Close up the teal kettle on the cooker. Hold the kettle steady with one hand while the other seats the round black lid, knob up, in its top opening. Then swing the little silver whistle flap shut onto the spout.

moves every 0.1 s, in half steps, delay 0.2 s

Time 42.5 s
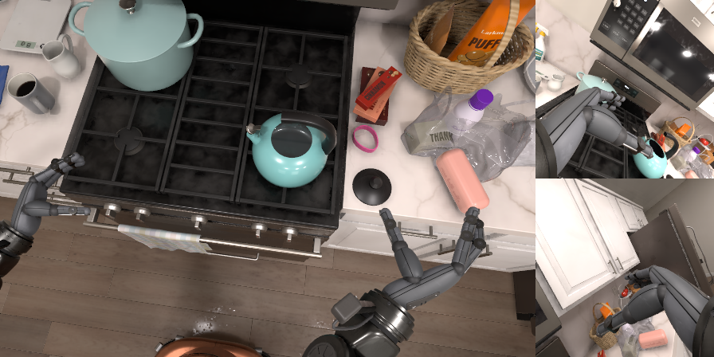C570 R555609276508510599596474495081t513490603i518589604m503590605r489590602e525567171 L428643296594508532532500405081t513510603i518411604m503411605r489410602e378580216

hold
R500504500 L500504500
R500516500e500518500 L500516500e500518500
R500532500e499536498 L500532500e500534497
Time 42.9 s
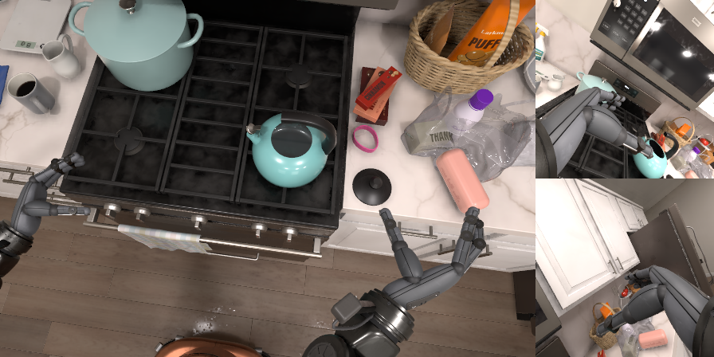C570 R555609276508510599596474495081t513490603i518589604m503590605r489590602e525567171 L428644296594508532532500405081t513510603i518411604m503411605r489410602e378580216

R500544500e500544500 L500546500e500544500
R499552498e502544506 L500552500e499548508
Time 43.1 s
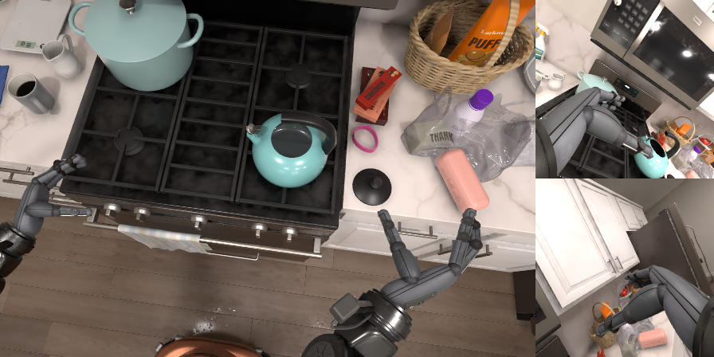C570 R555611276508510599596474494081t513490603i518589604m503590605r489590602e525569172 L428645296594508532532500405081t513510603i518411604m503411605r489410602e378582217

R499548498e502542506 L499548498e499544506
R500540500e500540500 L500540500e500540500
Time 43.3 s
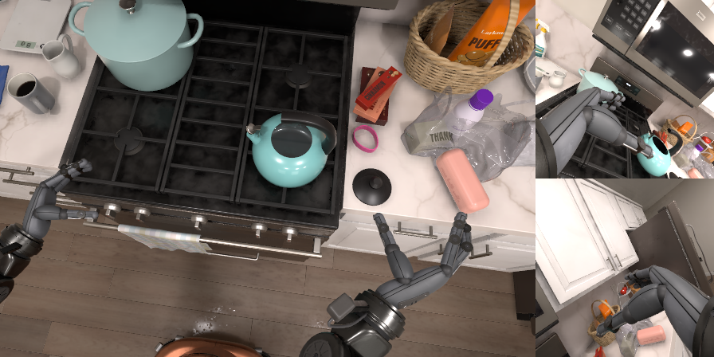C570 R555616276508510599596474495081t513490603i518589604m503590605r489590602e525574172 L428651296594508532532500405081t513510603i518411604m503411605r489410602e378587217

R500536500e500540500 L502536499e500538497
R499540498e500540500 L500538497e499540498
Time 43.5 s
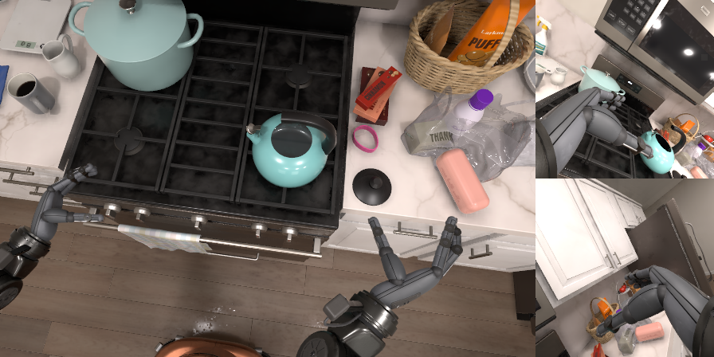C570 R554623276508510599596474495081t513490603i518589604m503590605r489590602e525579172 L428657296594508532532500405081t513510603i518411604m503411605r489410602e378592218

R500536500e500538497 L500534500e500536497
R500524500e497534493 L500524500e501530492
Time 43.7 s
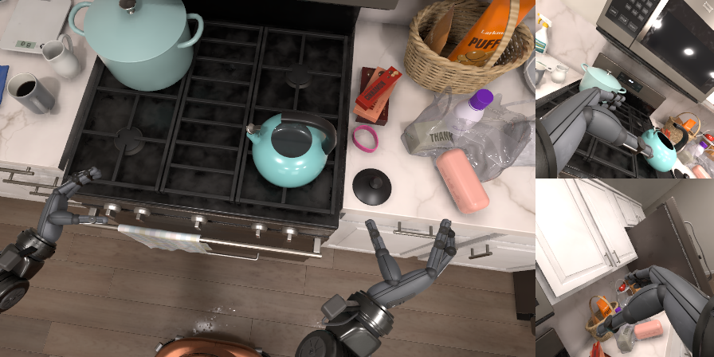C570 R554627276508510599596474494081t513490603i518589604m503590605r489590602e525583172 L428662296594508532532500405081t513510603i518411604m503411605r489410602e378597218

hold
hold
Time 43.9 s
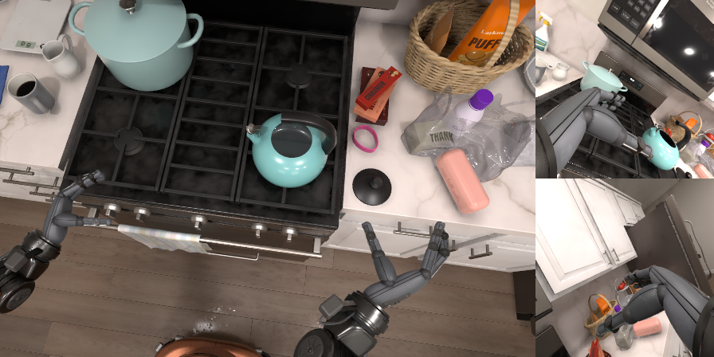C570 R554631276508510599596474495081t513490603i518589604m503590605r489590602e525587172 L428665296594508532532500405081t513510603i518411604m503411605r489410602e378601217

hold
hold
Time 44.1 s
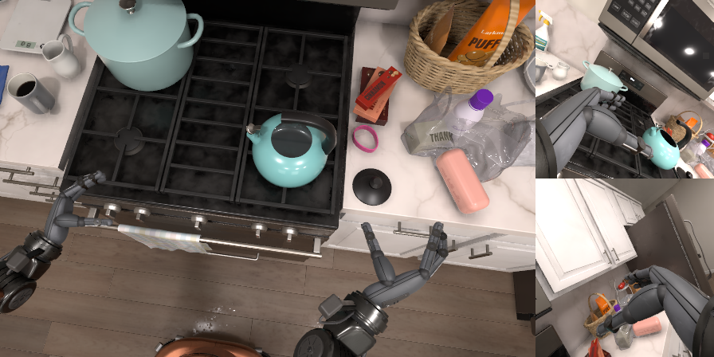C570 R554631276508510599596474495081t513490603i518589604m503590605r489590602e524590171 L428666296594508532532500405081t513510603i518411604m503411605r489410602e378603216

hold
hold
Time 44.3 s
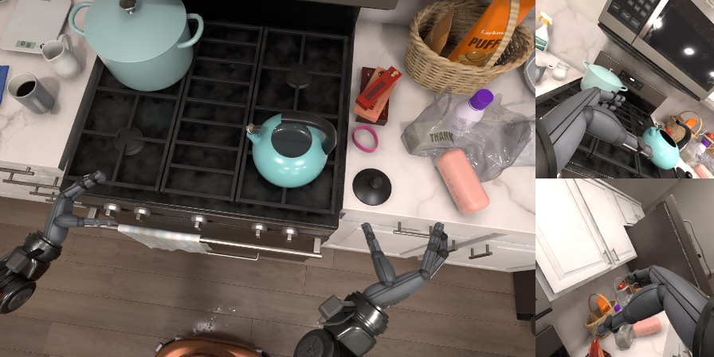C570 R554631276508510599596474495081t513490603i518589604m503590605r489590602e524589171 L428666296594508532532500405081t513510603i518411604m503411605r489410602e378602216

Rr500497501
Ri501500500m501500500r500480499
Ri502500500r501451484
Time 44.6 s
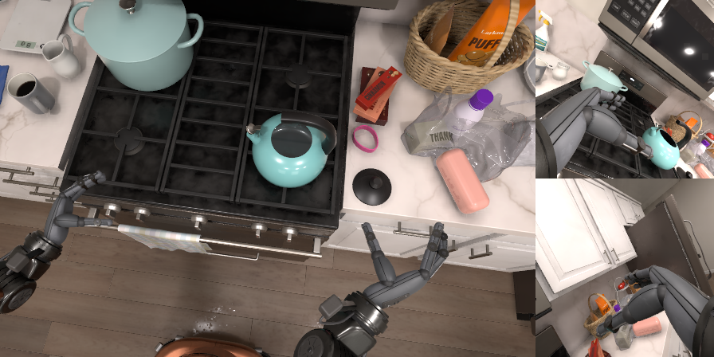C570 R554631276508510599596474495081t513490603i518589604m503590605r489590602e525589171 L428666296594508532532500405081t513510603i518411604m503411605r489410602e378602216

Rm502500500r502449462
Rr502465457
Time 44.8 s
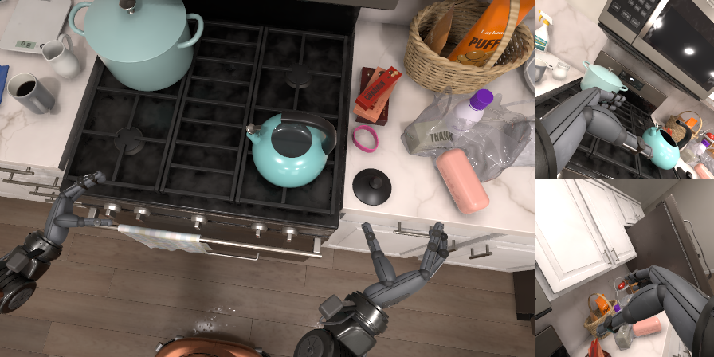C570 R554631276508510599596474495081t513490603i518589604m504590605r489578603e525589171 L428666296594508532532500405081t513510603i518411604m503411605r489410602e378602216

hold
hold
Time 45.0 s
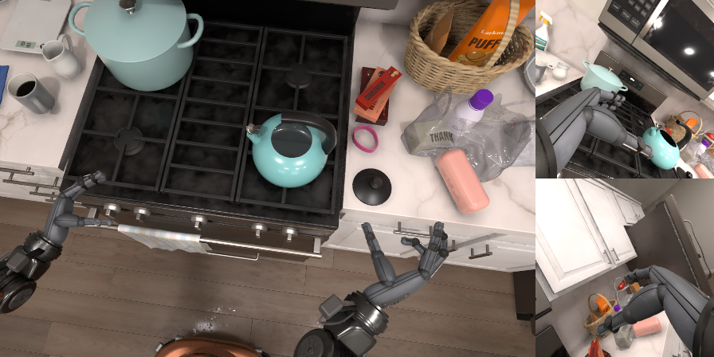C570 R554631276508510599596474495081t513490603i519589604m505590605r491538579e525589171 L428666296594508532532500405081t513510603i518411604m503411605r489410602e378602216

Rr500500495
R503504500t500505501i500492501m500495500r500501497 L504500505t500496501i500505501m500505500r500505500
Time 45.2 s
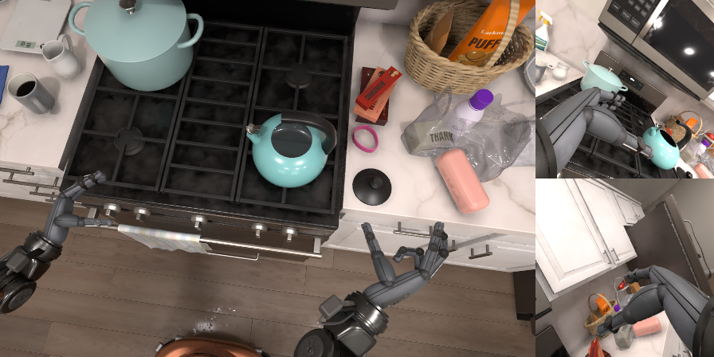C570 R554631276508510599596474495081t513490603i520589604m505590605r491533561e525589171 L428666296594508532532500405081t513510603i518411604m503411605r489410602e378602216

R507516505494500502500 L514504517497500502500
R512532511490500503500m500495500 L525508531492502506500i500506501m500505500r500505500
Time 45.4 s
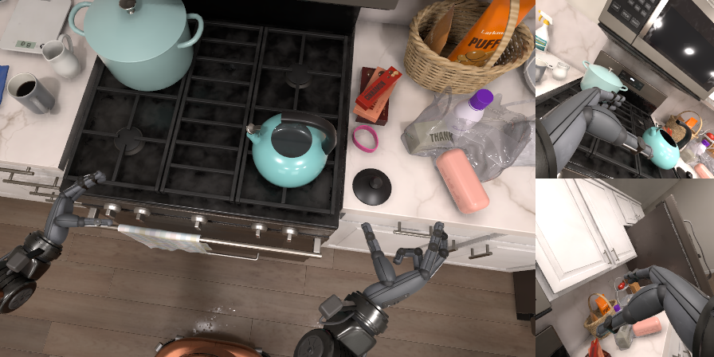C570 R555631276508510599596474495081t513489603i520589604m505590605r491533557e525589171 L428666296594508532532500405081t513510603i518411604m503411605r489410602e378602216

R517548517485500504500t500505500m500495500r500500499 L539512546488504507500t500495500i500504500m500505500r500505500
R522562521479500506500t500506501i500498500m500498500 L551518557486504508500t500492501i500503500m500502500
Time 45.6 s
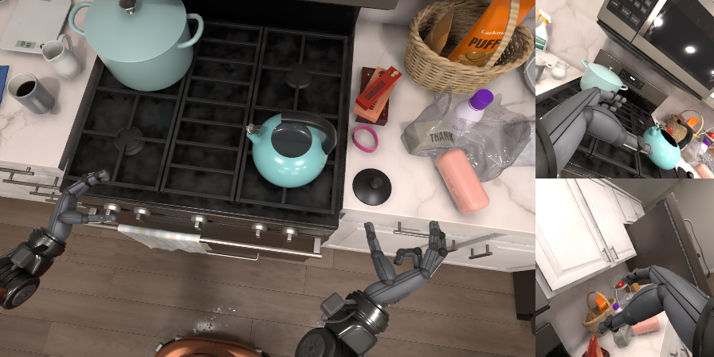C570 R555634276508513599597475495077t513494604i520582605m505585605r491534556e525590172 L430667298594510531532499405079t513507604i518416605m503415605r490414602e378603217

R524574524478500507500t500502500i501500500m500499500 L559522568484502512500t500498500i500501500r500501500
R527580527478500507500t500501500m500498500 L567524574484502512500t500493501i500504500m500503500r500501500
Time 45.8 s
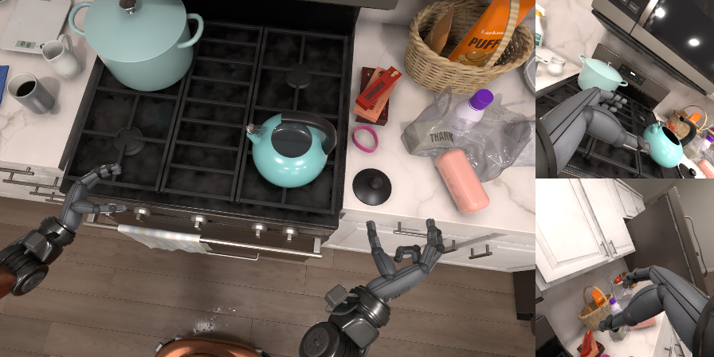C570 R557638278508517598597476496075t513495604i520581605m505584605r491534556e526591175 L434668302595513530530496405076t513506604i518418606m503416605r490416602e381604220

R528582529476502509500i500501500 L570526575483504511500t500501500i500500499m500502500
R527582530476502509500 L572528573483504511500i500499500
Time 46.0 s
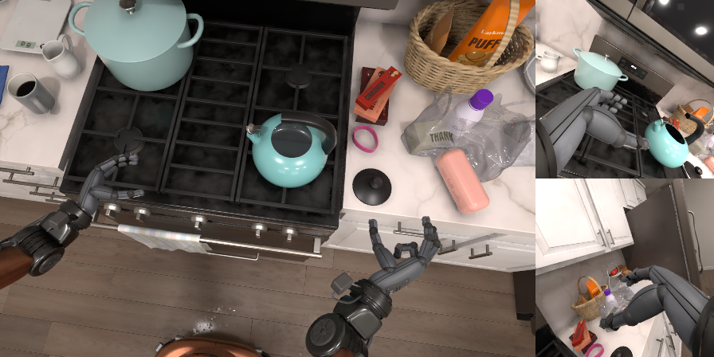C570 R560649281507528596598479499071t513498605i520580605m505583605r491534555e528593179 L442671311594520527529491405071t513502605i518419605m503418605r490418602e384606224

R525582531478500507500 L573528572485502510500i500498500
R526582533479500506500 L576530570488502510500e552554548
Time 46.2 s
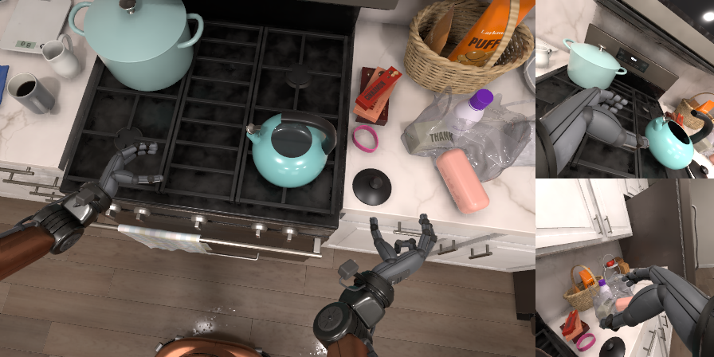C570 R563659285507537593598483500070t513498604i520581605m505581605r491534555e530596185 L450674319594526524528486405067t513500605i518421605m503419605r490418602e389610230

R525582534481500505500 L578534563489504509500e547564547
R523582535481500505500 L579536554491504507500e535576547
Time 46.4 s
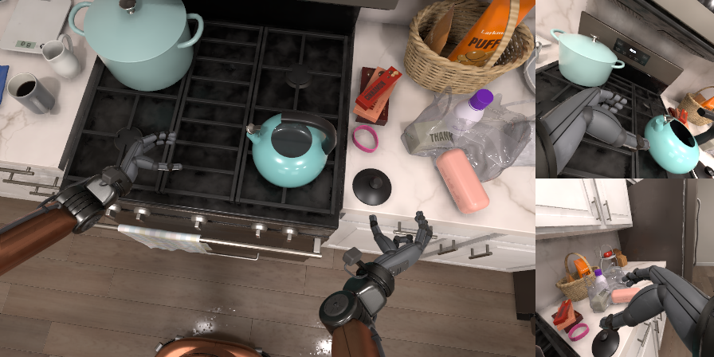C570 R566668288505544590599485501070t513498604i520581605m505581605r491534555e532599191 L458678327593530521528482406070t513502605i518419605m503419605r490419602e393616235

R522582537481500505500 L570534546492502506500
R520580538484500505500 L557530536495500504500
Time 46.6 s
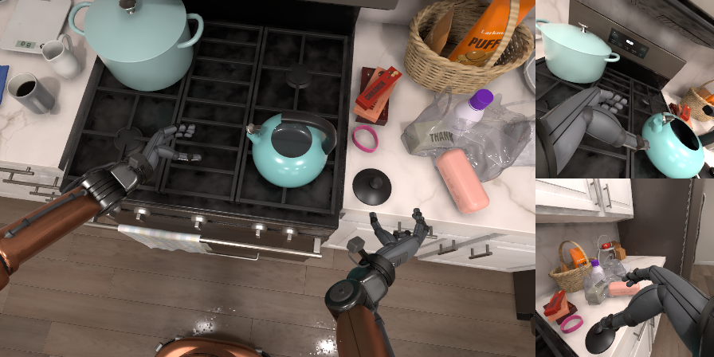C570 R569678292504551586599487502070t513498604i520581605m505581605r491534555e534604196 L468682334592534518526479406070t513502605i518419605m503419605r490419602e399623241

R520580541485500504500 L543524525497498502500
R518576542488500504500 L534516514
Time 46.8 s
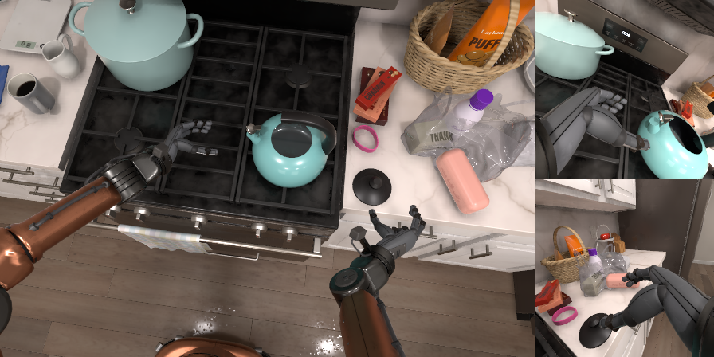C570 R571687296503557582599490503070t513498604i520581605m505581605r491534555e535609203 L475686338591537517527477406070t513502605i518419605m503419605r490419602e401633245

R513564538491502502500 L522512508
R507552535494502502500 L515508503
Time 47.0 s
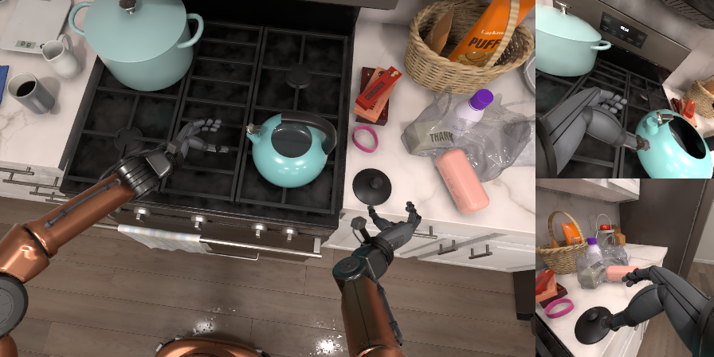C570 R574696301502561579600492504070t513498604i520581605m505581605r491534555e536616209 L479688340591538517527476407070t513502605i518419605m503419605r490419602e402640248

R503540529
R503530520
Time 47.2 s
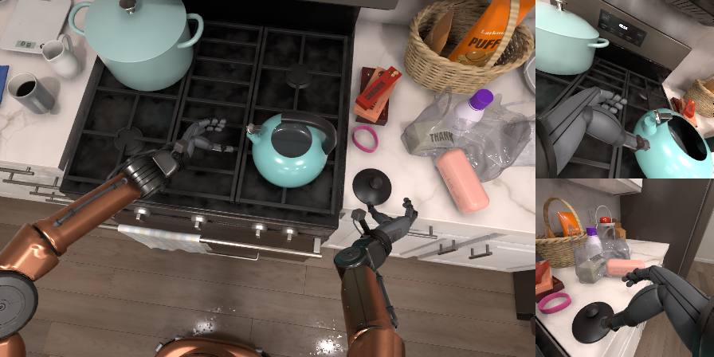C570 R575703305502564577600493503070t513498604i520581605m505581605r491534555e536622214 L482690341591538517528476407070t513502605i518419605m503419605r490419602e404643249

R503518513499500498500
R499510508
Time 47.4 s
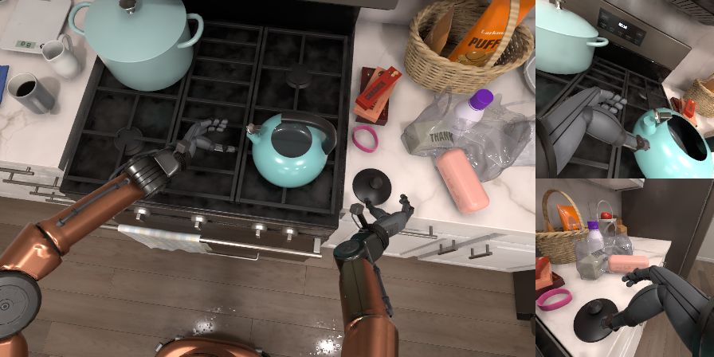C570 R575708308502564577600494503070t513498604i520581605m505581605r491534555e536627218 L482690341591538517527476407070t513502605i518419605m503419605r490419602e405643249

R498504504
hold
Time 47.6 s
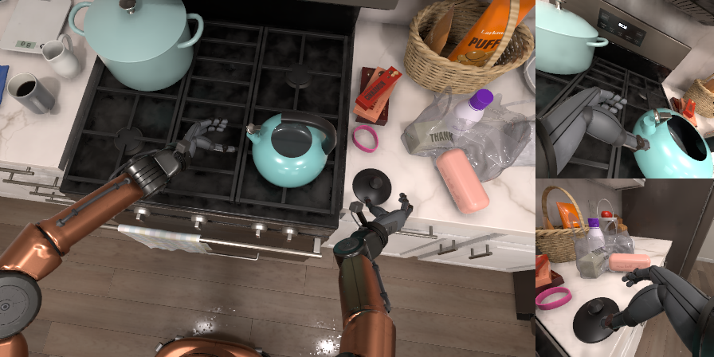C570 R576709309502564576600493503070t513498604i520581605m505581605r491534555e536629219 L482690341591538517527476407070t513502605i518419605m503419605r490419602e405643249

hold
hold
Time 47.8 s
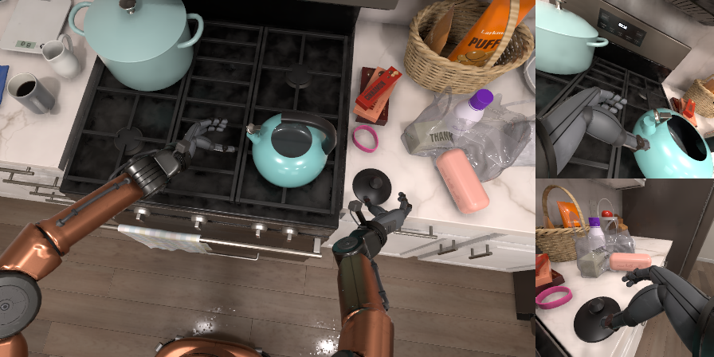C570 R576710310502564576600493503070t513498604i520581605m505581605r491534555e535630220 L482690341591538517527476407070t513502605i518419605m503419605r490419602e405643249

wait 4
R500496500
hold
R499498498
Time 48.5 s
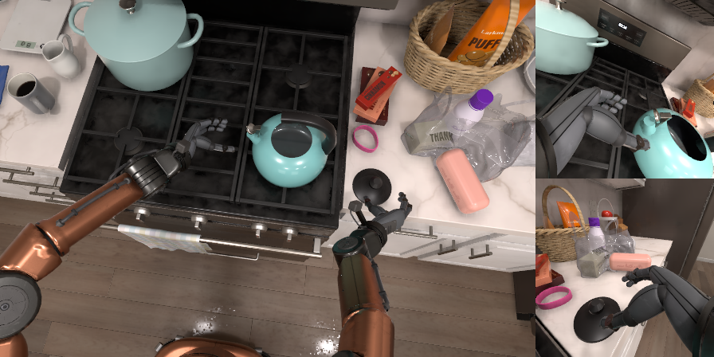C570 R576710310502564576600493503070t513498604i520581605m505581605r491534555e535630220 L482690341591538517527476407070t513502605i518419605m503419605r490419602e405643249

hold
Rt500503500i500498500m500498500 Lt500499500i500502500m500502500r500502500
R499506506t500505500i500495500m500495500 L510504502t500497500i500505500m500505500r500505500
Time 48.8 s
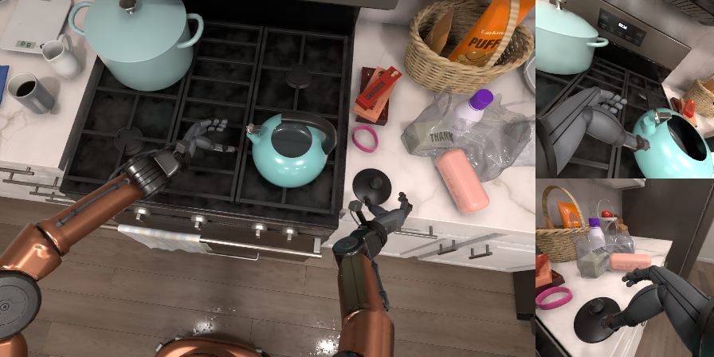C570 R575710310502564576600493503070t513498604i520581605m505581605r491534555e535630220 L482690341591538517527476407070t513502605i518419605m503419605r490419602e405643249

R500514516t500505500m500495500 L523510507i500505500r500505500
R500522526t500505500i500495500m500495500 L540518512t500497500i500505500m500505500r500505500
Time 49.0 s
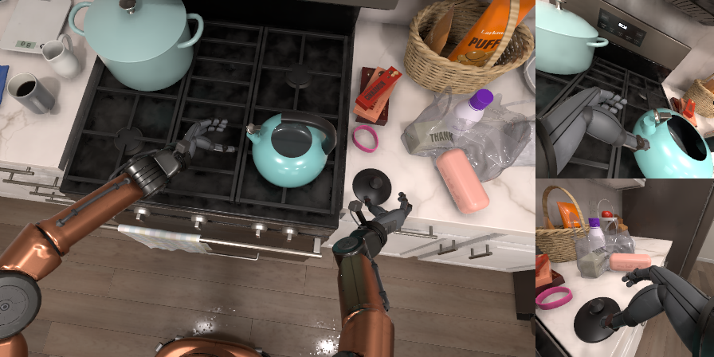C570 R575710310502564576600493503069t513499604i520581605m505580605r491534555e535630220 L482690341591538517527476407070t513502605i518420605m503420605r490419602e405643249

R498530532t500505500i500495500m500495500 L552522514502500499500t500497500i500505500m500505500r500505500
R498534535501500502500t500505500i500495500m500495500 L548522512i500505500m500505500r500505500
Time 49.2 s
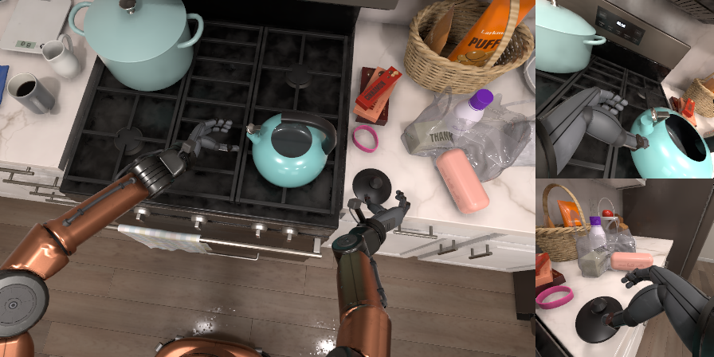C570 R575712312502564576600493503061t513503604i520576605m505576605r491534555e535632221 L486692342591538517527476407063t513499605i518424605m503424605r490423602e407646250

R499534537t500505500i500495500m500495500 L539516510t500497500i500505500m500505500r500505500
R499528531t500504500i500495500m500495500 L526512507i500505500m500505500r500505500
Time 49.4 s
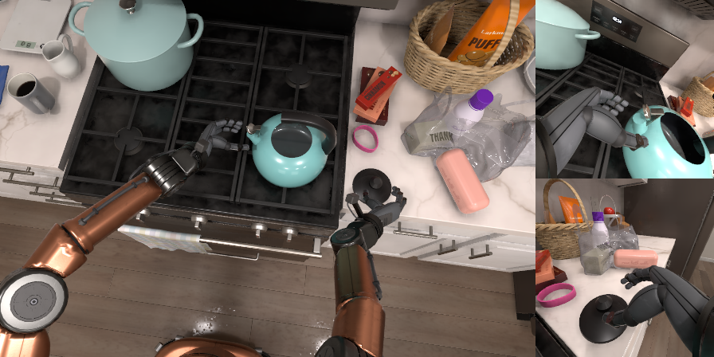C570 R575715316502564576600493503055t513506605i520573605m505573605r491534555e534636224 L492694343591537517527476407058t513498605i518427605m503427605r490426602e412652251

R499520524t500504500i500495500m500495500 L519508505t500498500i500505500m500505500r500505500
R500512516t500504500i500495500m500495500 L511502501t500497500i500505500m500505500r500505500
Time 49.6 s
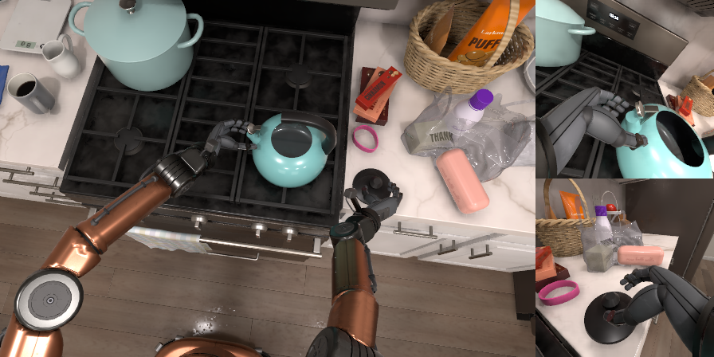C570 R575719320501564577600494503050t513508605i520571605m505570605r491534555e533642226 L495696344591537517527476407054t513496605i518430605m504430605r490429602e416657251

R499508511t500504500i500495500m500495500 L504500499i500505500m500505500r500505500
R498506507t500504500i500495500m500495500 Lt500497500i500505500m500505500r500505500
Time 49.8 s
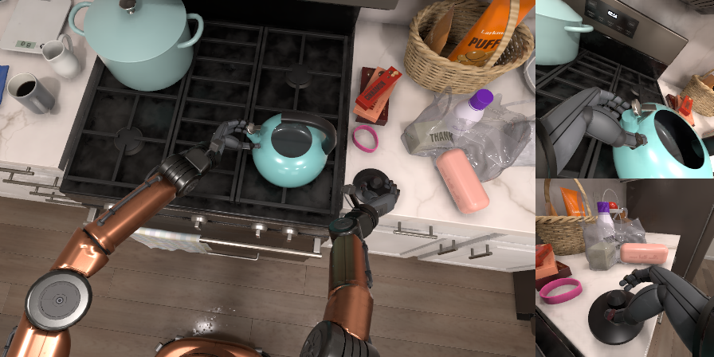C570 R575721322501564577600494503046t513510605i520568605m505568605r491534555e532646228 L497697345591537517527476407051t513495605i518432605m504432605r490431602e419660250

Rt500504500i500495500m500495500 Lt500497500i500505500m500505500r500505500
Rt500504500i500495500m500495500 Li500505500m500505500r500505500
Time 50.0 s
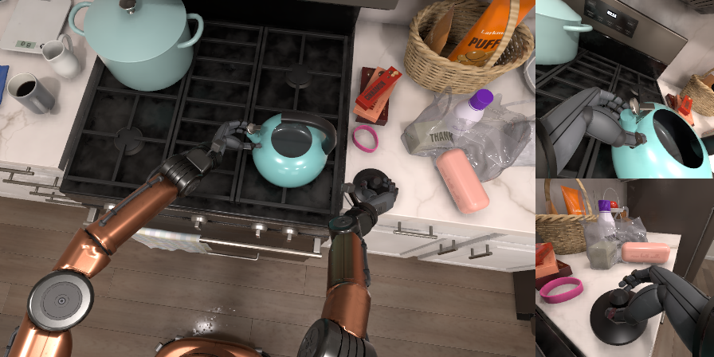C570 R575722323501564577600494503041t513512605i520565605m505565605r491534555e531648229 L498697345591537517527476407046t513494605i517435605m504435605r490434602e419661250

Rt500504500i500495500m500495500 Lt500496500i500505500m500505500r500505500
Rt500504500i500495500m500495500 Lt500496500i500505500m500505500r500505500
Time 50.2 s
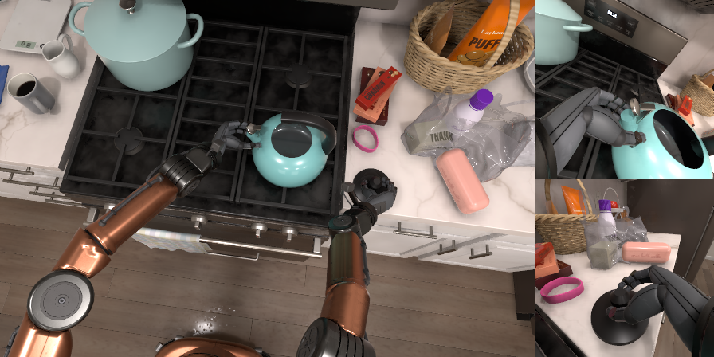C570 R575722324501564577600494503036t513514605i520562605m505562605r491534555e531649229 L497697345591537517527476407042t513492605i517438605m504438605r490437602e419661250

R500498500t500501500i500495500m500499500 Lt500496500i500505500m500501500r500505500
Rt500506499i500497499m500497499 Lt500494500i500500499m500499500r500505500
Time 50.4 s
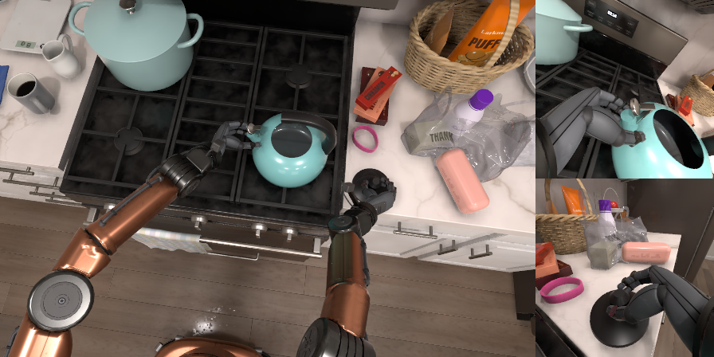C570 R575722324501564577600494503031t513516605i520559605m505560605r491534555e531649229 L497697345591537517527476407038t513491605i517441605m504440605r490440602e419661250

Rt501516496i499494498m500493497r500500498 Lt500494500i500499500r500505500
Rt502525492i499490496m500489495 Lt500493500r500505500
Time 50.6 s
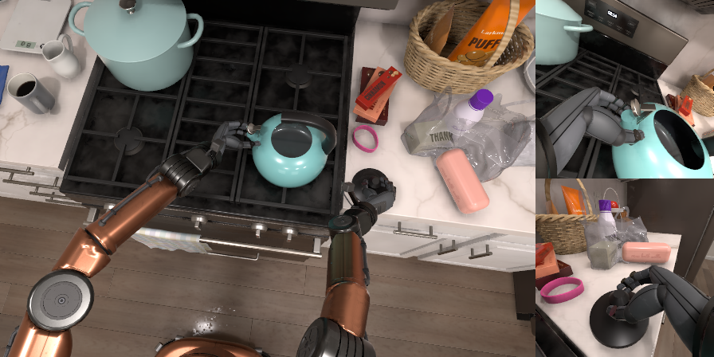C570 R575722324501564577600494503029t513516605i520557606m505559606r491534555e531649229 L497697345591537517527476407033t513488605i518443606m504441606r490444602e419661250

Rt502526492i499489497m500488495r500500497 Lt500493499r500505500
Ri498488497m499487495 Lt500493500r500505500
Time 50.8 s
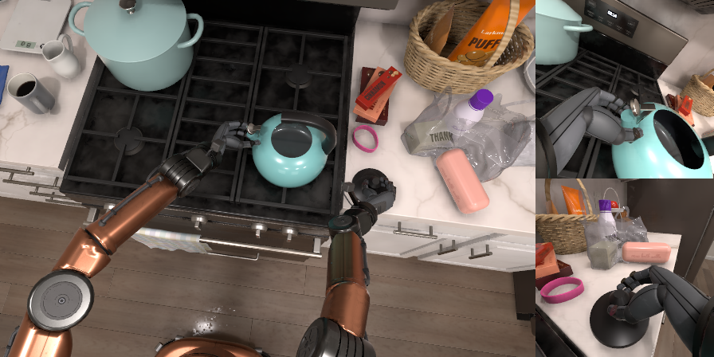C570 R575722324501564577600494503028t513517604i520557605m505558605r491534555e531649229 L497697345591537517527476407031t513485605i518442605m504440606r490446602e419661250

Ri498488497r500500498 Lt500494500r500501500
Rr500500498 Lt500497499i500503499m500502499r500498500
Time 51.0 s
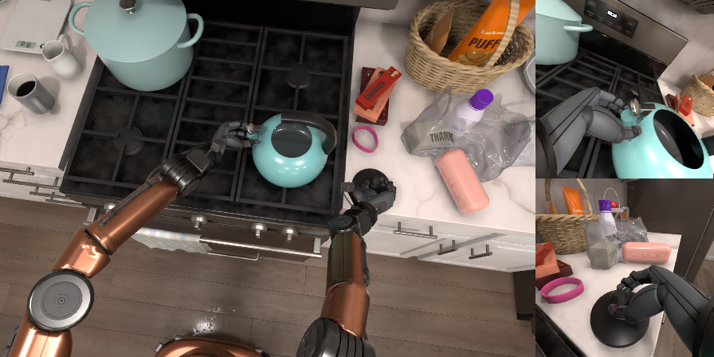C570 R575722324501564577600494503026t513519604i520557605m506558605r491534553e531649229 L497697345591537517527476407028t513481605i518441606m504440606r490449602e419661250

Rt503525492r500500498 Lt501488496i500508498m500505498r500498499
Lt501482494i500512497m500506498
R495488497r500501498 Lr500500499
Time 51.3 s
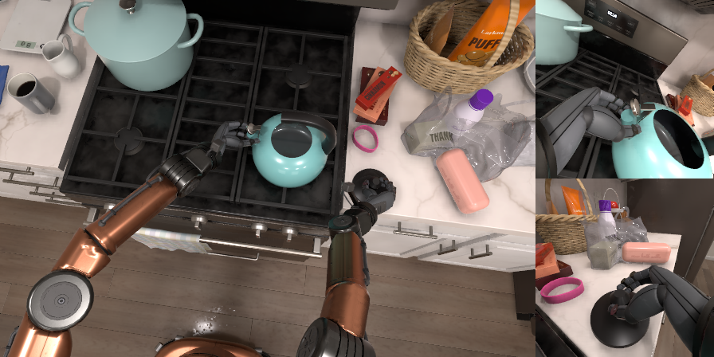C570 R575722324501564577600494503026t512519604i520556605m504558605r491534551e531649229 L497697345591537517527476407026t513479605i518441606m504440606r489449603e419661250

R487472493 Lr500502499
R477454490 Lm500506498
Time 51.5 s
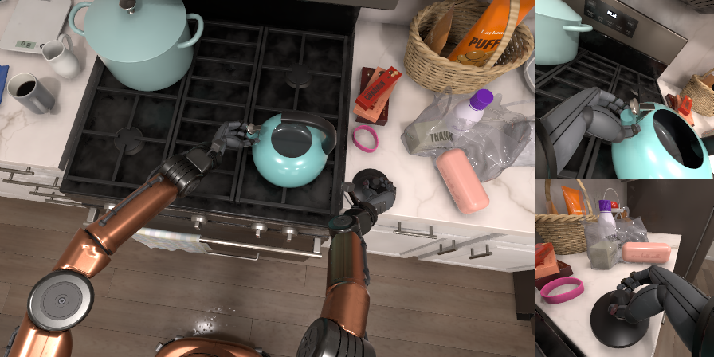C570 R575722324501564577600494503026t512519604i520556605m504558605r491534551e531649229 L497697345591537517527476407024t513478604i518443605m503441605r489448602e419661250

R467442488r500501498 Lr500501500
R456432487 Lm500506499
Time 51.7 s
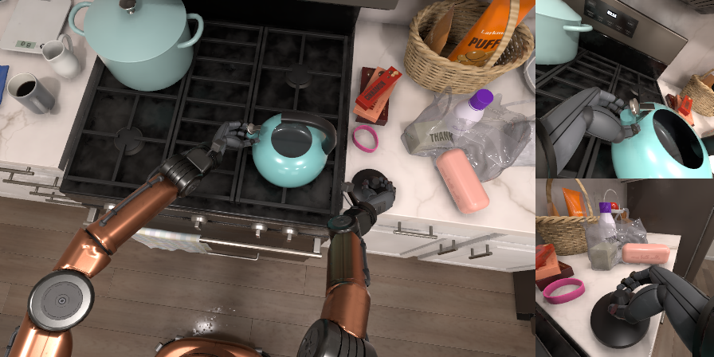C570 R574721323501564577600494503026t513519604i520556605m504558605r491534550e531646229 L498697345591537517527476407023t513477604i518443605m503441605r489448602e419661250

R445424485
R435424486499498498500
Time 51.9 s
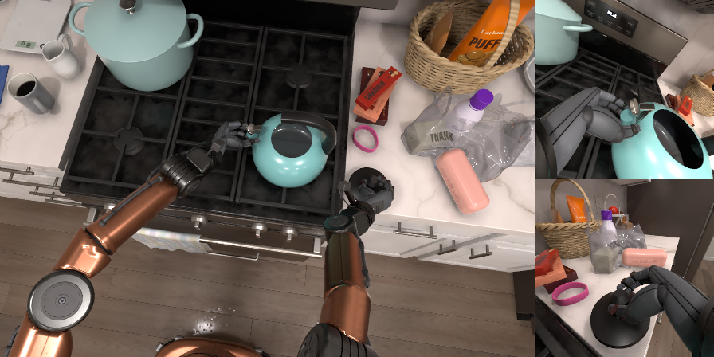C570 R570714322501564577600494503025t513519604i520556605m504558605r491535549e530639227 L498697345591537517527476407023t513478604i518444605m503441605r489448601e419661250

R430426487
R428430486
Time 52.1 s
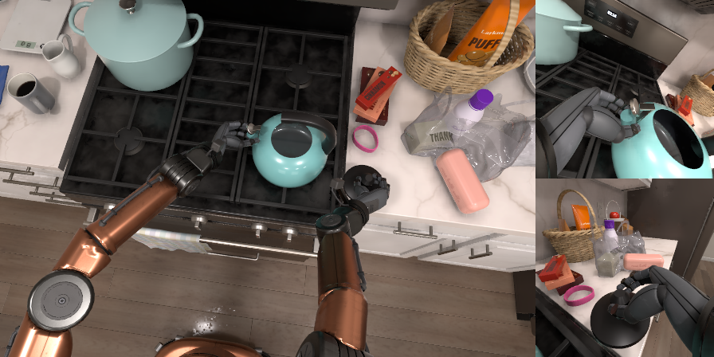C570 R564705321501564577600494503025t513519604i520556605m504558605r491535547e527631225 L498697345591537517527476407023t513478604i518444605m503441605r489448602e419661250

R423434487e474448474
R418442491
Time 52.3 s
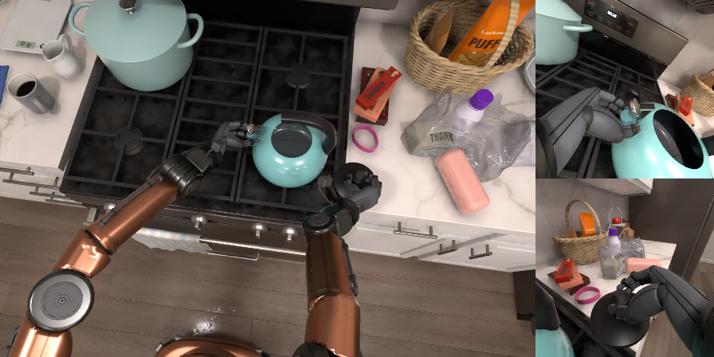C570 R556697319501564577600493504025t513519604i520556605m504558605r491535547e523623223 L497697345591537517527476407023t513478604i518444605m503442605r489449602e419661250

R414450492502500499500
R417464495
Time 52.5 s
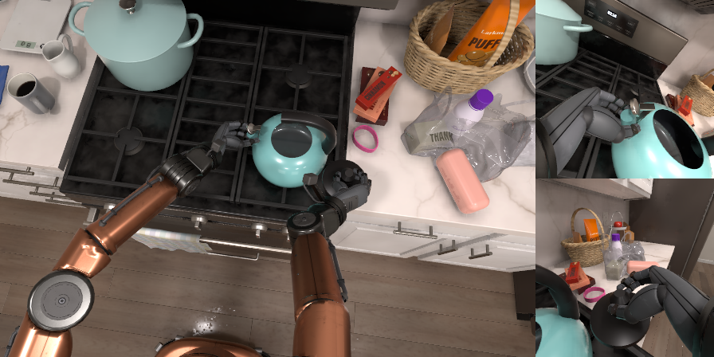C570 R548690318501564577600493504025t513519604i520556605m504558605r491535547e520617220 L497697345591537517527476407023t513478604i518444605m503442605r489449602e419661250

R425478499
R440492502 Lt501483495r500502500
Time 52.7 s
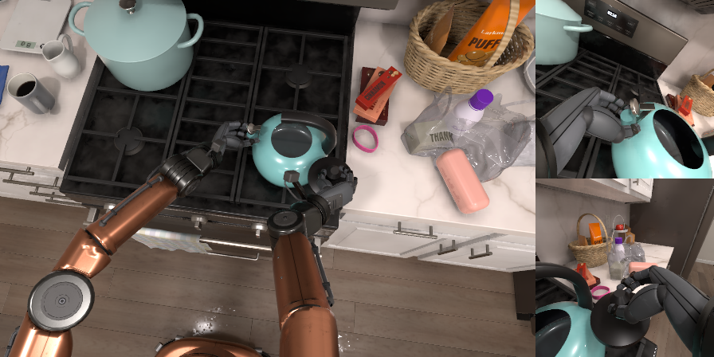C570 R539684317501564577600492504025t513519604i520556605m504558605r491535547e517613218 L497697345591537517527476407023t513478604i518444605m503442605r489449602e419661250

R453502502 Li499510497
R466504502500498500500
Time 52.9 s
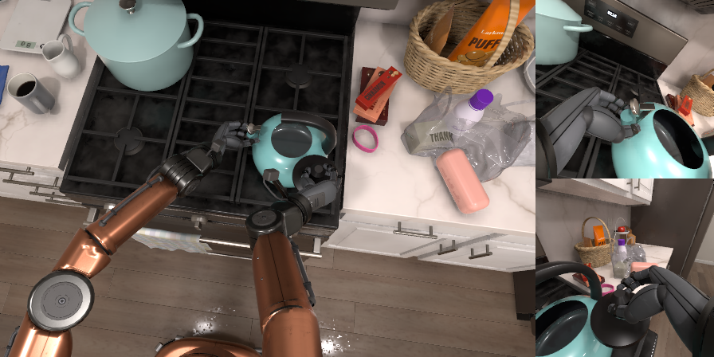C570 R530682317502564577600492504025t513519604i520556605m504558605r491535547e513611218 L497697345591537517527476407023t513478604i518443605m503441605r489449602e419661250

R478502502 Lr501500500
R488502502
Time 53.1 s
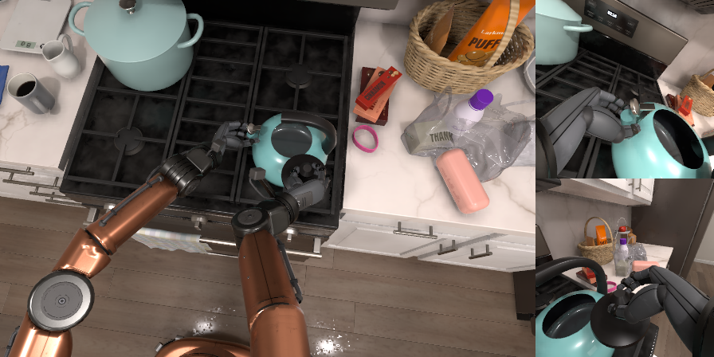C570 R526682317502564577600492504025t513519604i520556605m504558605r491535547e511611219 L497697345591537517527476407023t513478604i518443605m503442605r489449602e419661250

hold
hold
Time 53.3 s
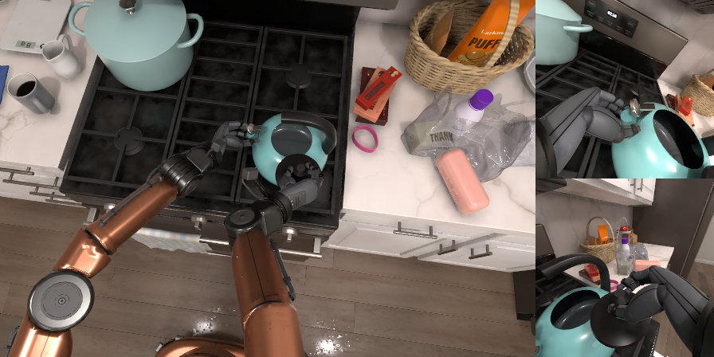C570 R522682318501564577600492505025t513519604i520556605m504558605r491535547e510612220 L497697345591537517527476407023t513478604i518444605m503442605r489449602e419661250

Lr500502499
hold
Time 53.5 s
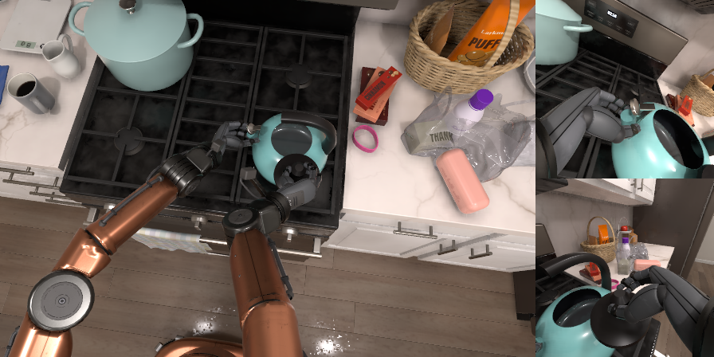C570 R521683318501564577600492505025t513519604i520556605m504558605r491535547e510612220 L497697345591537517527476407023t513478604i518444605m503442605r490448602e419661250

hold
R497500512
R494502528502500499500
R489504544 Lt501482495m501506498
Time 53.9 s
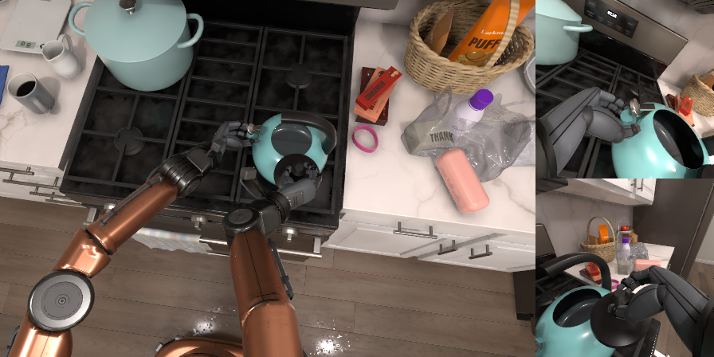C570 R522683318501564577600492505025t513519604i520556605m504558605r491535547e510612220 L497697345591537517527476407023t513478604i518444605m503442605r490448602e419661250

R488504558500502497500 Lt501483495m501505498
R489506563502500496500
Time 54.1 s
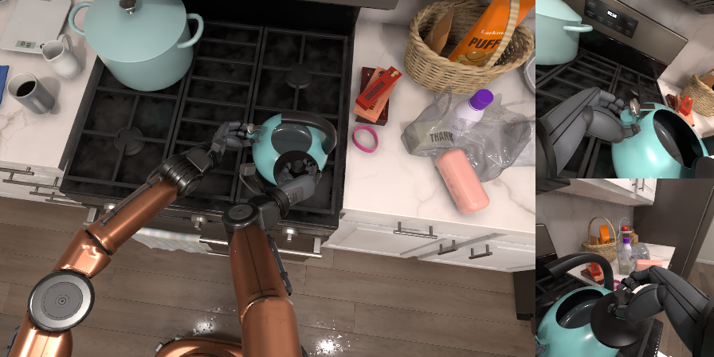C570 R521683320501564577600492505025t513519604i520556605m504558605r491535547e509614222 L497697345591537517527476407023t513478604i518444605m503442605r490448602e419661250

R492506560502500496500
R494506551
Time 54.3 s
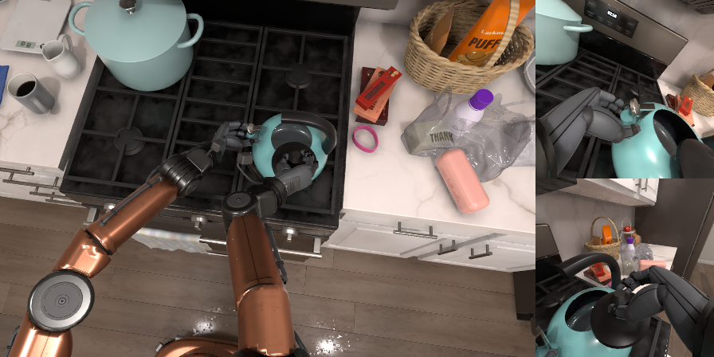C570 R520684327502564577599491505025t513519604i520556605m504558605r491535547e507618226 L497697345591537517527476407023t513478604i518444605m504442605r490448602e419661250

R497506538503500498500
R500504528
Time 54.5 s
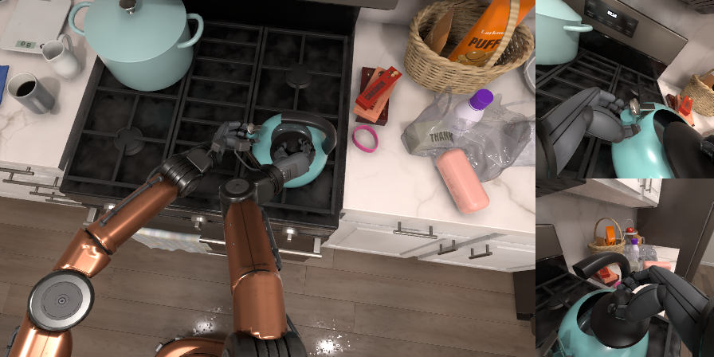C570 R519685334503563578599490505025t513519604i520556605m504558605r491535547e504624230 L497697345591537517527476407023t513478604i518444605m504442605r490449602e419661250

R501502520
R500500513
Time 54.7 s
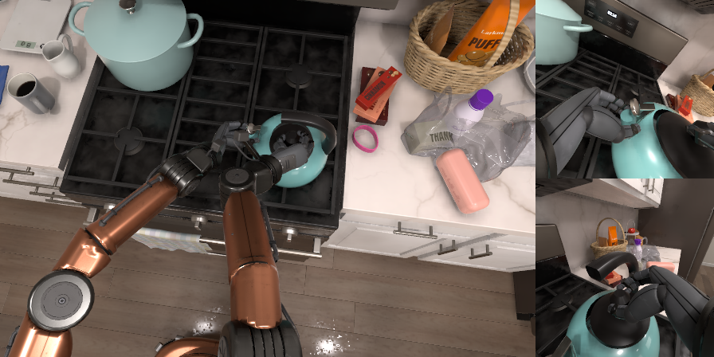C570 R519685339504563578599489504025t513519604i520556605m504558605r491535547e503629232 L497697345591537517527476407023t513478604i518444605m504442605r490449602e419661250

R499500508t501525492m501487496r500501499
R501502504
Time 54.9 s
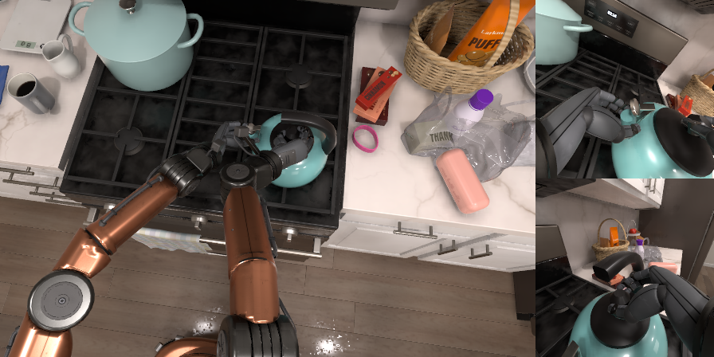C570 R519686341504562578599488504025t513519604i520556605m504558605r491535547e502632234 L497697345591537517527476407023t513478604i518444605m504442605r490449602e419661250

R500506500
R499510498
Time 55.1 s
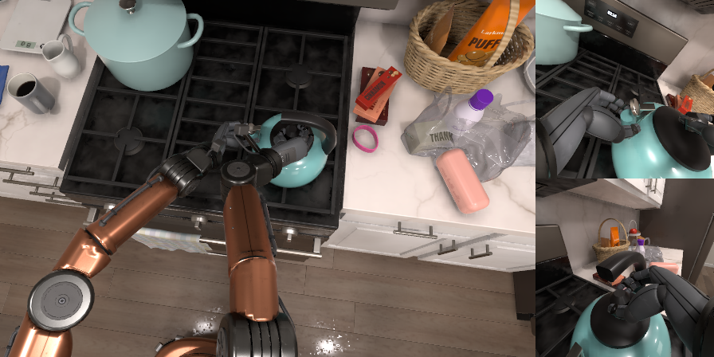C570 R519686343504562578599488504025t513519604i520556605m504558605r491536547e502633234 L497697345591537517527476407023t513478604i518444605m504442605r490449602e419661250

R499512498
R499518498 Lt502482495r500503499
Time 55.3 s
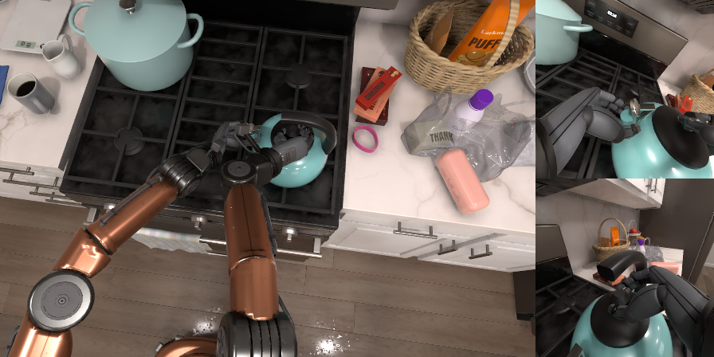C570 R519687343504562578599488504025t512519604i520556605m506558606r491536546e502634234 L497697345591537517527476407023t513478604i518444605m504442605r490449602e419661250

R499524498 Lt502480493i499512496m500506498
R499530498 Lt502478493i499514496m500507498
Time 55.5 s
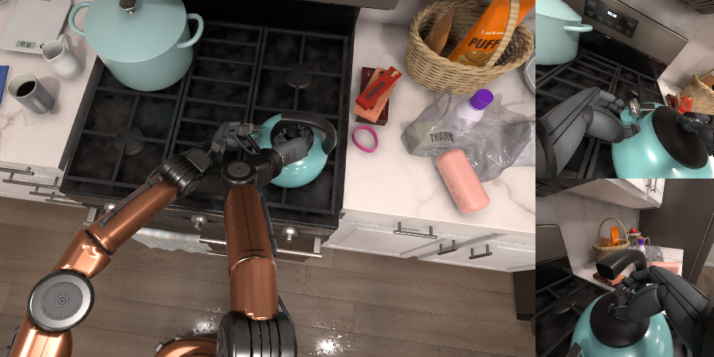C570 R519687343504562579599488504025t513519604i520557605m506558606r491536546e502634235 L497697345591537517527476407023t513478604i518443605m504441605r490448602e419661250

R500532500i497486496m499487495 Lt502477492m500508498r500504499
R498532501t500524492i497487496 Li499515495
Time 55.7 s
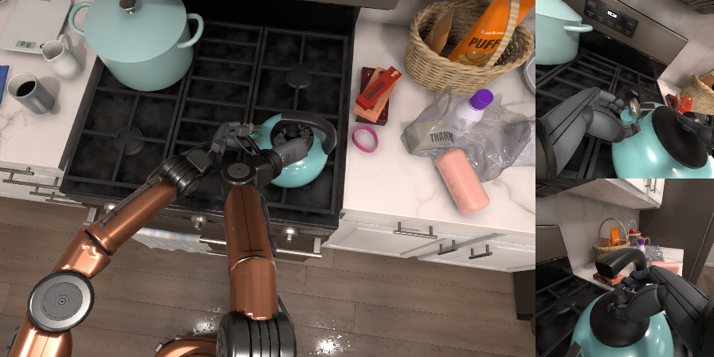C570 R519688343504561579599488504025t514520604i521557605m506558606r491536546e502634235 L497697345591537517527476407023t513477604i518443605m504441605r489448602e419661250

R498530501 Lt502478492m500509497
R498522501
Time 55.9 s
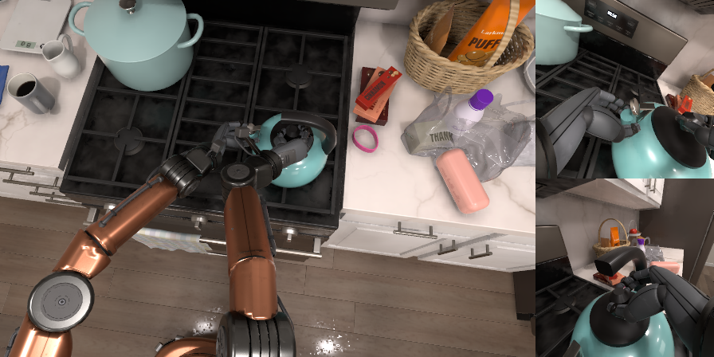C570 R519688343504561580599488504025t515520604i521557605m506558606r491536546e502635235 L497697345591537517527476407022t513477604i518443605m504441605r489448602e419661250

R499514498
R500508500
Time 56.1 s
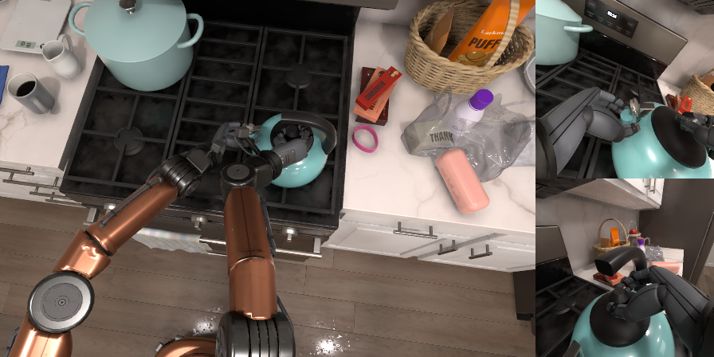C570 R519688343504560580599488504025t516520604i521558605m506558605r491536546e502635235 L497697345591537517527477407022t513476604i518443605m504441606r489448602e420661250

R498506501
R499506498
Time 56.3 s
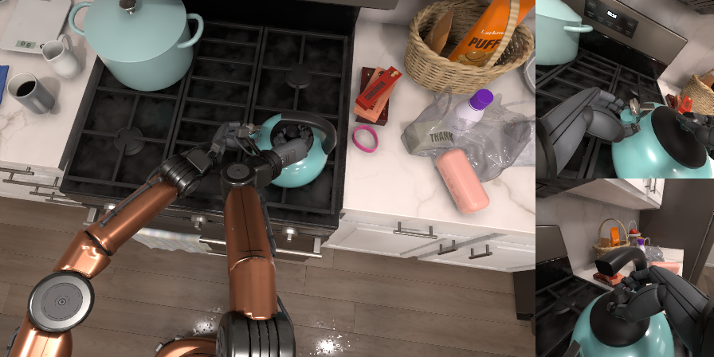C570 R519688343504561579599488504025t515520604i521558605m506558605r491536546e502635235 L497697345591537517527477407022t513477604i517443605m503441605r489449602e419661250

R499506498
hold
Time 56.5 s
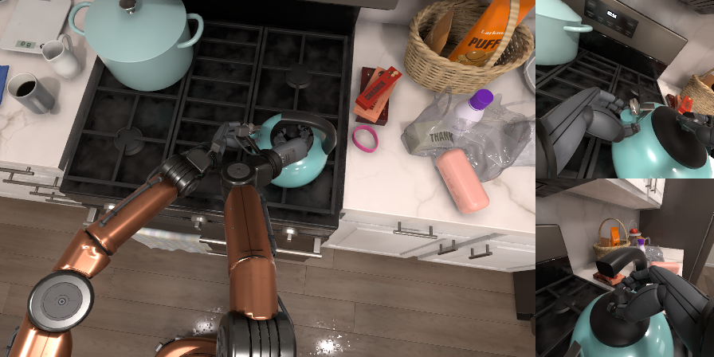C570 R519688343504561579599488504025t514520604i520557605m506558605r491536546e502634235 L497697345591537517527477407022t513477604i517443605m503441605r489449602e419661250

hold
R499496498
R499488498500500500500
R499486496t502524492
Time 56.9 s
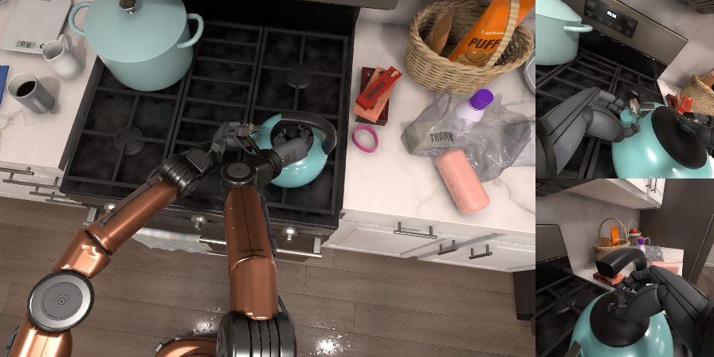C570 R519688343504562579599488504025t514520604i520557605m506558606r491536546e502634235 L497697345591537517527476407022t513477604i517443605m503442605r489449602e419661250

R501492494
hold
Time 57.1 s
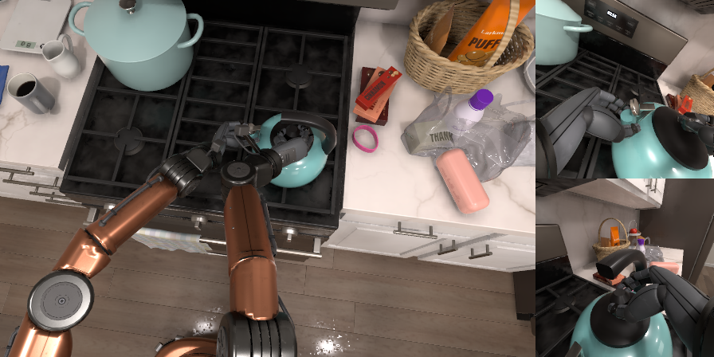C570 R519687343504562579599488504025t514520604i520557605m506558606r491536546e502633234 L497697345591537517527476407022t513477604i517444605m503442605r489449602e419661250

R500500497
R499502498
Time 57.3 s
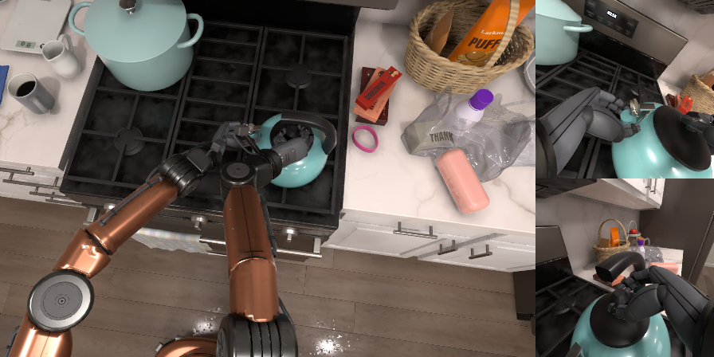C570 R519686342504562579599488505025t514520604i520557605m505558606r491536546e502632234 L497697345591537517527476407022t513477604i517444605m503442605r489449602e419661250

R499504498
R499508498 Lt501477492m501507498r501502499
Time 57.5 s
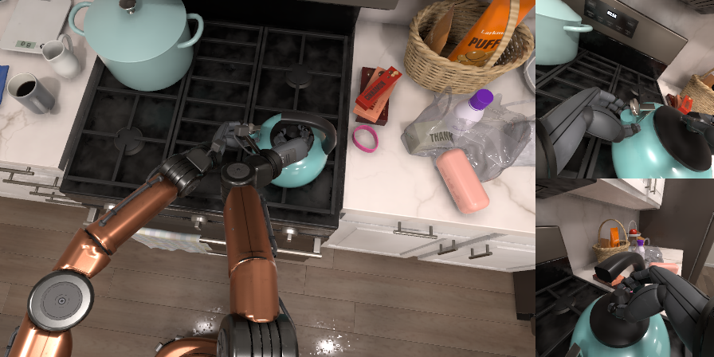C570 R519686342504562579599488505025t514520604i520557605m505558606r491536546e502632234 L497697345591537517527476407022t513477604i517444605m503442605r489449602e419661250

R500512500
R499516498
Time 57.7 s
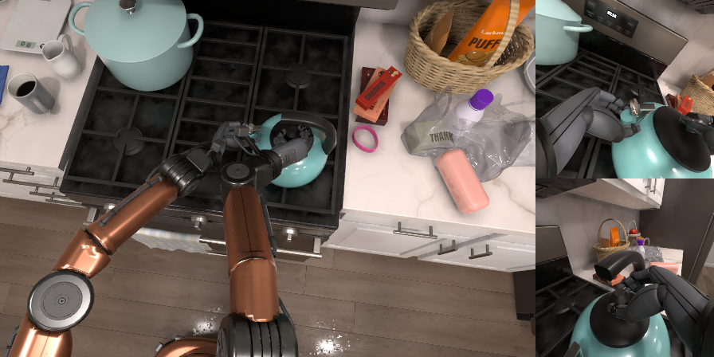C570 R519686342504562579599488504025t514520604i520557605m505558606r491536546e502633234 L497697345591537517527476407022t513477604i517444605m503442605r489449602e419661250

R500520497 Lt500484495i500510497m500505498
R499528498 Lt500482494i500511497m500506498r501503499
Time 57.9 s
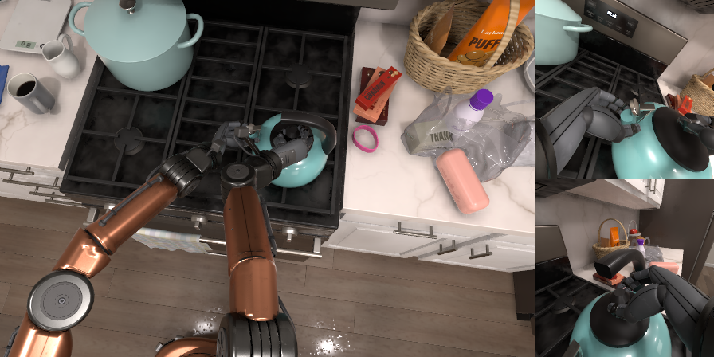C570 R519687342504561579599488504025t514520604i520557605m506558606r491536546e502633234 L497697345591537517527476407022t513477604i517443605m504442605r489449602e419661250

R499536498 Lt500480493i499513496m500507498r501504498
R499534498 Lt501477492i499515496m500508498
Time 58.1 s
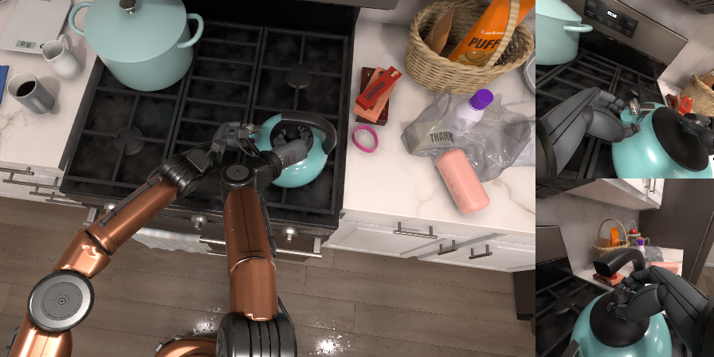C570 R519687342504561579599488504026t515520604i520557605m506558605r491536546e502633234 L497697345591537517527476407022t513477604i518443605m504441605r489449602e419661250

Lm500508497
R499522498 Li499515495
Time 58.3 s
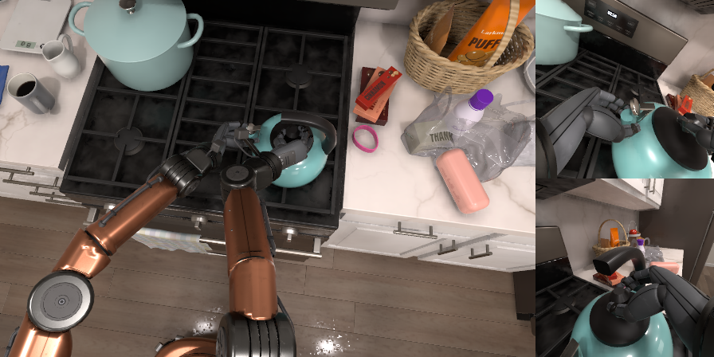C570 R519688342504560580599487504026t516520604i521558605m506558605r491536546e502634235 L497697345591537517527476407022t513477604i518443605m504441605r489449602e419661250

R499510498
R499506498
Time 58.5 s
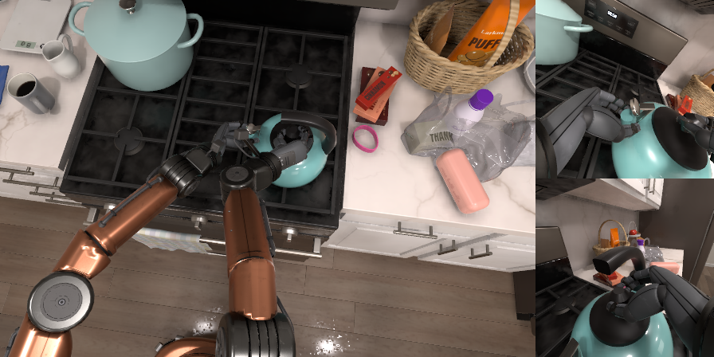C570 R519688342504560580599487504026t517520604i521558605m506558605r491536546e502634235 L497697345591537517527476407022t513477604i518443605m504441605r490448601e419661250

R499502498 Lt500484495i500510497m500505498r500502499
hold
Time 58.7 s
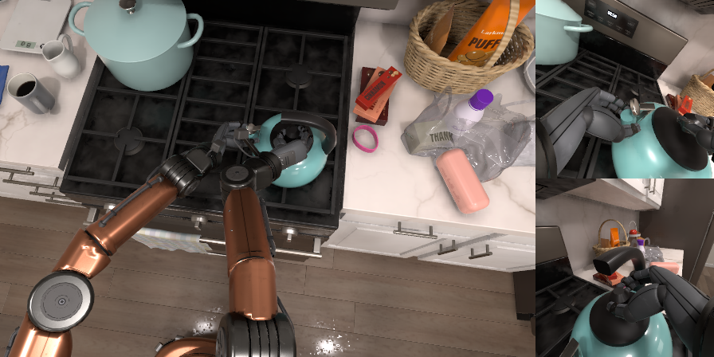C570 R519688342504561579599487504026t516520604i521558605m506558605r491536546e502634234 L497697345591537517527476407022t513477604i517444605m503442605r490449601e419661250

R500504497 Lm500505499
R500504497
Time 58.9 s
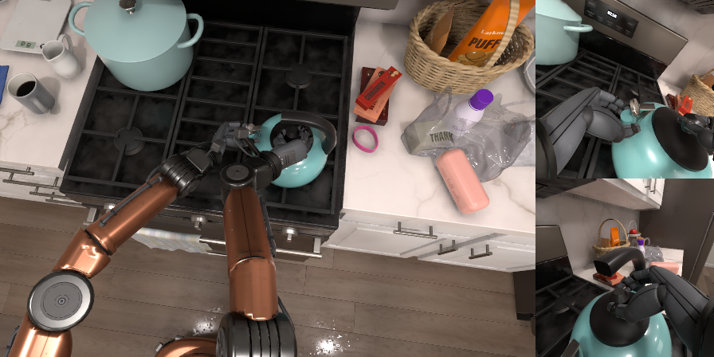C570 R519688342504561579599488505025t515520604i520558605m506558606r491536546e502633234 L497697345591537517527476407022t513478605i517444605m503442605r489449601e419661250

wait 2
R500502497
R500500497
hold
R500498497
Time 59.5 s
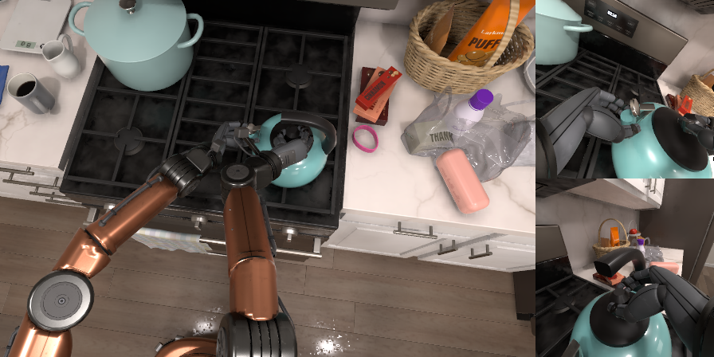C570 R519687342504561579599488505025t515520604i520558605m506558606r491536546e502633234 L497697345591537517527476407022t513478604i518444605m503442605r489449601e419661250

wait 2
Rt501513497i499494499m499493498 Lt500492498i499505499m500503499r500501500
Rt501500500i501500500m500499500 L500498500t500499500i500500501m500501500r500500501
Rt500498500i500502500m500502500 Lt500502500i500498500m500498500r500498500
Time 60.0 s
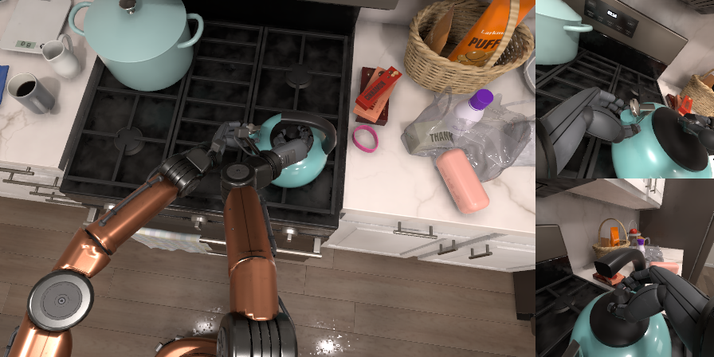C570 R519687342504562579599488505025t514520604i520557605m506558606r491536546e502633234 L497697345591537517527476407022t513478604i518444605m503442605r489449601e419661250

Rt500496500i500504500m501504500 L502498499t500504500i500496500m500495500r500495500
Rt499491500i500510500m500510500r500499502 Lt500510500i500489500m500489500r500485500
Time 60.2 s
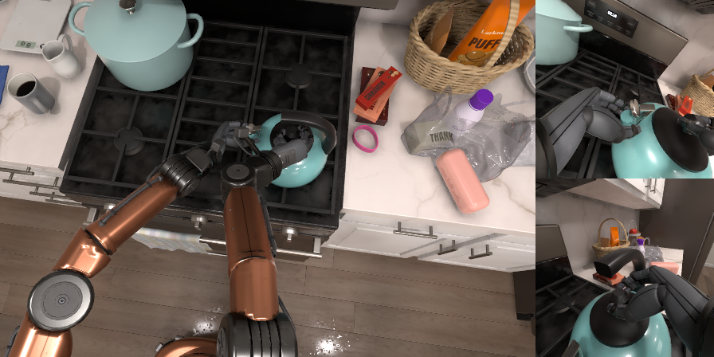C570 R519687342504562579599488505027t515519604i520558606m505559606r491536546e502633234 L497697345591537517527476407024t513479605i518443606m503442605r489449601e419661250

R500496497t499487499i499515499m500513499r500499504 Lt500513500i500487500m500488500r500486501
R499490486t499491500i499510500m500510499r500499505 Lt500510500m500492500r500488501
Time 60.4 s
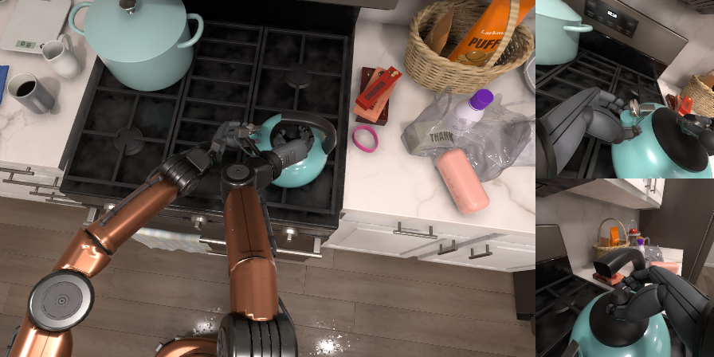C570 R519687342504562579599488504031t515517604i520560605m506561606r491536546e502633234 L497697345591537517527476407027t513481605i518442606m503440605r489448601e419661250

R498484468t499495500m500504499r500499505 Lt500505500m500497500r500492501
R498476450t499499500r500499504 L502492496505498503500t500501500i500499500
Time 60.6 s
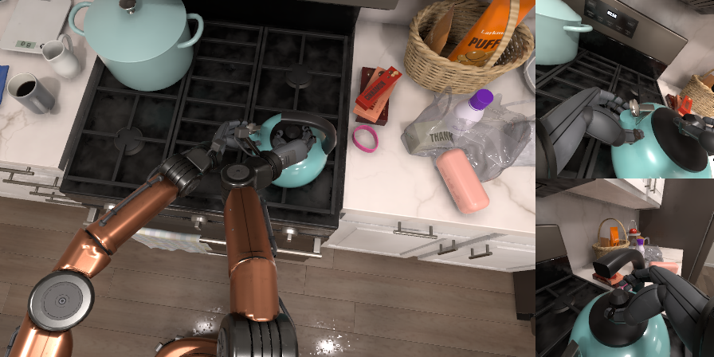C570 R519687342504562579599488504044t514511604i520567605m506568606r491536548e502633234 L498697345591537517527476407042t513487605i518434606m503432605r489438601e419661250

R498472440r500499504 L496488495508494507500e506454495
R499476444 L492488493505494506500e500460497
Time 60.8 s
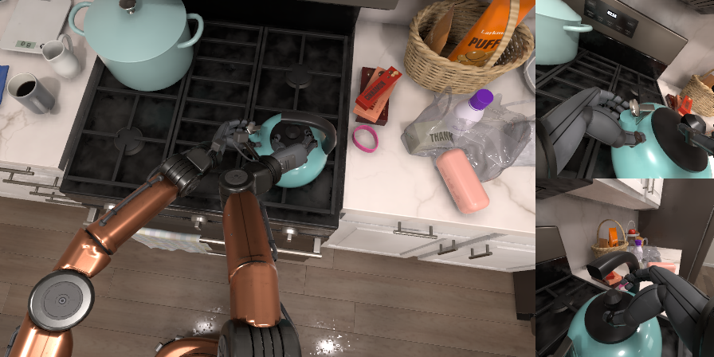C570 R519685337504562579599488505054t513506604i520572605m506572605r491535552e503629232 L498697345591537518528477407051t513492605i518429606m503429605r489431602e419661250

R502484455 L493490495507496505500r500499500e490482500
R503488462 L496488498507494505500e483496501
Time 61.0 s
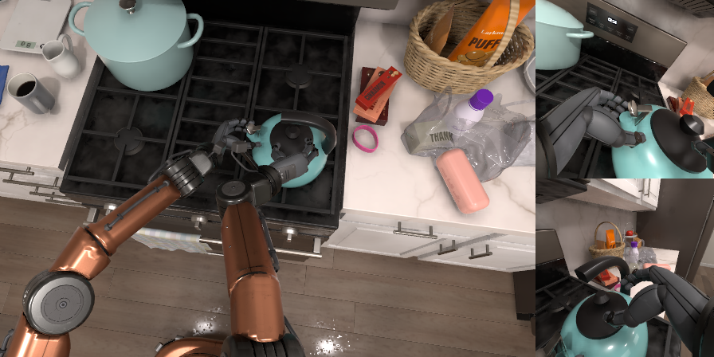C570 R518683332504561579599488505054t513506604i519572605m506572605r491534554e504622228 L497696345590539520530480407050t513492605i518429606m503429605r489430602e420656250

R501488463 L496486498507494505500e481500502
R503486456 L495482497509494505500e481498502
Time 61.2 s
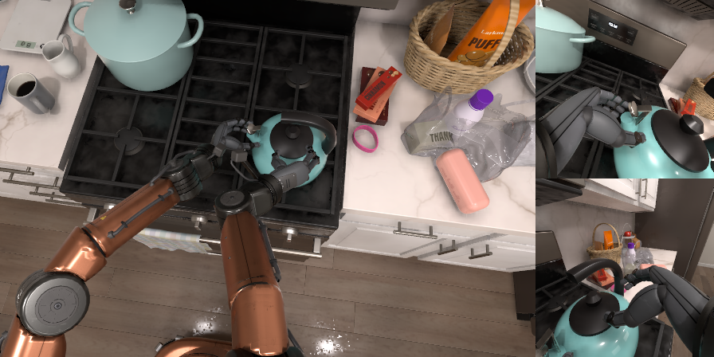C570 R519680326504561579599488505053t513506604i519572606m506572605r491534555e506617225 L496694344588540524532484407050t513492605i518430606m503429605r489430602e419654250

R509484434 L496470495516488510500e483500504
R513484418 L500462497522484515500e490504503
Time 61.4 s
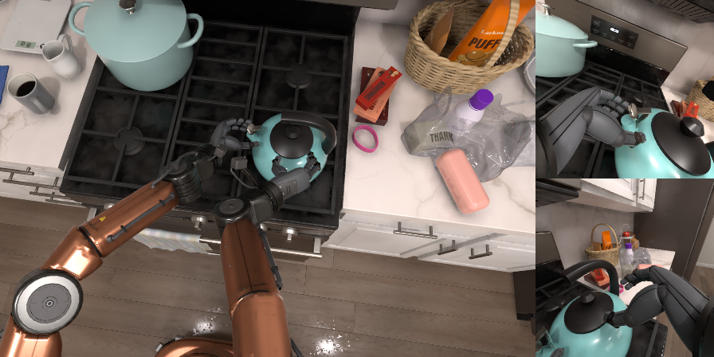C570 R519679322504562579599488505053t513506604i519572606m506572605r491534555e506614222 L496693344587541527535487407050t513492605i518430606m503429605r489429602e417654250

R515484419 L514462499527482517500e513508500
R513488430 L524470504525482516500e537510498
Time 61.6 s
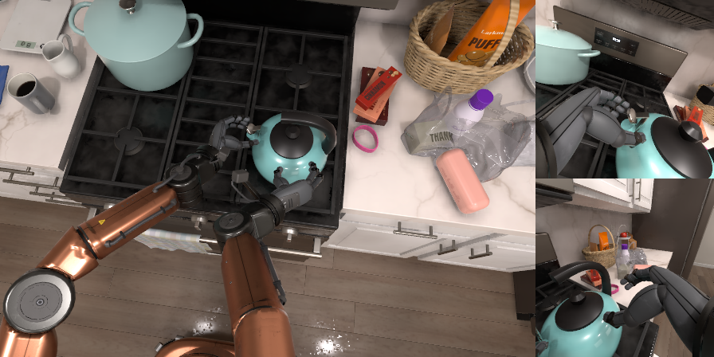C570 R520677313504561579599488505053t513506604i519572606m506572605r491534555e508609218 L495689344583543535540495409050t513492605i518430606m503429605r489429602e415653250

R510492448 L526484510521484514500
R507494467 L520498515517488512500
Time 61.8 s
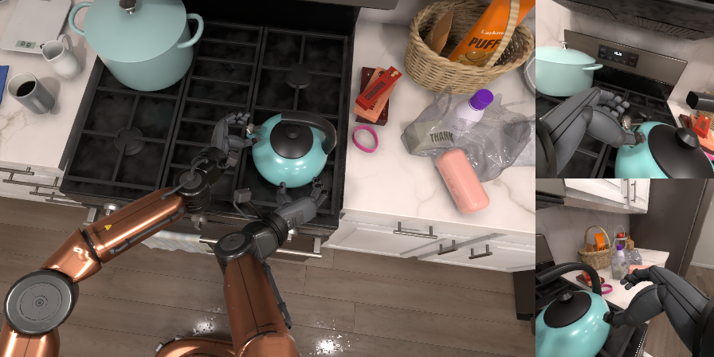C570 R521676307504561579599488505053t513506604i519572606m506572605r491534555e510604212 L496686345579544542545504411050t513492605i518430606m503429605r489429602e416654250

R503496485 L511504517513490507500
R502498496 L501506514509492505500
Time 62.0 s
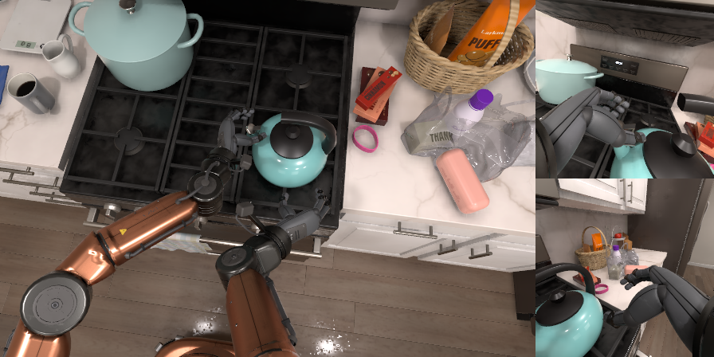C570 R522675300504561579599488505053t513506604i519572606m506572605r491534555e512601208 L499684346573544552551516415050t513492605i518430606m503429605r489429602e421655250

L491504507505496503500
L481500502
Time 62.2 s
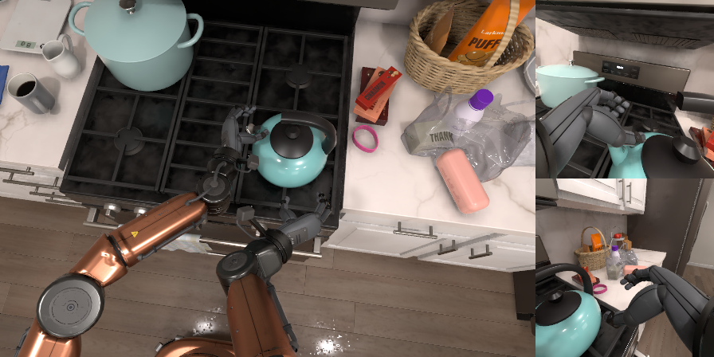C570 R523674299504561579599488505053t513506604i519572606m506572605r491534555e512600206 L500685348570544556553520417050t513492605i518430606m503429605r489429602e426658249

L477496500
L480494501
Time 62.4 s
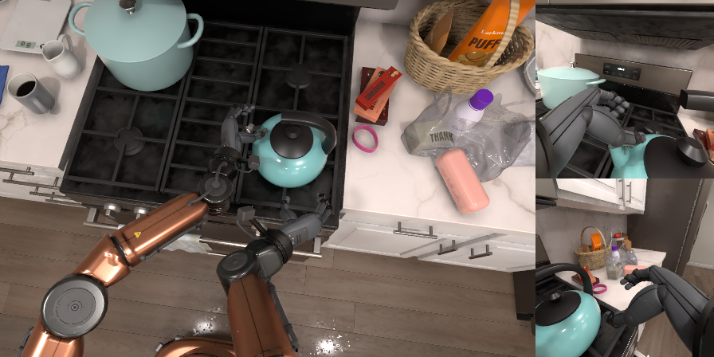C570 R523675299504562579599488505053t513506604i519572606m506572605r491534555e512600206 L499685349569544558554523419050t513492605i518430606m503429605r489429602e427659249

R499500498 L483496501
L486498501
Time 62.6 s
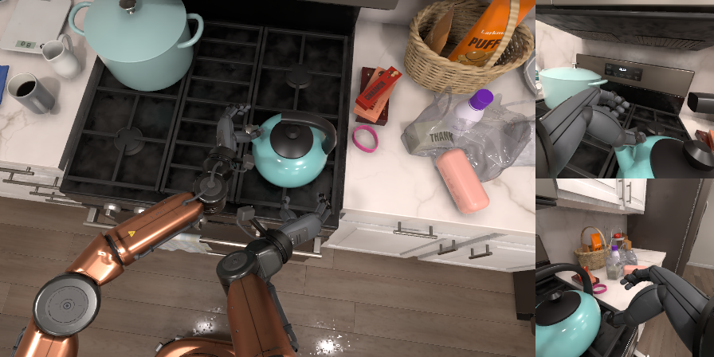C570 R523675299504562579599488505053t513506604i519572606m506572605r491534555e512600206 L496685349569543558554523419050t513492605i518430606m503429605r489429602e424658249

L488498502
L488500502
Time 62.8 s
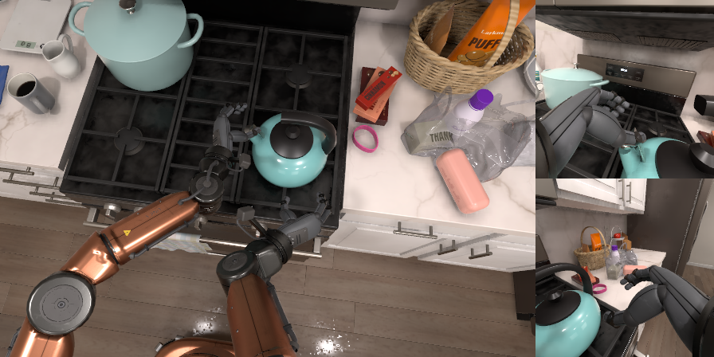C570 R523675298504562579599488505053t513506604i519572606m506572605r491534555e512600206 L495684349569543558554523419050t513492605i518430606m503429605r489429602e422657250

L490502500
L492502499
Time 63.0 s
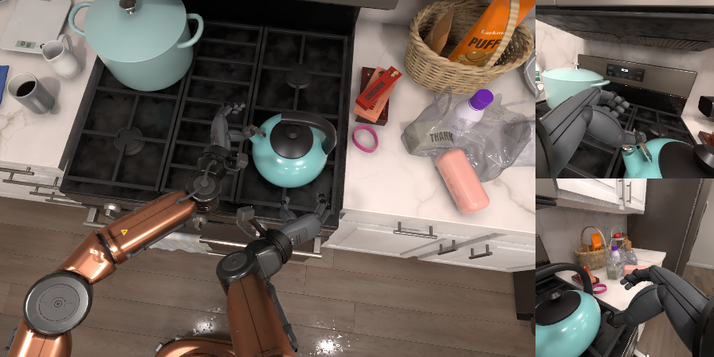C570 R523675298504562579599488505053t513506604i519572606m506572605r491534555e512600206 L494684350569543558554523419050t513492605i518430606m503429605r489429602e421657250

L492502499
L493504501
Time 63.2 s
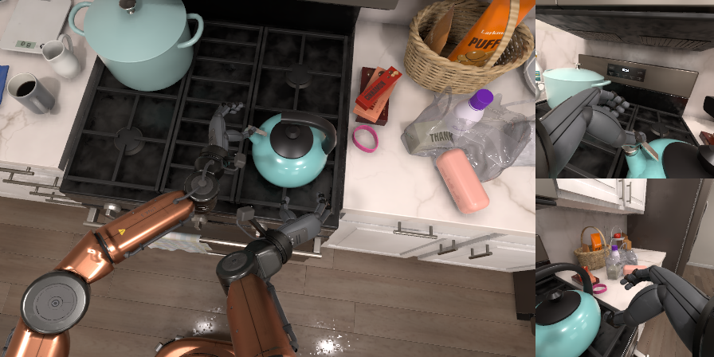C570 R523675298504562579599488505053t513506604i519572606m506572605r491534555e512600206 L492685350569543558554523419050t513492605i518430606m503429605r489429602e420657250

hold
hold
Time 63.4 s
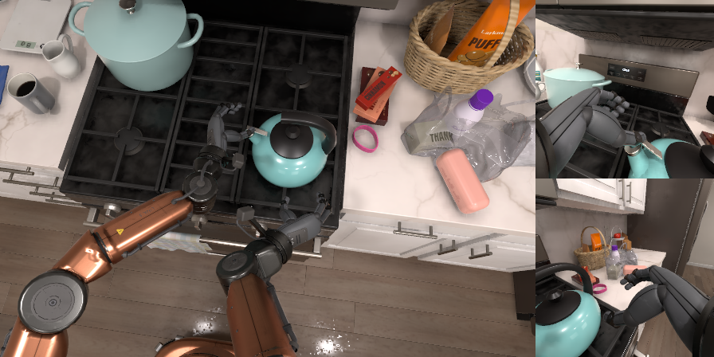C570 R523675298504562579599488505053t513506604i519572606m506572605r491534555e512600206 L492685350569543558554523419050t513492605i518430606m503429605r489429602e419657250

L498498497
L490492488t498499500
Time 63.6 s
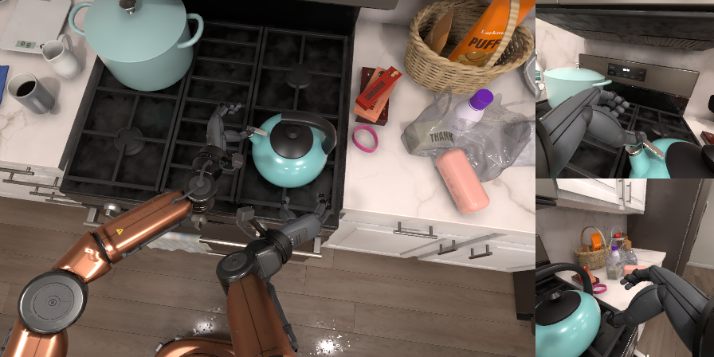C570 R523675298504562579599488505053t513506604i519572606m506572605r491534555e512600206 L492685350569543558554523419050t514493605i518430606m503429605r489429602e419657250

L481482477t497499499
L473470463
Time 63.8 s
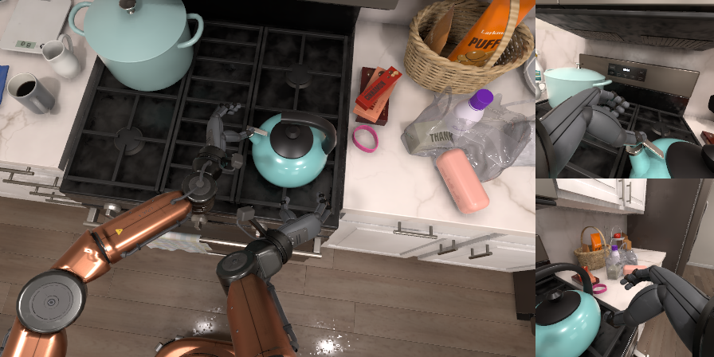C570 R523675298504562579599488505053t513506604i519572606m506572605r491534555e512600206 L491685350569543558554523419050t514492605i518430606m503429605r489429602e418657250

L464464452t500500499
L455460444t501500500e418460491
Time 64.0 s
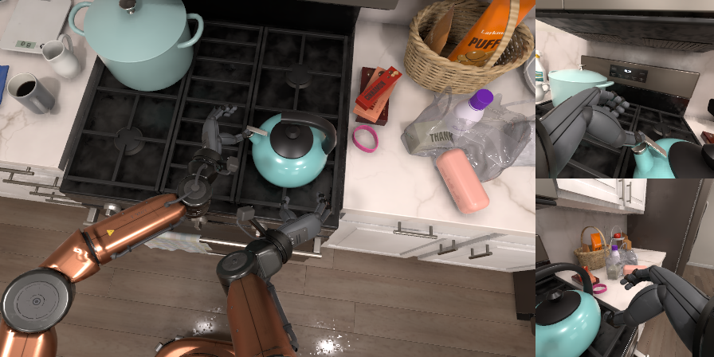C570 R523675299504562579599488505053t513506604i519572606m506572605r491534555e512600206 L488683346569543558554523419049t512492604i518430606m503429605r489429602e414654251

L450454438e413468488
L450452435e412478483
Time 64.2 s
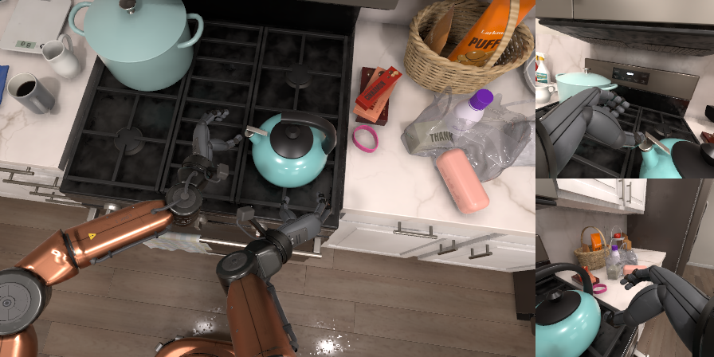C570 R523675298504562579599488505053t513506604i519572606m506572605r491534555e512600206 L484678341569543558554523419049t512491604i518430606m503429605r489429602e407649250

L450452435e420472477
L454456442e432472475
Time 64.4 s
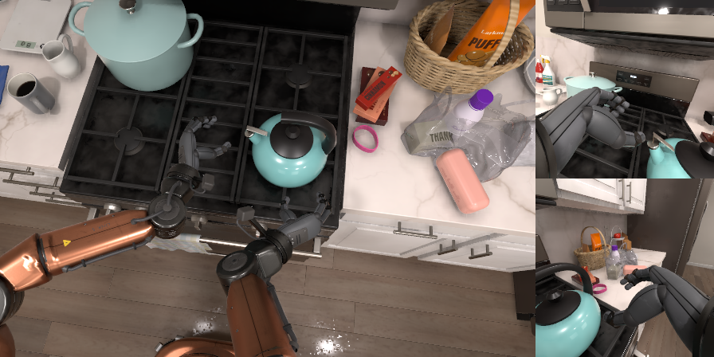C570 R523675298504562579599488505053t513506604i519572606m506572605r491534555e512600206 L480675335569543558554523419049t512492604i518430606m503429605r489429602e397645249

L463462450e443488479
L473472463e456494484
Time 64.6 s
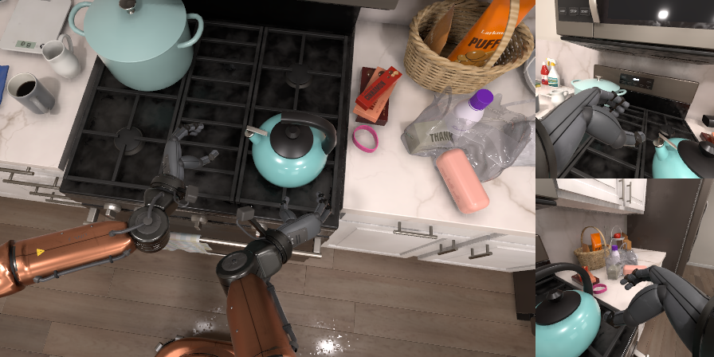C570 R523675299504562579599488505053t513506604i519572606m506572605r491534555e512600206 L474669328569543558554523419049t512491604i518430606m503429605r489429602e388642247

L480480475e473486486
L490488488
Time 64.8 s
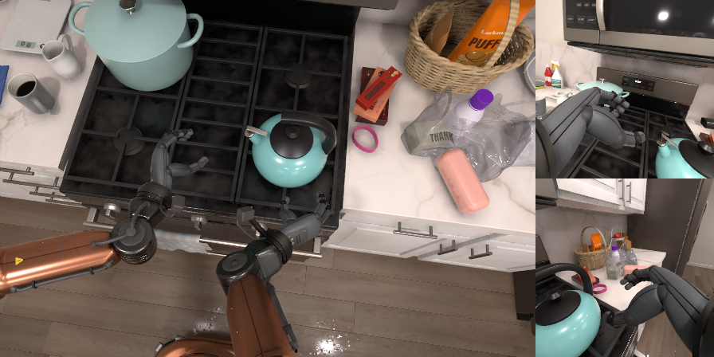C570 R523675298504562579599488505053t513506604i519572606m506572605r491534555e512600206 L469665322569543558554523419049t512491604i518430606m503429605r489429602e382641244

hold
hold
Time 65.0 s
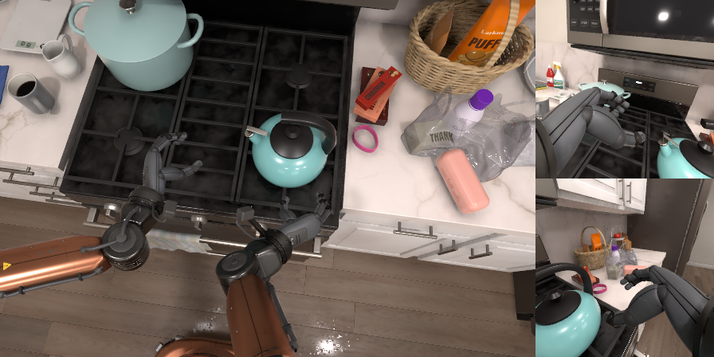C570 R523675298504562579599488505053t513506604i519572606m506572605r491534555e512600206 L467663320569543558554523419049t512491604i518430606m503429605r489429602e379639243

hold
hold
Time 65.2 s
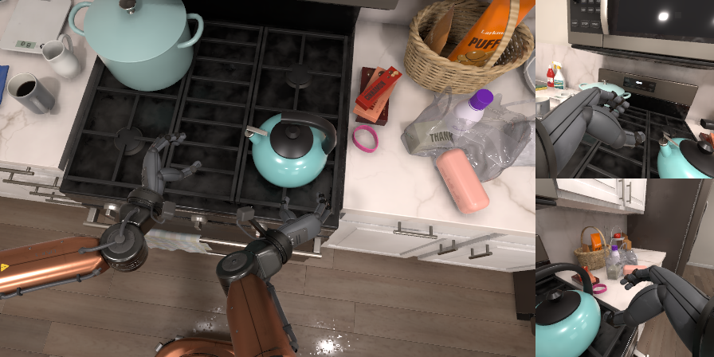C570 R523675298504562579599488505053t513506604i519572606m506572605r491534555e512600206 L467663320569543558554523419049t512491604i518430606m503429605r489429602e378639243

hold
hold
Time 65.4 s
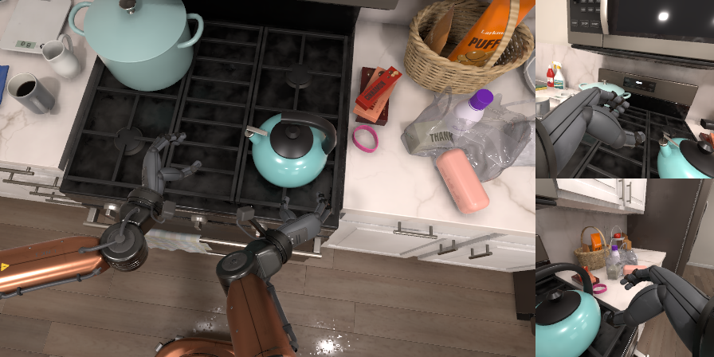C570 R523675299504562579599488505053t513506604i519572606m506572605r491534555e512600206 L467663320569543558554523419049t512491604i518430606m503429605r489429602e378639243

hold
hold
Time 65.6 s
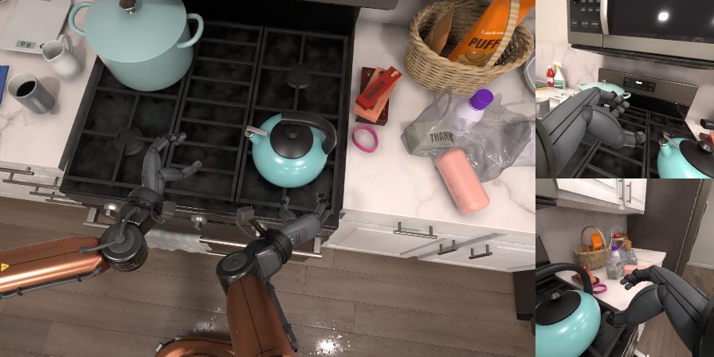C570 R523675298504562579599488505053t513506604i519572606m506572605r491534555e512600206 L467663320569543558554523419049t512491604i518430606m503429605r489429602e378639243

hold
hold
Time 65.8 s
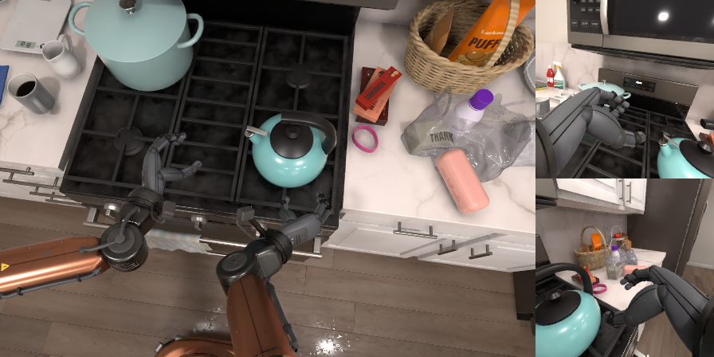C570 R523675298504562579599488505053t513506604i519572606m506572605r491534555e512600206 L467663320569543558554523419049t512491604i518430606m503429605r489429602e378639243

done
